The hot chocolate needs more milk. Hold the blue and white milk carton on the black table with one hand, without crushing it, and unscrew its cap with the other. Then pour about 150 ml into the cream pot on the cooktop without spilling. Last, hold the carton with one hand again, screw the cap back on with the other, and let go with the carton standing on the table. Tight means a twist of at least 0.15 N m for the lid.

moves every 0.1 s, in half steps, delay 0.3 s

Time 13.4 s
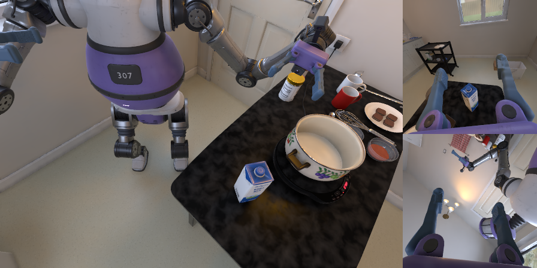C555 R424552340596507526473524593100e342612364 L559570340448509415415486550100e561629427

hold
Le504496510
Le511490523
Le515484530
R500500500500500500460 L501502499e513484531
R501500499503502503460 L503510494500496500500e504494521
R503502497508502506460 L505524487501492499500
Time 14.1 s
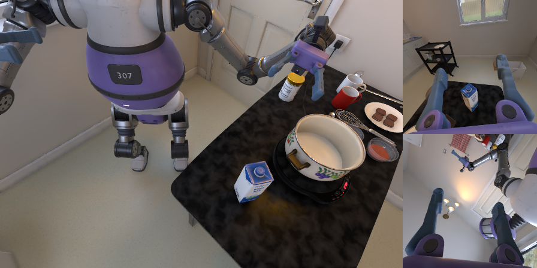C555 R424552340596507526473524593100e342612364 L559570340448509415415485550100e563627431

R507502496515504510481 L506546475502484496500
R510504493521508516500 L511564465502478496500
R511506492525510520500 L509578461503472494500
R513506490526510522500 L509586461502470493500
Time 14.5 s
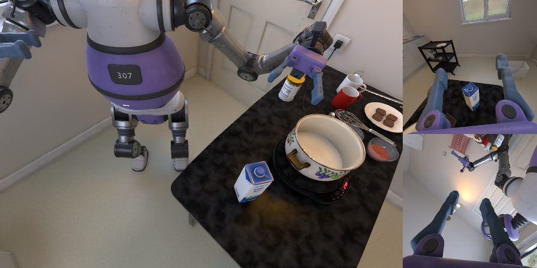C555 R425552340596510525474516595042e341611363 L560576336454510412411487544100e562628435

R513506490528510523500 L506588463502468493500
R511506492528510523500 L502590468503466494500
R511506492526510522500 L495592474504466493500
R511506492528512520500 L488592481504468493500e421546512
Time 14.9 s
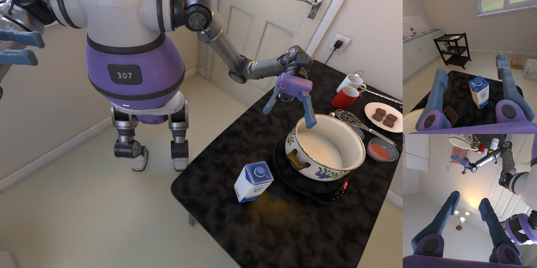C555 R427553338596519521479496598042e338606362 L562592329472513405404490527100e556634439

R513506490528514520500 L479590492503470494500e397550508
R513508490526516519500 L469586502502472493500e375550506
R511508492525516520500 L459582512503474494500
R510508490525516520500 L453576520503478494500
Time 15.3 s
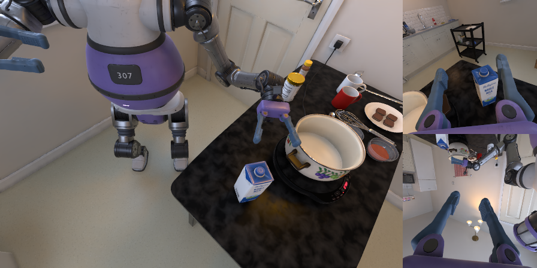C555 R430555336593532518492469595042e337597359 L560614324500516401400495499100e535646443

R511508492525518520500 L453566526502482496500
R513510493525518517500 L454556527503486497500
R511510492525518517500 L464540520501490499500e439492531
R511510492525518520500 L477524514501494499500e477490528
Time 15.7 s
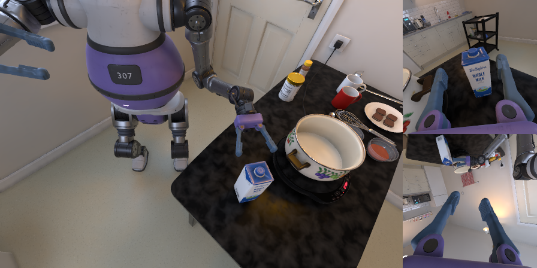C555 R433556334590541515507453588042e336592357 L551630327516517403401499483100e514651446

R513510490524520519500 L490512507e495494515
R513512490522522517500 Le501498504
R511514492522524517500
R511514492522524517500
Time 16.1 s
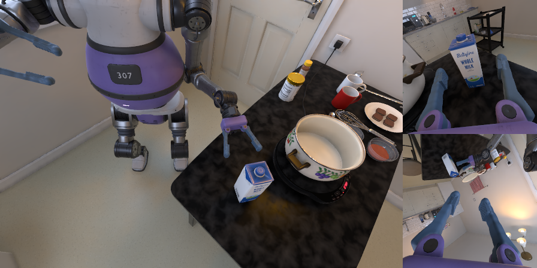C555 R436559332584552511529438573042e337584355 L544637331523517404403500476100e499650454

R511514492521524516500
R510514490521524516500
R510514490524524516500 L500500500
R513516490521526516500
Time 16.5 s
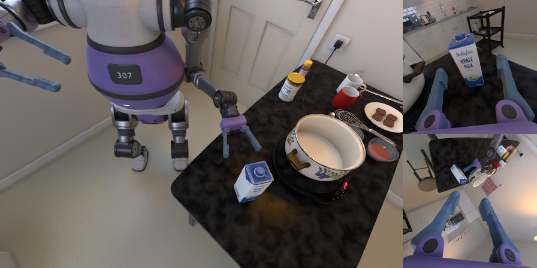C555 R438562330579562506549432554042e339579353 L544637331523518404403500477100e499650454

R513518490520526515500
R511518492520526515500
R510518490518528516500
R511518492517530514500
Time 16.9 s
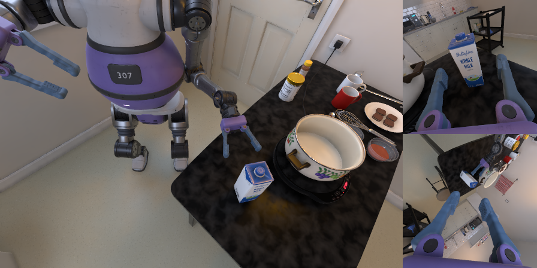C555 R441565328572569503564431534042e341575352 L544637331523518404403500477100e499650454

R511522492515530513500
R510520493515528513500
R510518493515528513500
R510516493514524512500
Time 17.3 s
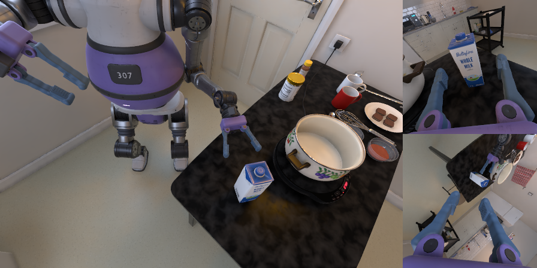C555 R443570326563577497577437506042e344570351 L544637331523518404403500477100e499650454

R506514494511518509500
R504508496507510504500
R501502499503504503500
R500500500
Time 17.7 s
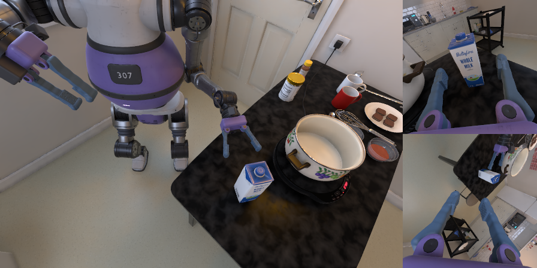C555 R445574325556582495581444487042e347567350 L544637331523518404403500477100e499650454

hold
hold
L504512493
L509526483e502504487
L515542472e506508477
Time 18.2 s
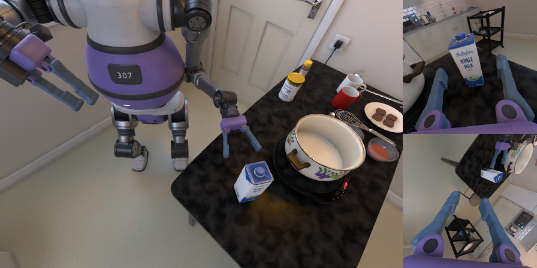C555 R446574324555584495582445483042e349566349 L544637331523518404403500477100e499650454

L521556461500502500500e523510472
L522556451e536510465
L522548445500502500500e536508457
L518532441e528506448
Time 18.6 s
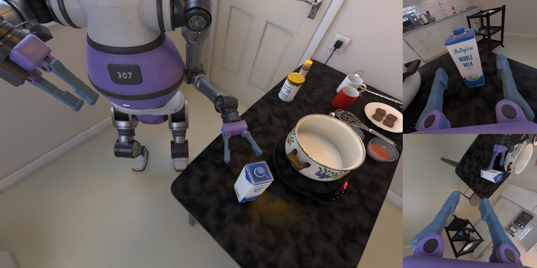C555 R445574324555584495582445483042e349566349 L547644326523517404403500477100e502651450

L515520441e520506445
L514514445e514506445
L511510451e511504451
L506508463e508500465
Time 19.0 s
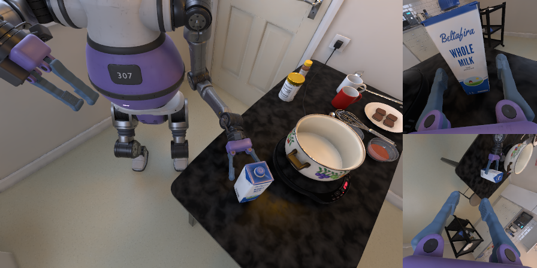C555 R446574324555584495582445483042e349566349 L551653315521517404402500478100e508652442

L505506479
L503502492
hold
L500500500
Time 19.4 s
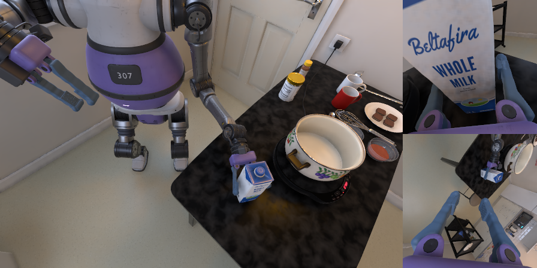C555 R446574324555584495582445483042e349566349 L553655305521517404402500478100e511653431

L500500500500500500469
hold
hold
hold
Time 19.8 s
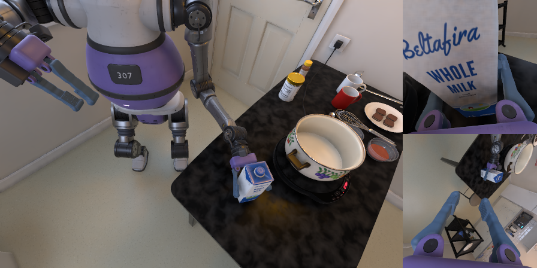C555 R445574324555584495582445483042e349566349 L553656303521517404402500478100e511653430

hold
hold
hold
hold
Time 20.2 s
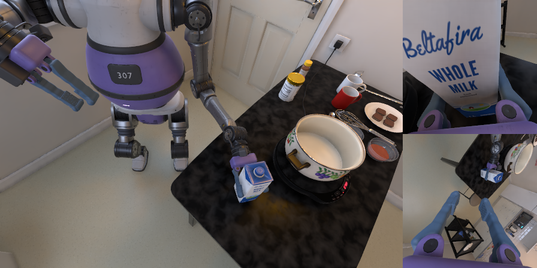C555 R446574324555584495582445483042e349566349 L554656303521517404402500478073e511653430

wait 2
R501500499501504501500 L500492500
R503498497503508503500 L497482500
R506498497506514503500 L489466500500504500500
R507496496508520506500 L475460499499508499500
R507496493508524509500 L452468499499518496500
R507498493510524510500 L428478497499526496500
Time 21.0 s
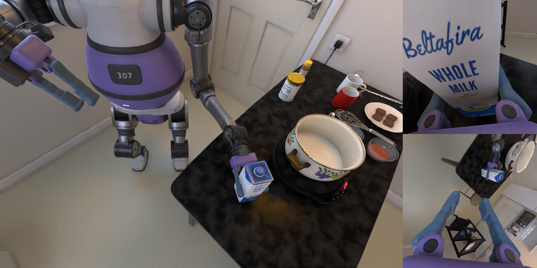C555 R446574324553584494582447478042e350565349 L553653303521517404402500479075e510653430

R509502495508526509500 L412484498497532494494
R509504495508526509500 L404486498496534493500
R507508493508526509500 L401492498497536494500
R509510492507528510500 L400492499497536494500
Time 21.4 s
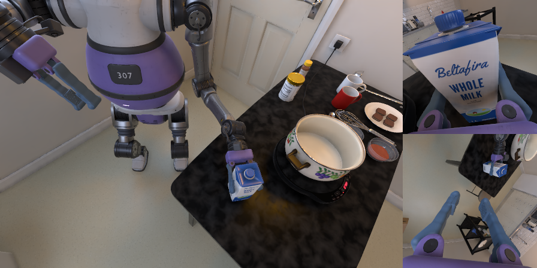C555 R448573322547588492579454460042e354560348 L541647303507516401400503494075e516652434

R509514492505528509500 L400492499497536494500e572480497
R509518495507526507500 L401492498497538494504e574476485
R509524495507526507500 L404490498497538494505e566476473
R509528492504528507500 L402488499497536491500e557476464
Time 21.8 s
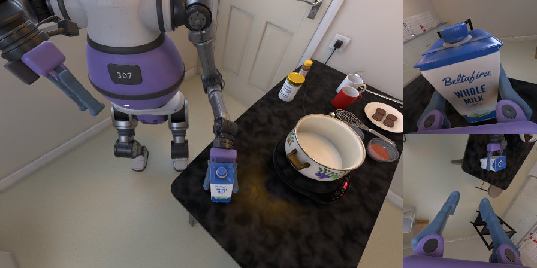C555 R450576321538592488572462441042e359557348 L518645303482514403402508520075e528649436

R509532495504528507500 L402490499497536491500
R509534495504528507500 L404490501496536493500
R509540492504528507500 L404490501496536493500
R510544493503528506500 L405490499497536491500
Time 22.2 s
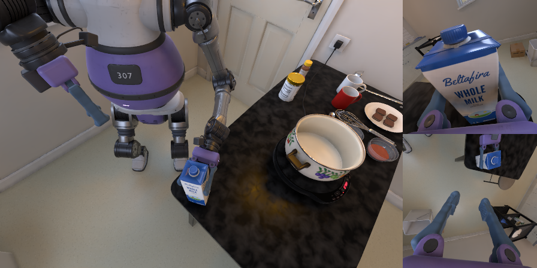C555 R451580319531594485562468428042e362557348 L499644303459513410410513542073e538646431

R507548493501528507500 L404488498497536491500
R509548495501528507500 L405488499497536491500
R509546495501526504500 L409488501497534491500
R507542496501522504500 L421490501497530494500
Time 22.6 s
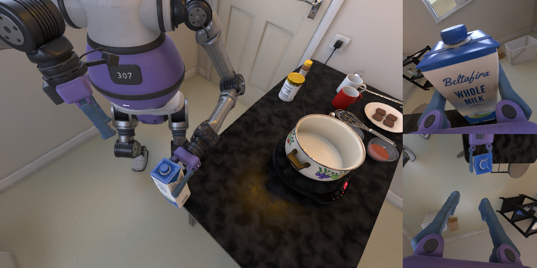C555 R453589318523596482546473415042e366558347 L478642303437514424426518564072e545641418

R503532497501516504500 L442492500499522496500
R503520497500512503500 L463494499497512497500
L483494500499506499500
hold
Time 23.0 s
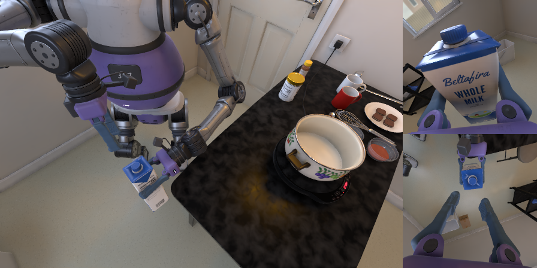C555 R455599316515597480529476407042e371561346 L458641304421516441445523581072e542640405

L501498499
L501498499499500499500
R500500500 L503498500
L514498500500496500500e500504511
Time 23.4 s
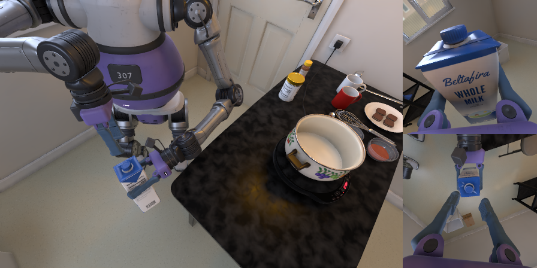C555 R456602316512597479525477406042e372561346 L453640304417517446451524584072e540639402

L530498499501490501500e507504521
L552496500500482503500e522500534
L574494499500474506500e532498545
L589494500501470507500
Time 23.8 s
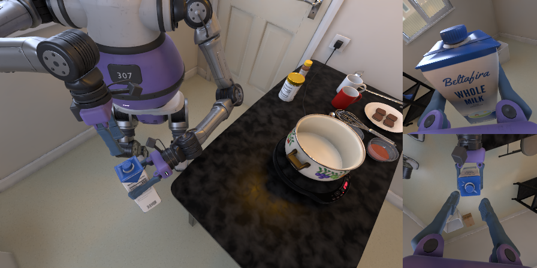C555 R456602316512597479525477406042e372561346 L454640304418517445450524583072e540640403

L598494501501466507500
L600494501501466507500
L602496499500466508500
L602496499500464508500
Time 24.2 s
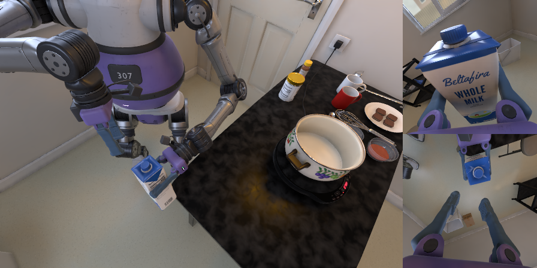C555 R456602316512597479525477406042e372561346 L472639304431514429432520571072e547639415

L602496499501464507500
R499500501 L602496499503466509500
L602496499503466509500
L603496501501464507500
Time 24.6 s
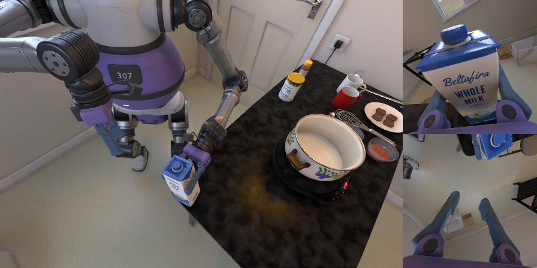C555 R456602316512597479525477406042e372561346 L492638304448512415417516553072e547640425

L603496501501464507500
L602496502503464509500
L602496502503464509500
L602498502501464507500
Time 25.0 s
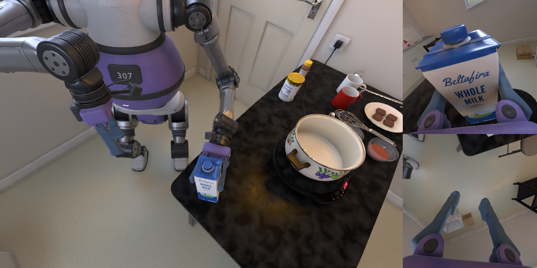C555 R455602316512597479525477406042e372561346 L515637303471511405405510530072e539645434

L599500502501466507500
L582506502501470507500
L562516501503478506500
L538524499501486504500
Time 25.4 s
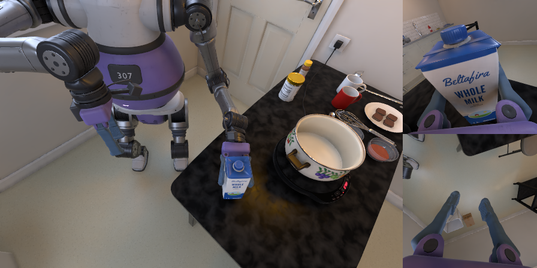C555 R455602316512597479525477406042e372561346 L538636304496511401400505505072e527650435

L518528499
L506524500500498500500
L500516500
L497506500
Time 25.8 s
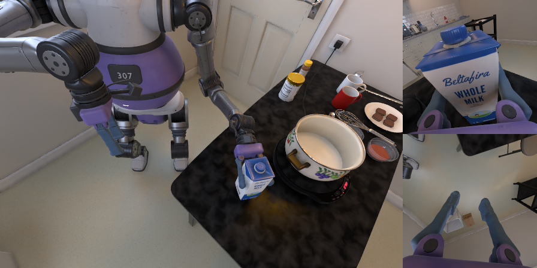C555 R455602316512597479525477406042e372561346 L552640304512512402401500488072e521652433

hold
hold
hold
L500500500
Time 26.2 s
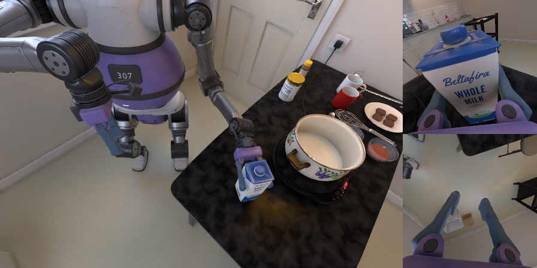C555 R455602316512597479525477406042e372561346 L553643304513512402401500487072e521652433

L500502500
L500506500
L500508500
L500508500
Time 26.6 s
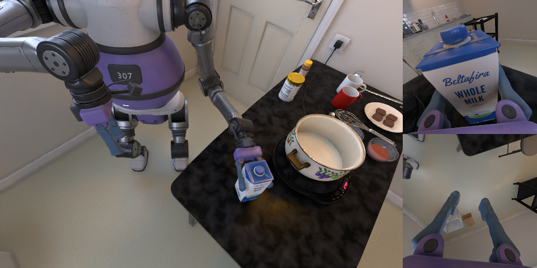C555 R455602316512597479525477406042e372561346 L552643304513512402401500487072e521652433

L500506500
L500508500
L500510500
L500500500
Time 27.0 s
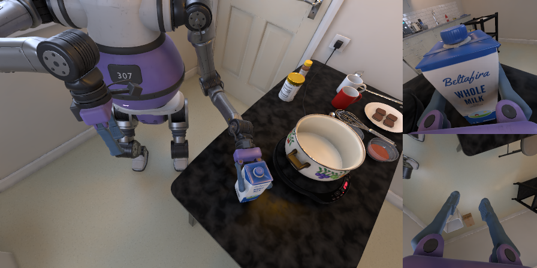C555 R455602316512597479525477406042e372561346 L553645304513512402401500487072e522651434

hold
hold
hold
hold
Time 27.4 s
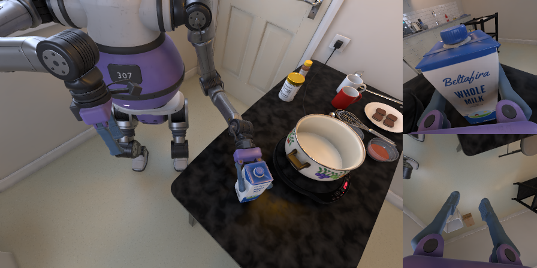C555 R455602316512597479525477406042e372561346 L553645304513512402401500487072e522651433

hold
L500500500500500500528
hold
hold
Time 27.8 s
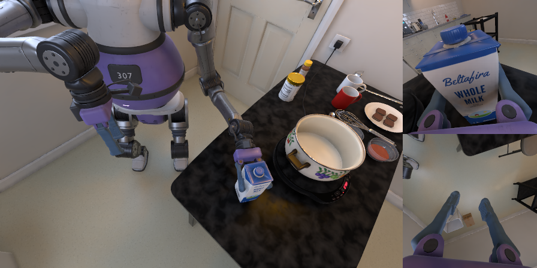C555 R455602316512597479525477406042e372562346 L553645304513512402401500487072e522651434

hold
hold
hold
hold
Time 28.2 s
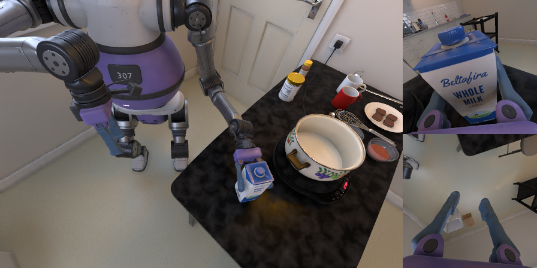C555 R455602316512597479525477406042e372561346 L553645304513512402401500487089e522651434

hold
L500510500503496500500
L503522500504494502500
L504534499504492502500
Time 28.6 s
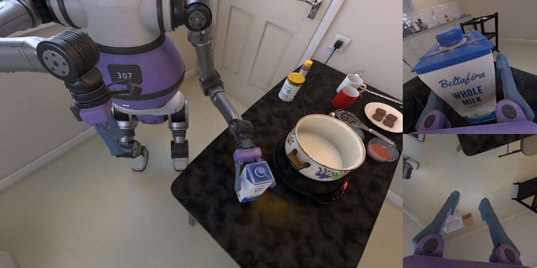C555 R455602316512597479525477406042e372561346 L553645304513512402401500487100e522651434

L507544499506490500500
L506538500506490500500
L503526500504494502500
L500514500
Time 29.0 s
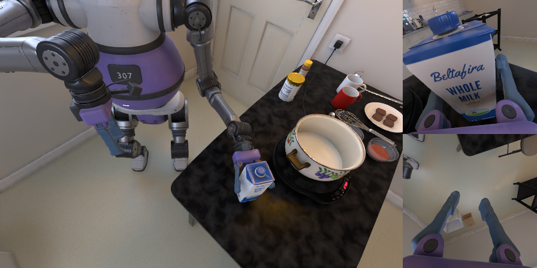C555 R455602316512597479525477406042e372561346 L553649304517515402401500483100e517652432

L500506500500498500500
hold
L500498500500500500469
hold
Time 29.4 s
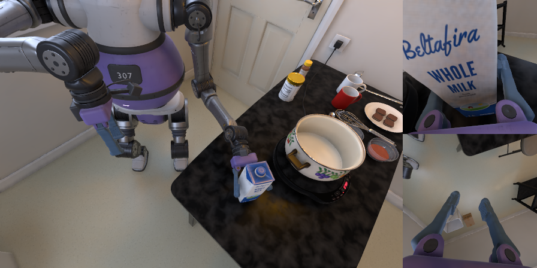C555 R455602316512597479525477406042e372561346 L554656304521517404402500479100e512653431

hold
hold
hold
hold
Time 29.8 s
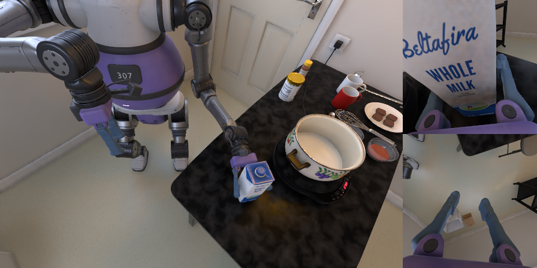C555 R455602316512597479525477406042e372561346 L554656304521517404402500478096e512653431

hold
hold
hold
hold
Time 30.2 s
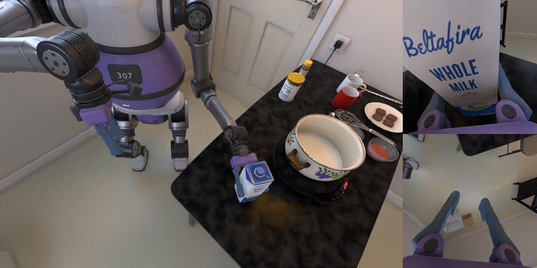C555 R455602316512597479525477406042e372561346 L554656304521517404402500478073e512653431

L500492500
L499482499
L490466498499504499500
L475460499500508497500
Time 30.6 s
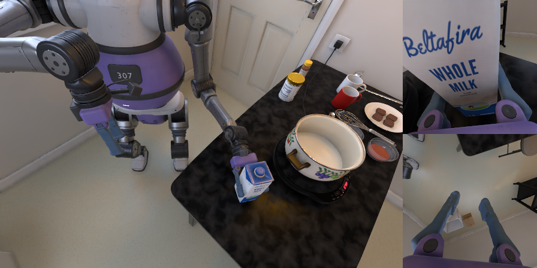C555 R455602316512597479525477406042e372561346 L554656304521517404402500478073e512653431

R500496500 L452466499500516497500
R500492500 L429474499499526496500
R500486500 L414482497496532493500
R500482500 L404488498496534493500e563486525
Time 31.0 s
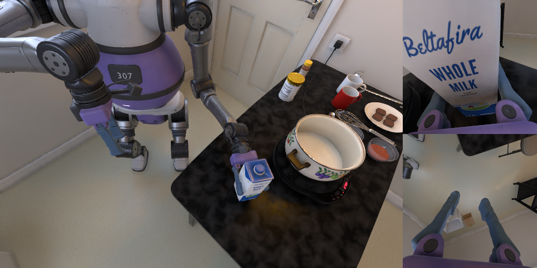C555 R455602316512597479525477406042e372561346 L551650303519517403402501481073e511653430

R500478500 L401492498497536494500e568484518
R499476501 L400492499497538494500e566482506
R499476501 L401490498496536493500e567480494
R500476500 L401490498499536493500
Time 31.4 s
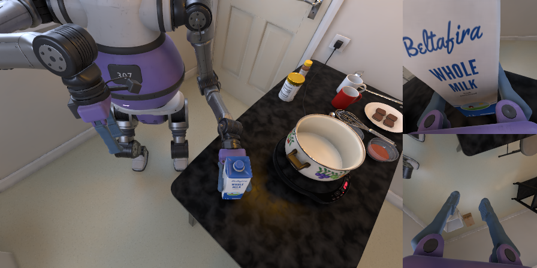C555 R455599316512597479525477406042e372559346 L530646303495515401400506506073e523651436

R500480500 L400490499499536493500
R500486500 L401490501496538493500
R500498500 L401492501496538493500
R500510500 L402492499499536493500
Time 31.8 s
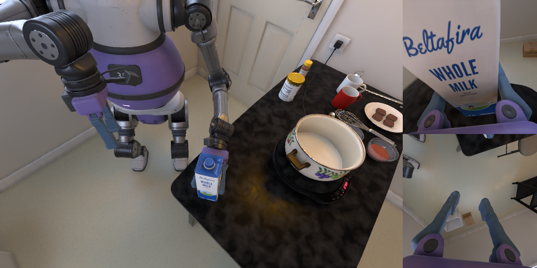C555 R455593316512597479525477406042e373557347 L508644303469514406406511533073e535647433

R500520500 L402490499499536493500
R500524500 L404490501497536494500
R500524500 L404492501496536493500
R500522500 L404490501497536491500
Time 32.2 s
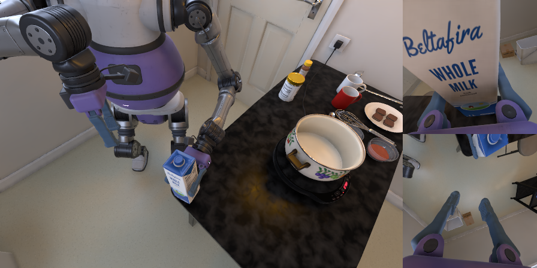C555 R455594316512597479525477406042e373558347 L486642303445514418419516557073e545642422

R499522501 L411490500499534493500
R499520501 L419490500497530494500
R500516500 L442492500499522496500
R500510500 L465496501499512496500
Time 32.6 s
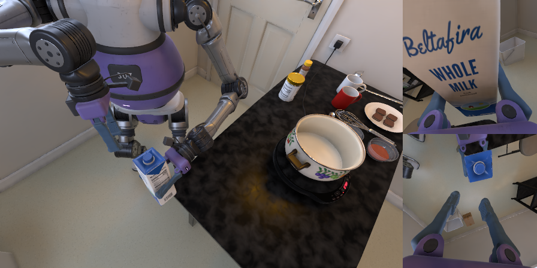C555 R456599316512597479525477406042e372560346 L465641304426516435438521576073e544639407

L484498501499506499500
hold
hold
hold
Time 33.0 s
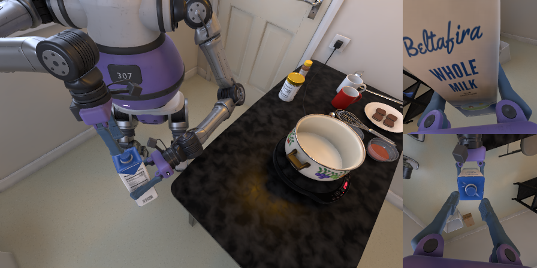C555 R455602316512597479525477406042e372562346 L453640304418517446450524583073e541639402

hold
R501510499 L500498500
R503522494
R504534490
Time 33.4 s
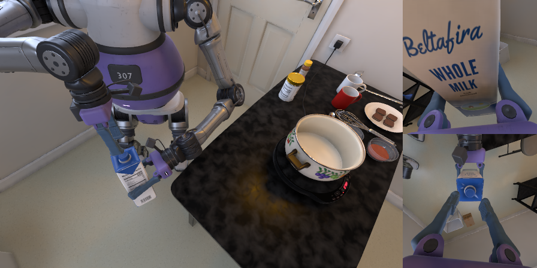C555 R455602316512597479525477406042e372562346 L453640304417517446450524583073e541639402

R504540490
R504536493
R503528494
R503518494500500500500
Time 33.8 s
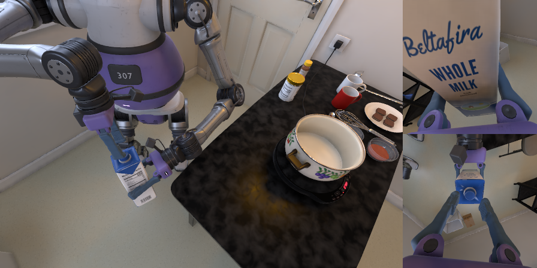C555 R456608315512597479525477406042e372565346 L453640304417517446450524583073e541639402

R502512496
R500506500
hold
hold
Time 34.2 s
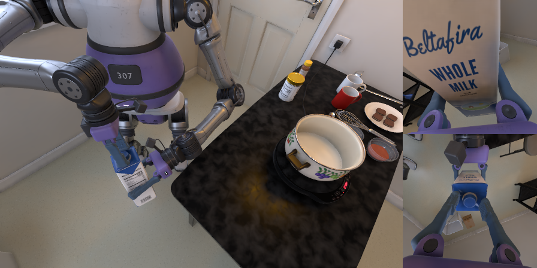C555 R457613313512597480525477406042e373567346 L453640304417517446450524583073e541639401

R500500500500500500474
hold
hold
hold
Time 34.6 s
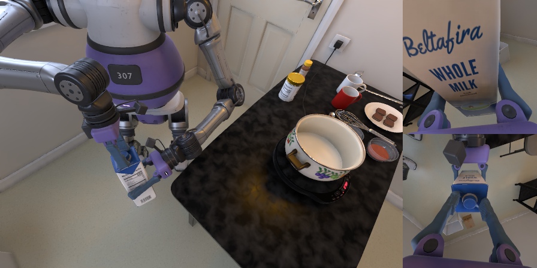C555 R457614313512597480525477406042e373568346 L453640304417517446450524583073e541639401

hold
hold
hold
hold
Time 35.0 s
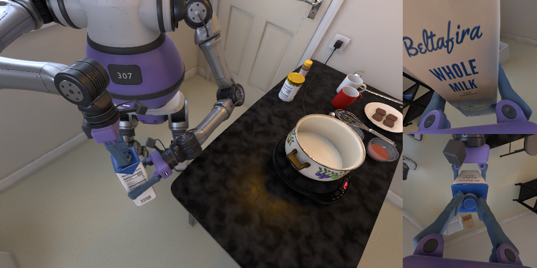C555 R457614313512597480525477406026e373568346 L453640304417517446450524583073e541639401

hold
hold
R500498500497478506500
R500498500494450511500
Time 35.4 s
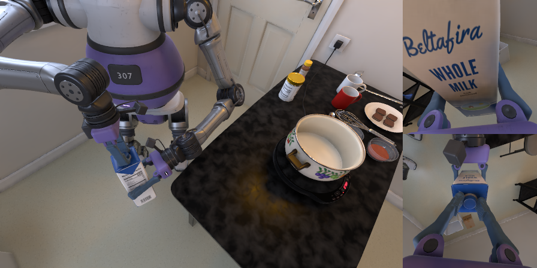C555 R457614313512597480525477406025e373568346 L453640304417517446450524583073e541639402

R501498501490424515500
R501498501488406520500
R500498500487398521500
R500498500487398521500
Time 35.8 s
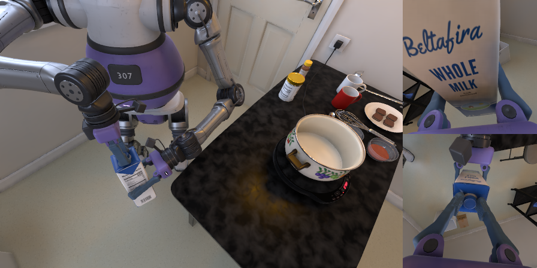C555 R457614313512597480548476416025e373567346 L453640304418517445449523583073e541639402

R499498501487398521500
R499498501487398521500
R500498500488398522500
R500498500488398522500
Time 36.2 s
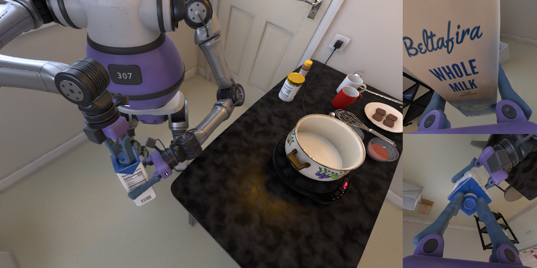C555 R457614313512597479596483476025e373565346 L453640304417517446450524583073e541639401

R500498500487398521500
R499498501487398521500
R499498501488398522500
R500498500488398522500
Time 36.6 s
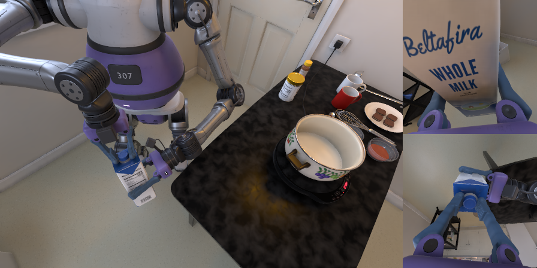C555 R457614313512597479585501552025e373564346 L453640304417517446450523583073e541639402

R500498500488398522500
R499498501487398521500
R499498501487398521500
R500498500488398522500
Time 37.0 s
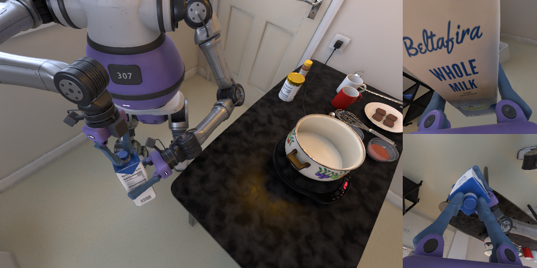C555 R457613313512597480523517596025e373563346 L453640304418517446450523583073e541639401

R500498500488398522500
R500498500487398521500
R499498501487398521500
R499498501488398522500
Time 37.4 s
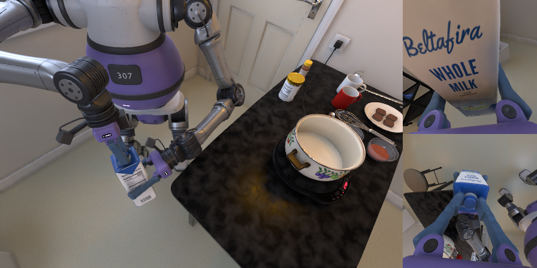C555 R457613313512597480455524586025e373562346 L453640304418517446450523583073e541639401

R501498501488398522500
R501498501488398522500
R499498501487398521500
R499498501487398521500
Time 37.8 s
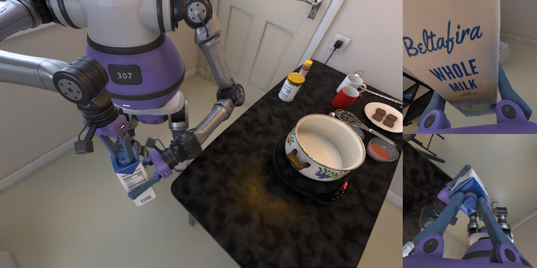C555 R457613313512597480403516516025e373561346 L453640304418517446450523583073e541639401

R500498500487398521500
R500498500487404521500
R499494501493440513500
R500490503
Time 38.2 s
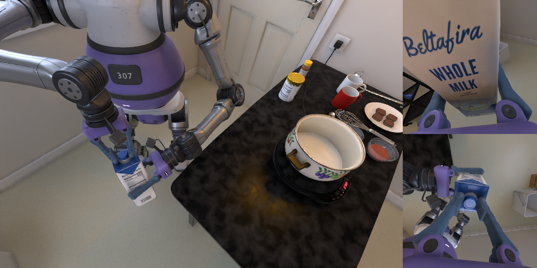C555 R457613314512597480419498442025e373560346 L453640304418517446450524583073e541639402

hold
hold
R499500501
hold
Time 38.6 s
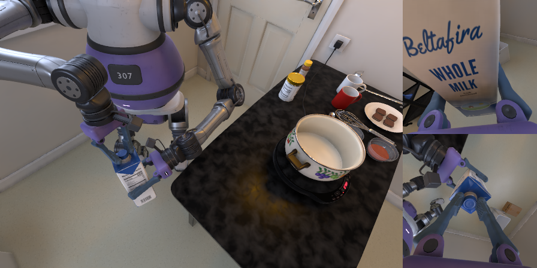C555 R457611314512597480445490417025e373560346 L453640304417517446450524583073e541639401

R500498500
R499490501
R498482504
R496470507
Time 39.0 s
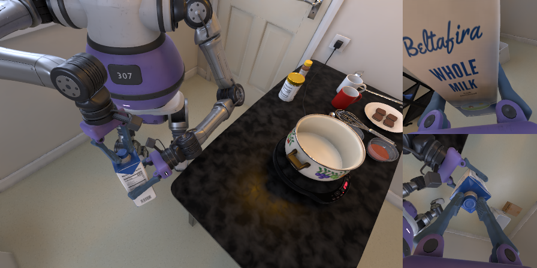C555 R456611314512597480445490417025e372560346 L453640304417517446450524583073e541639401

R494462508499500501500
R496466507
R497476506
R497488503
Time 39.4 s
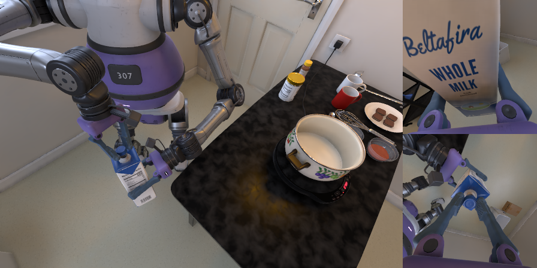C555 R456608315512597480445490417025e372558347 L453640304417517446450524583073e541639401

hold
hold
L513496502501496501500
L532492505503492506500
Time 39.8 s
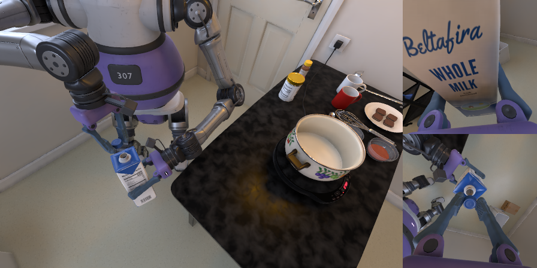C555 R455602316512597479445489417025e371555347 L453640304417517446450524583073e541639401

R501500501 L558484511505486511500
L579480516508480517500
L594476518508476520500
L603476518508474523500
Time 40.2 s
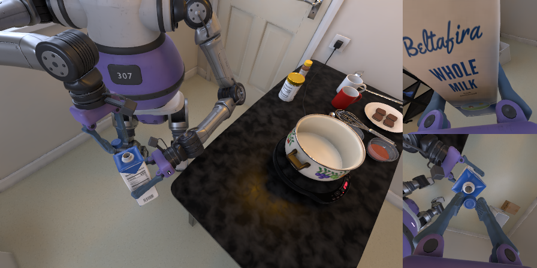C555 R455602316512597480445489417025e371555347 L458639305419515443446521581073e545638406

L607474519509472524500e531488576
L607474519509472524500
L607474519509472524500
L607474519509470524500
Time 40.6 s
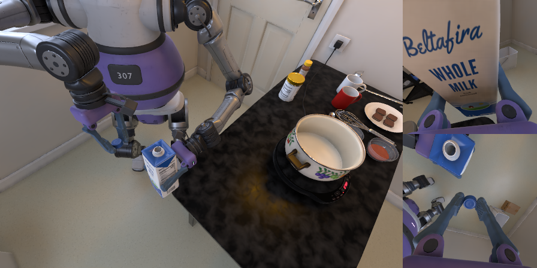C555 R455602316512597480445489417025e371555347 L480634308430508429429505571073e554636422

L610474519509470524500
L610476519509472524500
L608476521511472523500
L610476519511470523500
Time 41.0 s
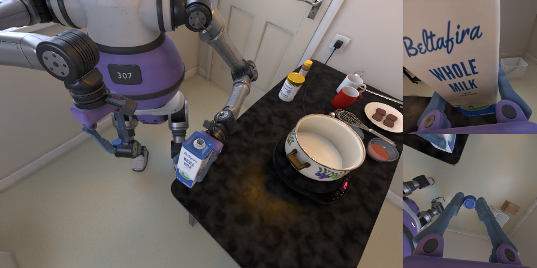C555 R455602316512597480445489417025e371555347 L504628313446503416417486553073e561630436

L610474519509470524500
L610476519509472524500
L608476521509472524500
L611476521509470524500
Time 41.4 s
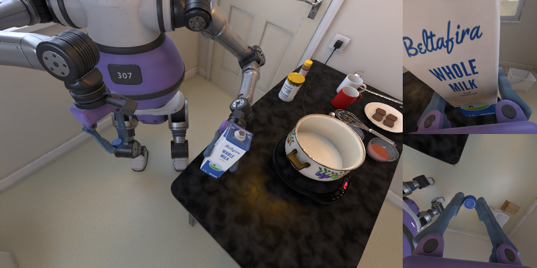C555 R455602316512597480445489417025e371555347 L525623317462502408412469536073e567621445

L611476521509470524500
L610478519511470523500
L607480519509472524500
L599480519508474526500
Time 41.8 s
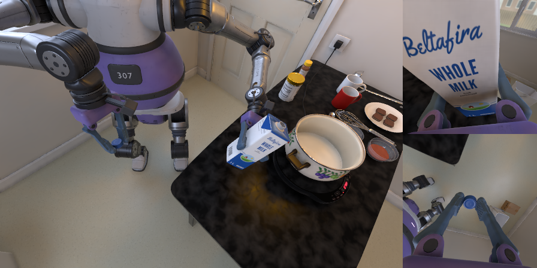C555 R455602316512597480445489417025e371555347 L549618321481504402414451514073e573607454

L580484517507478527500
L556492510504484530500
L531498503496492534500
L513502502494496537500
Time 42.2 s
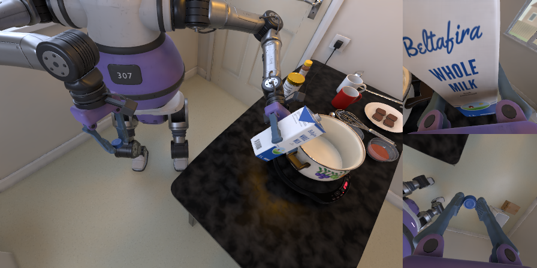C555 R455602316512597480445489417025e371555347 L574613326501511401425434492073e577590459

L503504503494498537500
L499504501494500537500
L499504501492500538500
L500504500494500537500
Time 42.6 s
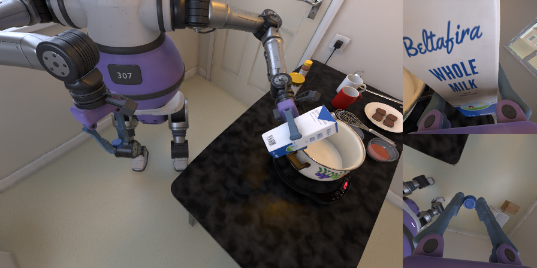C555 R455602316512597480445489417025e371555347 L579613327504510401446417490073e575597461

L500504500494500534500
L499502501494500531500
L499502501497500523500
L500500500498500513500
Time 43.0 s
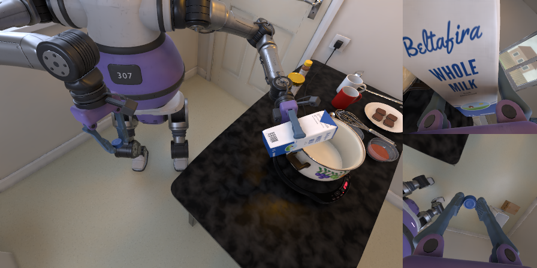C555 R455602316512597479445489417025e371555347 L579614327502505400471404494073e571605461

L500500500498500507500
hold
hold
hold
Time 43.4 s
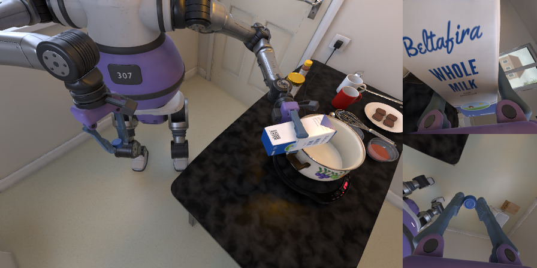C555 R455602316512597479445489417025e371555347 L579614327502503400485401497073e570608461

L500498500500500506500
L500496500498500513500
L500490500497500523500
L500484500494500531500
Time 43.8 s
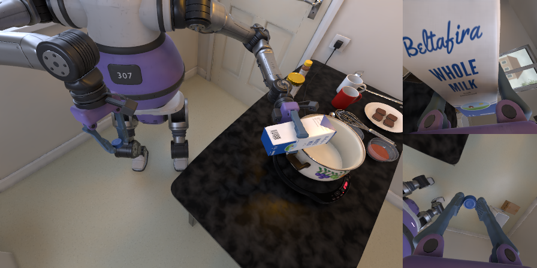C555 R455602316512597480445489417025e371555347 L579615327502503400487401497073e569609461

L500476500492500532500
L499470501494500534500
L499468501495500532500
L500470500494500528500
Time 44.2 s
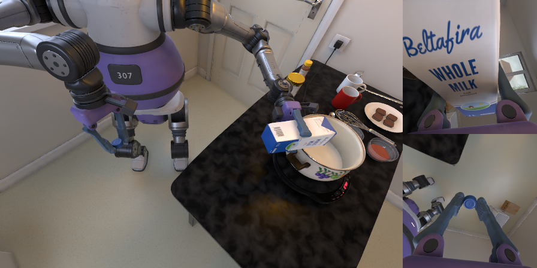C555 R455602316512597480445489417025e371555347 L579613327501500400503400500073e568610461

L500478500495500518500
L500488500498500510500
L500494500
hold
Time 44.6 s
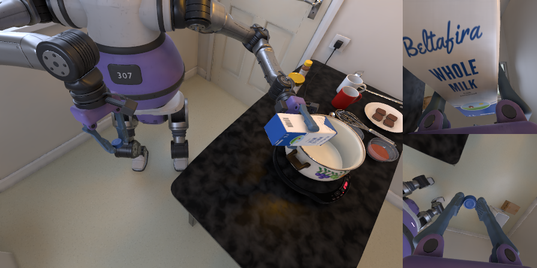C555 R455602316512597479445489417025e371555347 L579606327502496400527404505073e569609462

hold
hold
hold
hold
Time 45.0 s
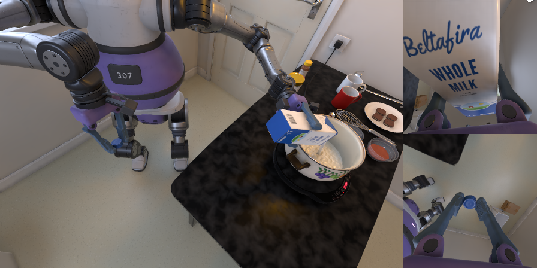C555 R455602316512597479445489417025e371555347 L579605327502495400532405505073e569609462

hold
hold
L500502500500500497500
L500506500502500493500
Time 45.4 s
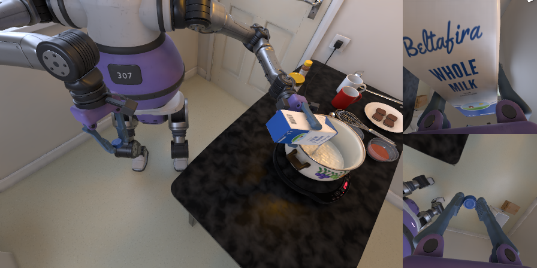C555 R455602316512597479445489417025e371555347 L579605327502495400532405505073e569609462

L500516500503500483500
L500526500505500473500
L500530500506500469500
L499530501506500469500
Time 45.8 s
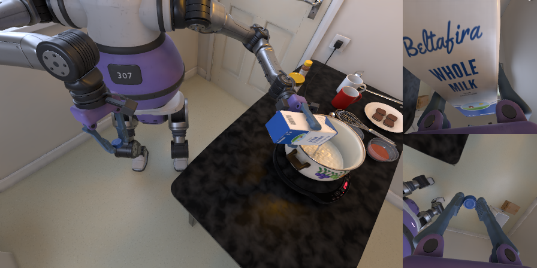C555 R455602316512597479445489417025e371555347 L579606327502495400530405505073e569609462

L499524501506500475500
L500516500503500483500
L500508500503500492500
L500502500
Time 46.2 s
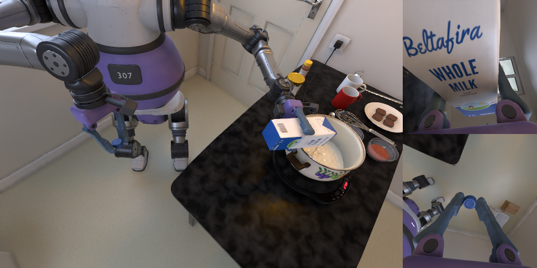C555 R455602316512597479445489417025e371555347 L579612327501499400506400501073e568610462

hold
hold
hold
hold
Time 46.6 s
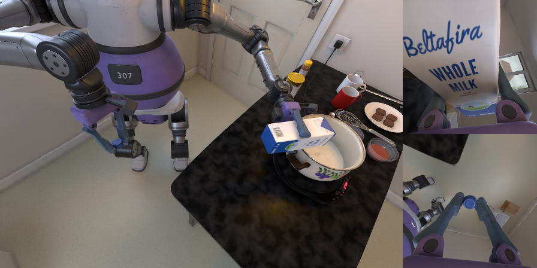C555 R455602316512597479445489417025e371555347 L579614327501501400500400499073e568610461

hold
hold
hold
hold
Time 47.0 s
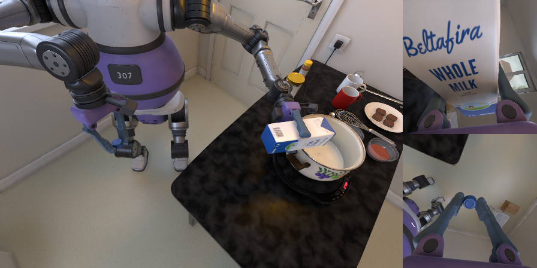C555 R455602316512597479445489417025e371555347 L579614327501501400500400499073e568610461

hold
hold
hold
hold
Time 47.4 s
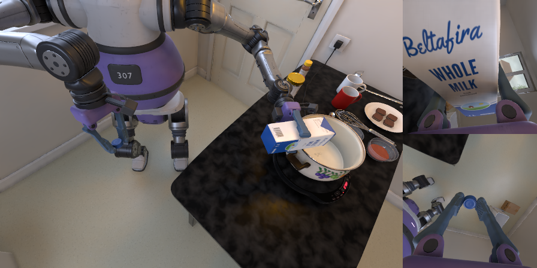C555 R455602316512597479445489417025e371555347 L579614327501501400500400499073e568610461

hold
hold
hold
hold
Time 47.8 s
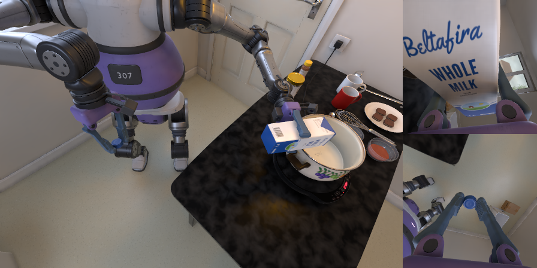C555 R455602316512597479445489417025e371555347 L579614327501501400500400499073e568610461

hold
hold
hold
hold
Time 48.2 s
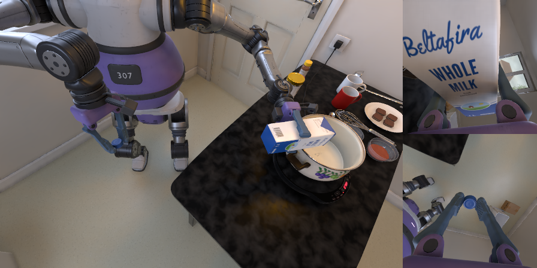C555 R455602316512597479445489417025e371555347 L579614327501501400500400499073e568610461

hold
hold
hold
hold
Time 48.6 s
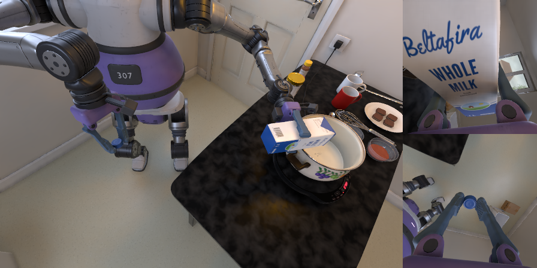C555 R455602316512597480445489417025e371555347 L579614327501501400500400499073e568610461

hold
hold
hold
hold
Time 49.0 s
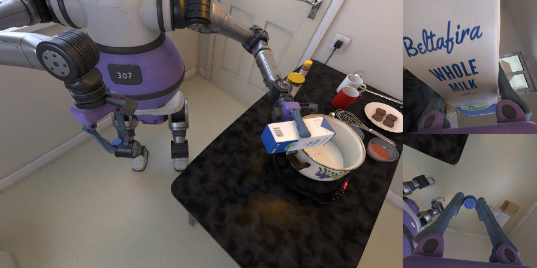C555 R455602316512597479445489417025e371555347 L579614327501501400500400499073e568610461

hold
L500500500502500493500
L500498500503500486500
L499496499503500477500
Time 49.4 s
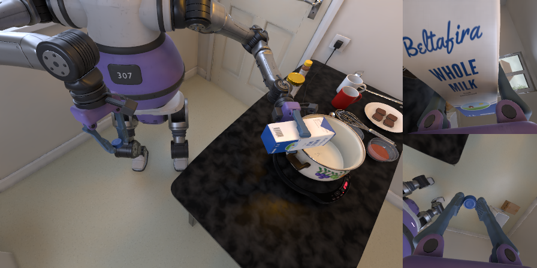C555 R455602316512597479445489417025e371555347 L579614327501501400500400499073e568610461

L499496499506500469500
L500496500508500465500
L501496501506500463500
L501496501506500463500
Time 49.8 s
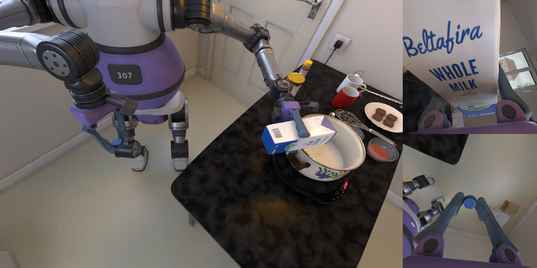C555 R455602316512597479445489417025e371555347 L579614327501503400486401497073e570606461

L500496500508500465500
L500496500506500466500
L500496500506500466500
L500496500508500465500
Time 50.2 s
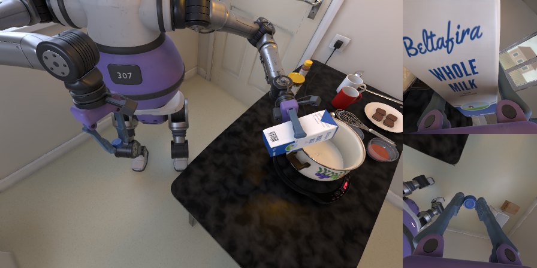C555 R455602316512597479445489417025e371555347 L579613327503508400459409492073e574599461

L496496498508502465500
L479500495502506468500
L458506491499510470500
L430512484495518474500
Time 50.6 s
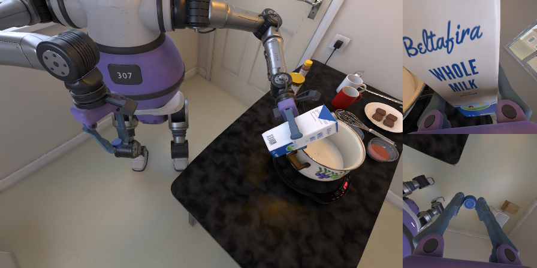C555 R455602316512597479445489417025e371555347 L579612327505512401436424488073e577590460

L406518480492524477500
L397520479489526477500
L393522481491528479500
L393522481491528479500
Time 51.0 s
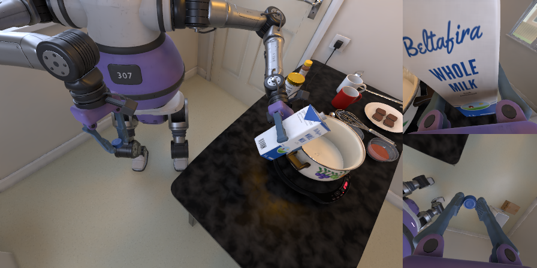C555 R455602316512597479445489417025e371555347 L567614324497509400420440497072e577596457

L394522479491528479500
L394522479492530477500
L393524481492530477500
L393524481491528479500
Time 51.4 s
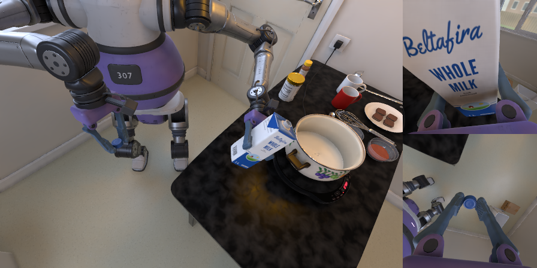C555 R455602316512597479445489417025e371555347 L544619320479503402412455518073e572612451

L393522481491528479500
L393522481492528477500
L396524481492528477500
L396524481492528477500
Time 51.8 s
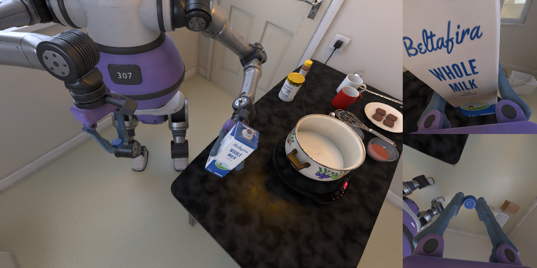C555 R455602316512597479445489417025e371555347 L520624315459501409412473539073e564625442

L394524482491528479500
L394526482491528479500
L394526482492528477500
L396524481492528477500
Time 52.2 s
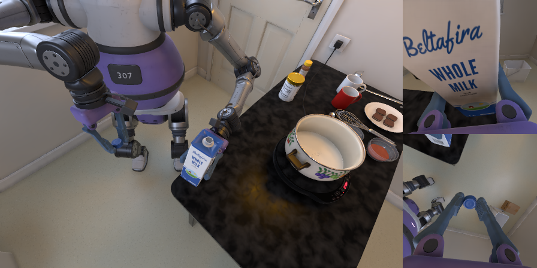C555 R455602316512597479445489417025e371555347 L500629312444503417418490556072e560630432

L397524482492528477500
L397524482492528477500
L403524482493526479500
L424520487495520483500
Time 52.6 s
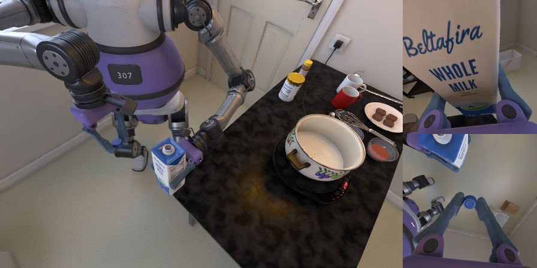C555 R455602316512597479445489417025e371554347 L477634308429508430431508572072e553636417

L449512493497514489500
L475506497
L493500498499502499500
hold
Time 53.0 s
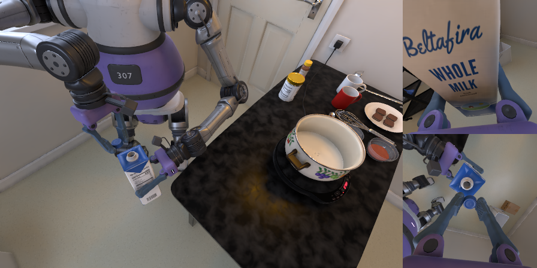C555 R455602316512597479445489417025e371555347 L455639304418516445448523583072e543637401

hold
R500508497 L500500500
R502520496
R504532493
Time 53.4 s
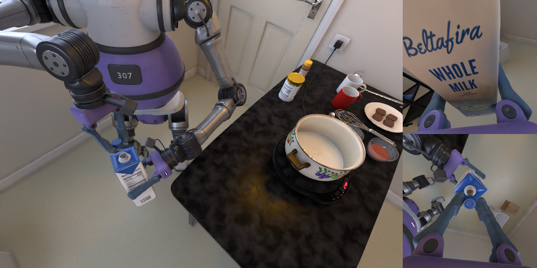C555 R455602316512597479445489417025e371555347 L453640304417517446451524584072e542638401

R504536493
R503528494
R500520494
R502516496
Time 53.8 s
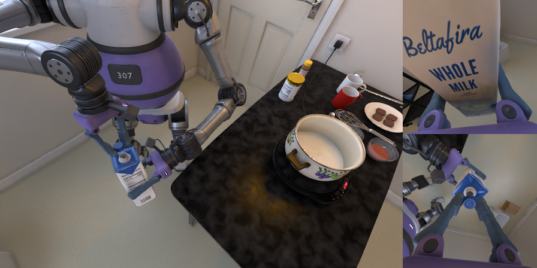C555 R456606315512597480445489417025e372557347 L453640304417517446450524583072e542638401

R503514497
R501510499
R501506499
hold
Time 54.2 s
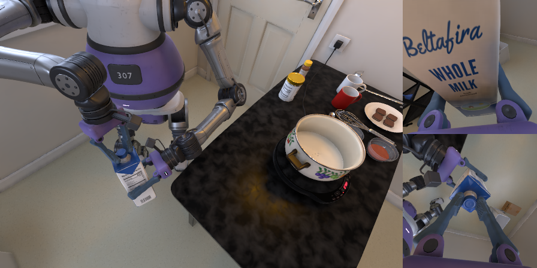C555 R456612314512597480445489417025e373560346 L453640304417517446450524583072e542638401

hold
hold
R500500500504530493500
R500500500507562487500
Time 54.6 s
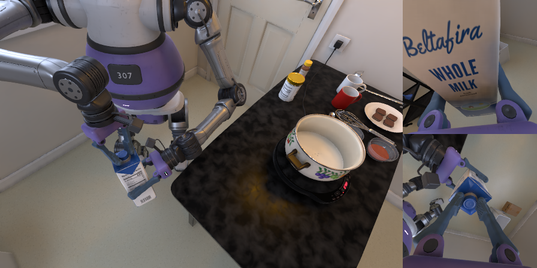C555 R457613313512597480445489417025e373560346 L453640304417517446450524584072e542638401

R500500500510584482500
R500500500513598479500
R500500500513606479500
R500500500513606479500
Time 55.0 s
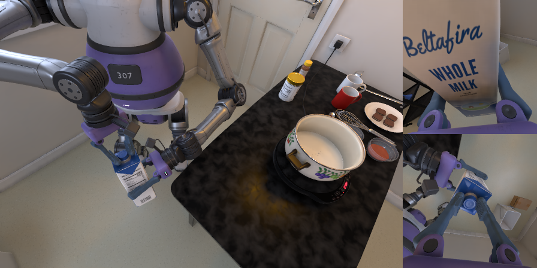C555 R457613313512597479422497438025e373561346 L453640304417517446451524584072e542638401

R500500500515606478500
R500500500515606478500
R500500500513606479500
R500500500513606479500
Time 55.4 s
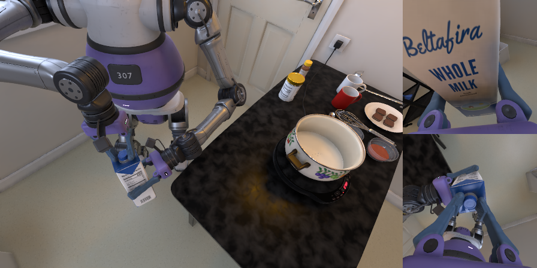C555 R457613313512597480402515513025e373562346 L453640304417517446450524584072e542638401

R500500500513608479500
R500500500513608479500
R500500500515606478500e500500500
R500500500515606478500
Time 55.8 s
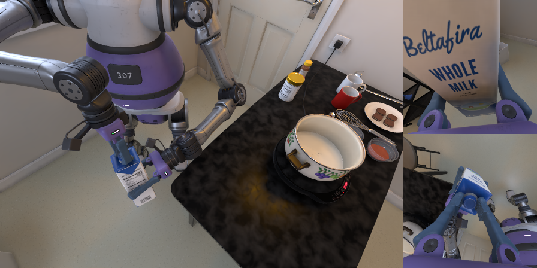C555 R457613313512597480446524581025e373563346 L453640304417517446450524584072e542638401

R500500500513606479500
R500500500513606479500
R499500499515606478500
R499500499515606478500
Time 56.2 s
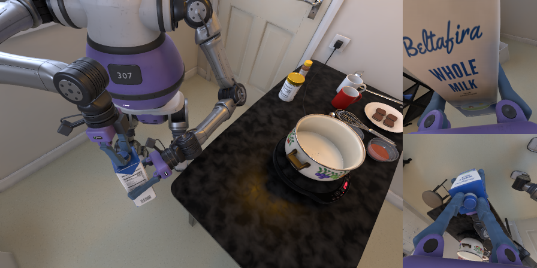C555 R457613313512597480516518597025e373563346 L453640304417517446450524584072e542638401

R500500500513606479500
R500500500513606479500
R500500500513608479500
R499500499513606479500
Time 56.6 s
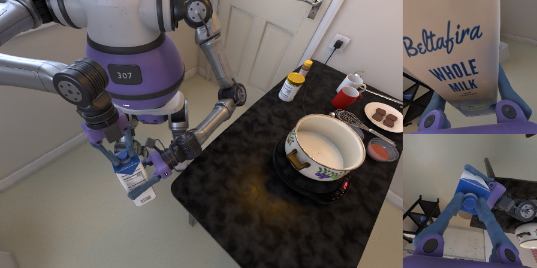C555 R457614313512597480588498547025e373565346 L453640304417517446450523584072e542637400

R499500499513602479500
R497500500512598480500
R499498501509584483500
R500498500509568486500
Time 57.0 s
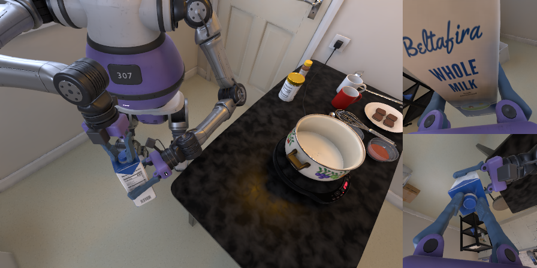C555 R457614313512597480596483477025e373566346 L453640304417517446451523584072e542638400

R500500500507552490500 L501500499500496500500
R500500500504534493500
R501500501502518496500
hold
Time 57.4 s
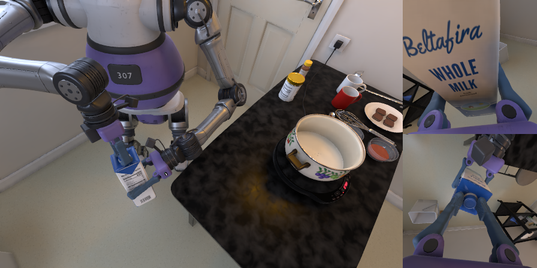C555 R456614313512597480558476422026e373567346 L453639304417517447451524584072e542637400

R500500500
hold
R500500500501502499521
hold
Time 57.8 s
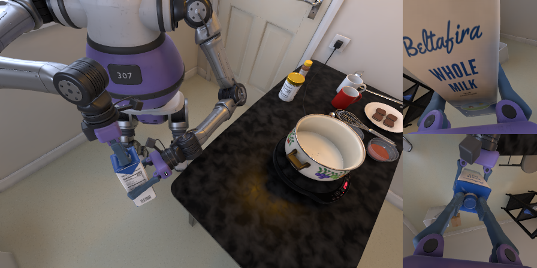C555 R456614313512597479549476416025e373567346 L453640304417517447451524584072e542637400

hold
hold
R499496501
R497482506
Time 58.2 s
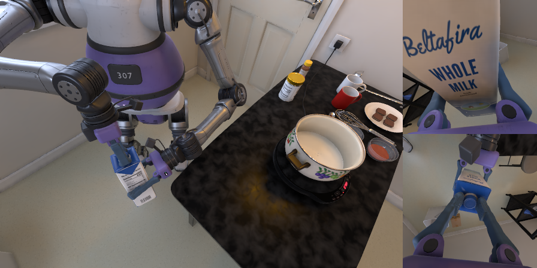C555 R456614313512597480548476416033e373568346 L453640304417517446451524584072e542637400

R493464510500500500540 L503498500
R483446525500500500540 L514500500500496500500
R471436542500500500539 L528502501501490501500
R456444559 L551502501501480504500
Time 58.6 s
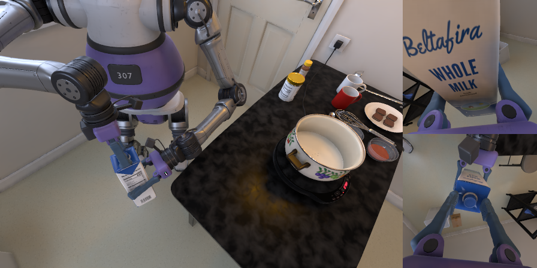C555 R456612314512597480548476415046e372567346 L453640304418517446450524583072e542637401

R448456567 L574504499501472504500
R456470556 L591506499503468506500
R472480538 L599504499501466507500e514508567
R488490520 L602506499501464507500e496518571
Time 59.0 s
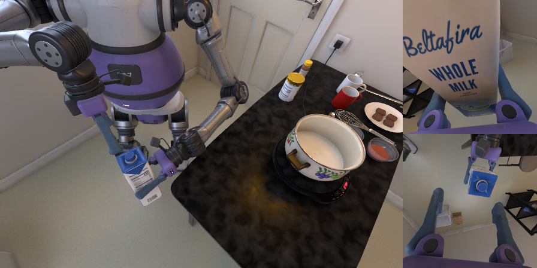C555 R450600322513597479548476415100e365561347 L460640304422516439443522579072e545637405

R496498507e497488503 L600506498503462509500
Re499492501 L600506498503462509500
L602508499503462506500
R500500500 L602508499503462506500
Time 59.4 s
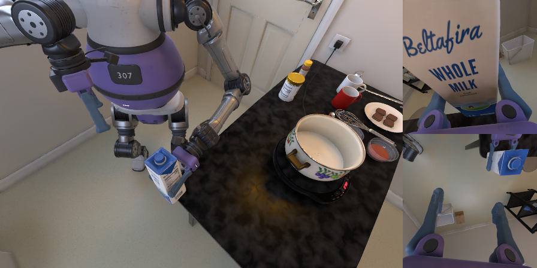C555 R443595331513597480548476415100e358558348 L484641303442514420422517560072e548640422

L605508499504462507500
L603508501504462507500
L603508501503462506500
L603508501503462506500
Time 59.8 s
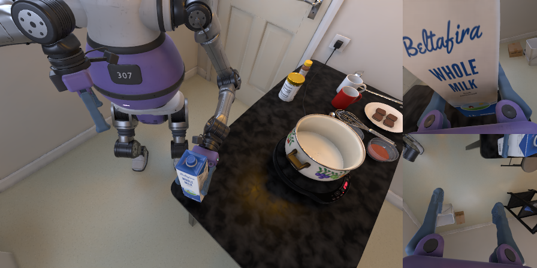C555 R443595331512597480548476415100e358557348 L506643303466513407407512536072e538646434

L602508502504462507500
L602510502504462507500
L599510502503462509500
L585516502503468506500
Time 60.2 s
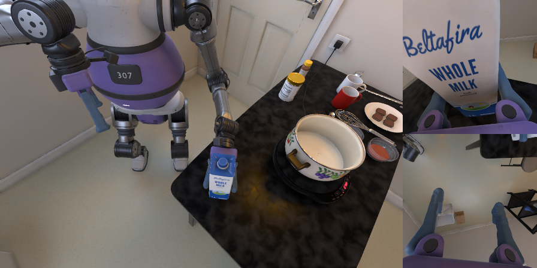C555 R443595331512597480548476415100e358557348 L526644303488514402401507513072e528649436

L568522501503474506500
L542528501501482504500
L518532499e476504490
L506526500e485504495
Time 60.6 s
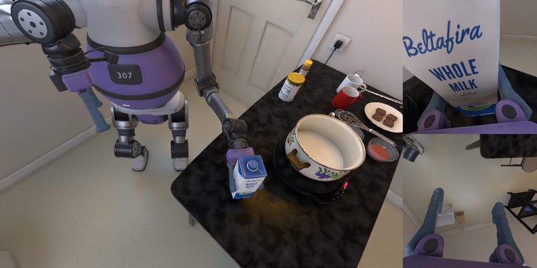C555 R443595331512597480548476415100e358557348 L550647304516517403401502484072e513653431

L500516500500498500500e494502500
L499510501
hold
L499500499
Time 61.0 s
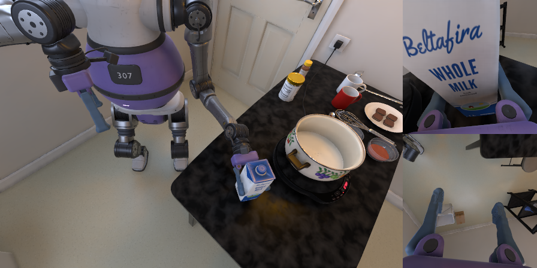C555 R443595331512597480548476415100e358558348 L554653304521517404402501478072e510653430

hold
hold
hold
L500500500
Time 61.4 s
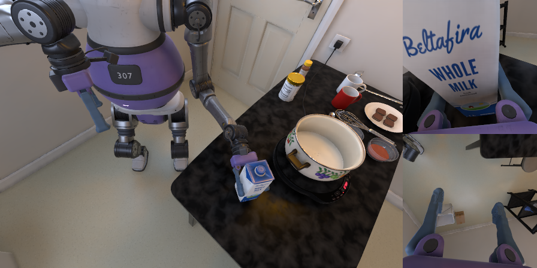C555 R443595331512597480548476415100e358557348 L554654304522517404403501478072e510653430

L500504500
L500508500
L499510501
L499508501
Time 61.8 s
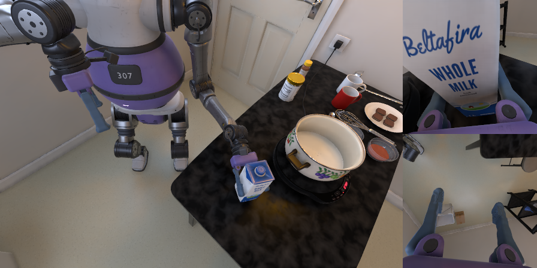C555 R443595331512597480548476415100e358558348 L554654304522517404402501478072e510653430

L500508500
hold
L500500500
hold
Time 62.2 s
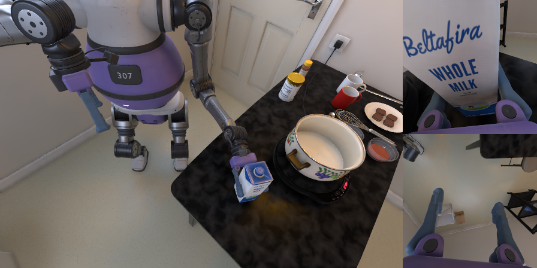C555 R443595331512597480548476415100e358558348 L554656304522517404402501478072e511653430

hold
hold
hold
hold
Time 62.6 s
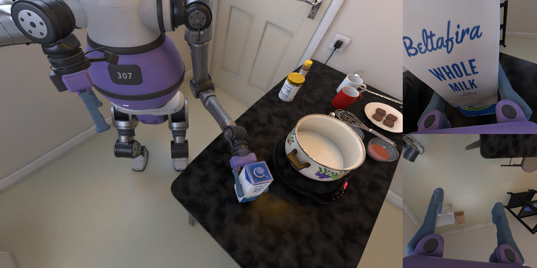C555 R443595331512597480548476415100e358558348 L554656304522517404402500478072e511653430

L500500500500500500528
hold
hold
hold
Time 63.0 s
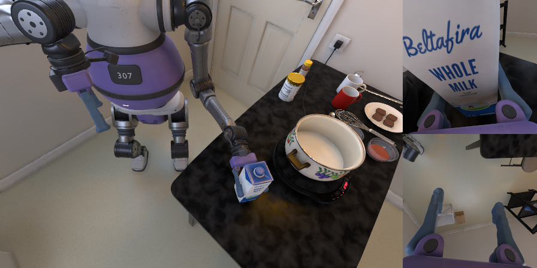C555 R443595331512597480548476415100e358558348 L554656304522517404402500478072e511653430

hold
L498498510
L494494525
L489488549
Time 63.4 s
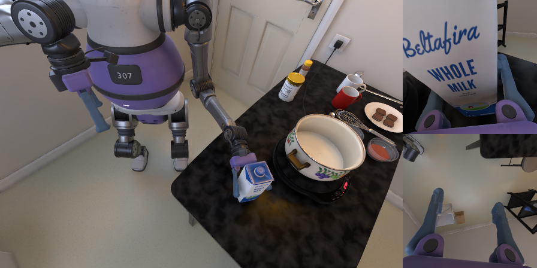C555 R443595331512597480548476415100e358558348 L554656304522517404402500478100e511653430

L484484568
L481474579
L481462582
L483454575
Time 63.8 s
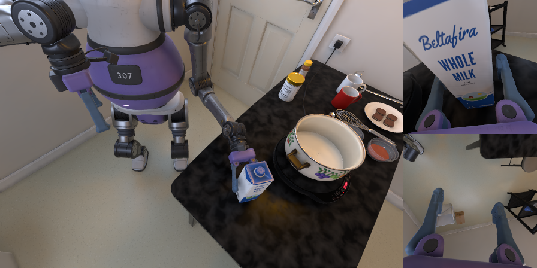C555 R443595331512597480548476415100e358558348 L552654312522517404403501478100e508653440

L486450563
L491460545
L494474525
L497488511
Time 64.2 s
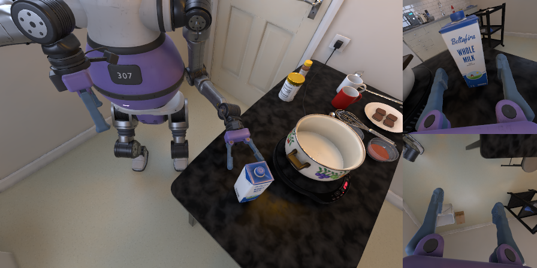C555 R443595331512597480548476415100e358558348 L548645329522517404403500478100e502650454

L500496503
hold
hold
L500500500
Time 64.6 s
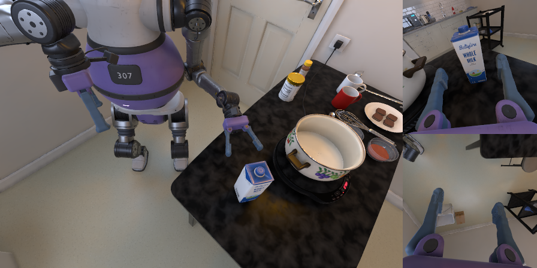C555 R443595331512597480548476415100e358558348 L547640334522517404403500478100e501649457

hold
hold
hold
hold
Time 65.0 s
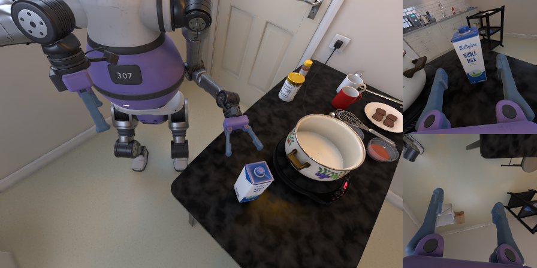C555 R443595331512597480548476415100e358558348 L547640334522517404403500478100e501649457

hold
hold
hold
hold
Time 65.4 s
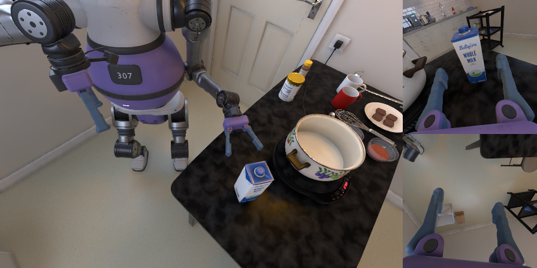C555 R443595331512597480548476415100e358558348 L547640334522517404402500478100e501649457

hold
hold
hold
hold
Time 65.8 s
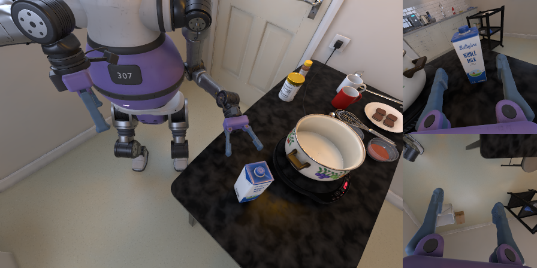C555 R443595331512597480548476415100e358558348 L547640334522517404402500478100e501649457

hold
hold
hold
hold
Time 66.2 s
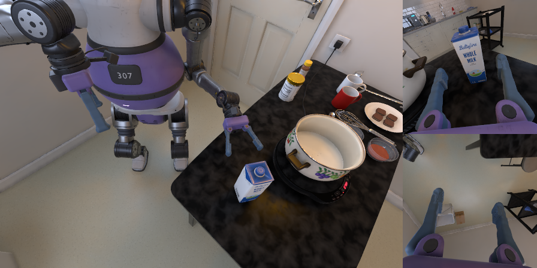C555 R443595331512597480548476415100e358558348 L547640334522517404402500478100e501649457

done
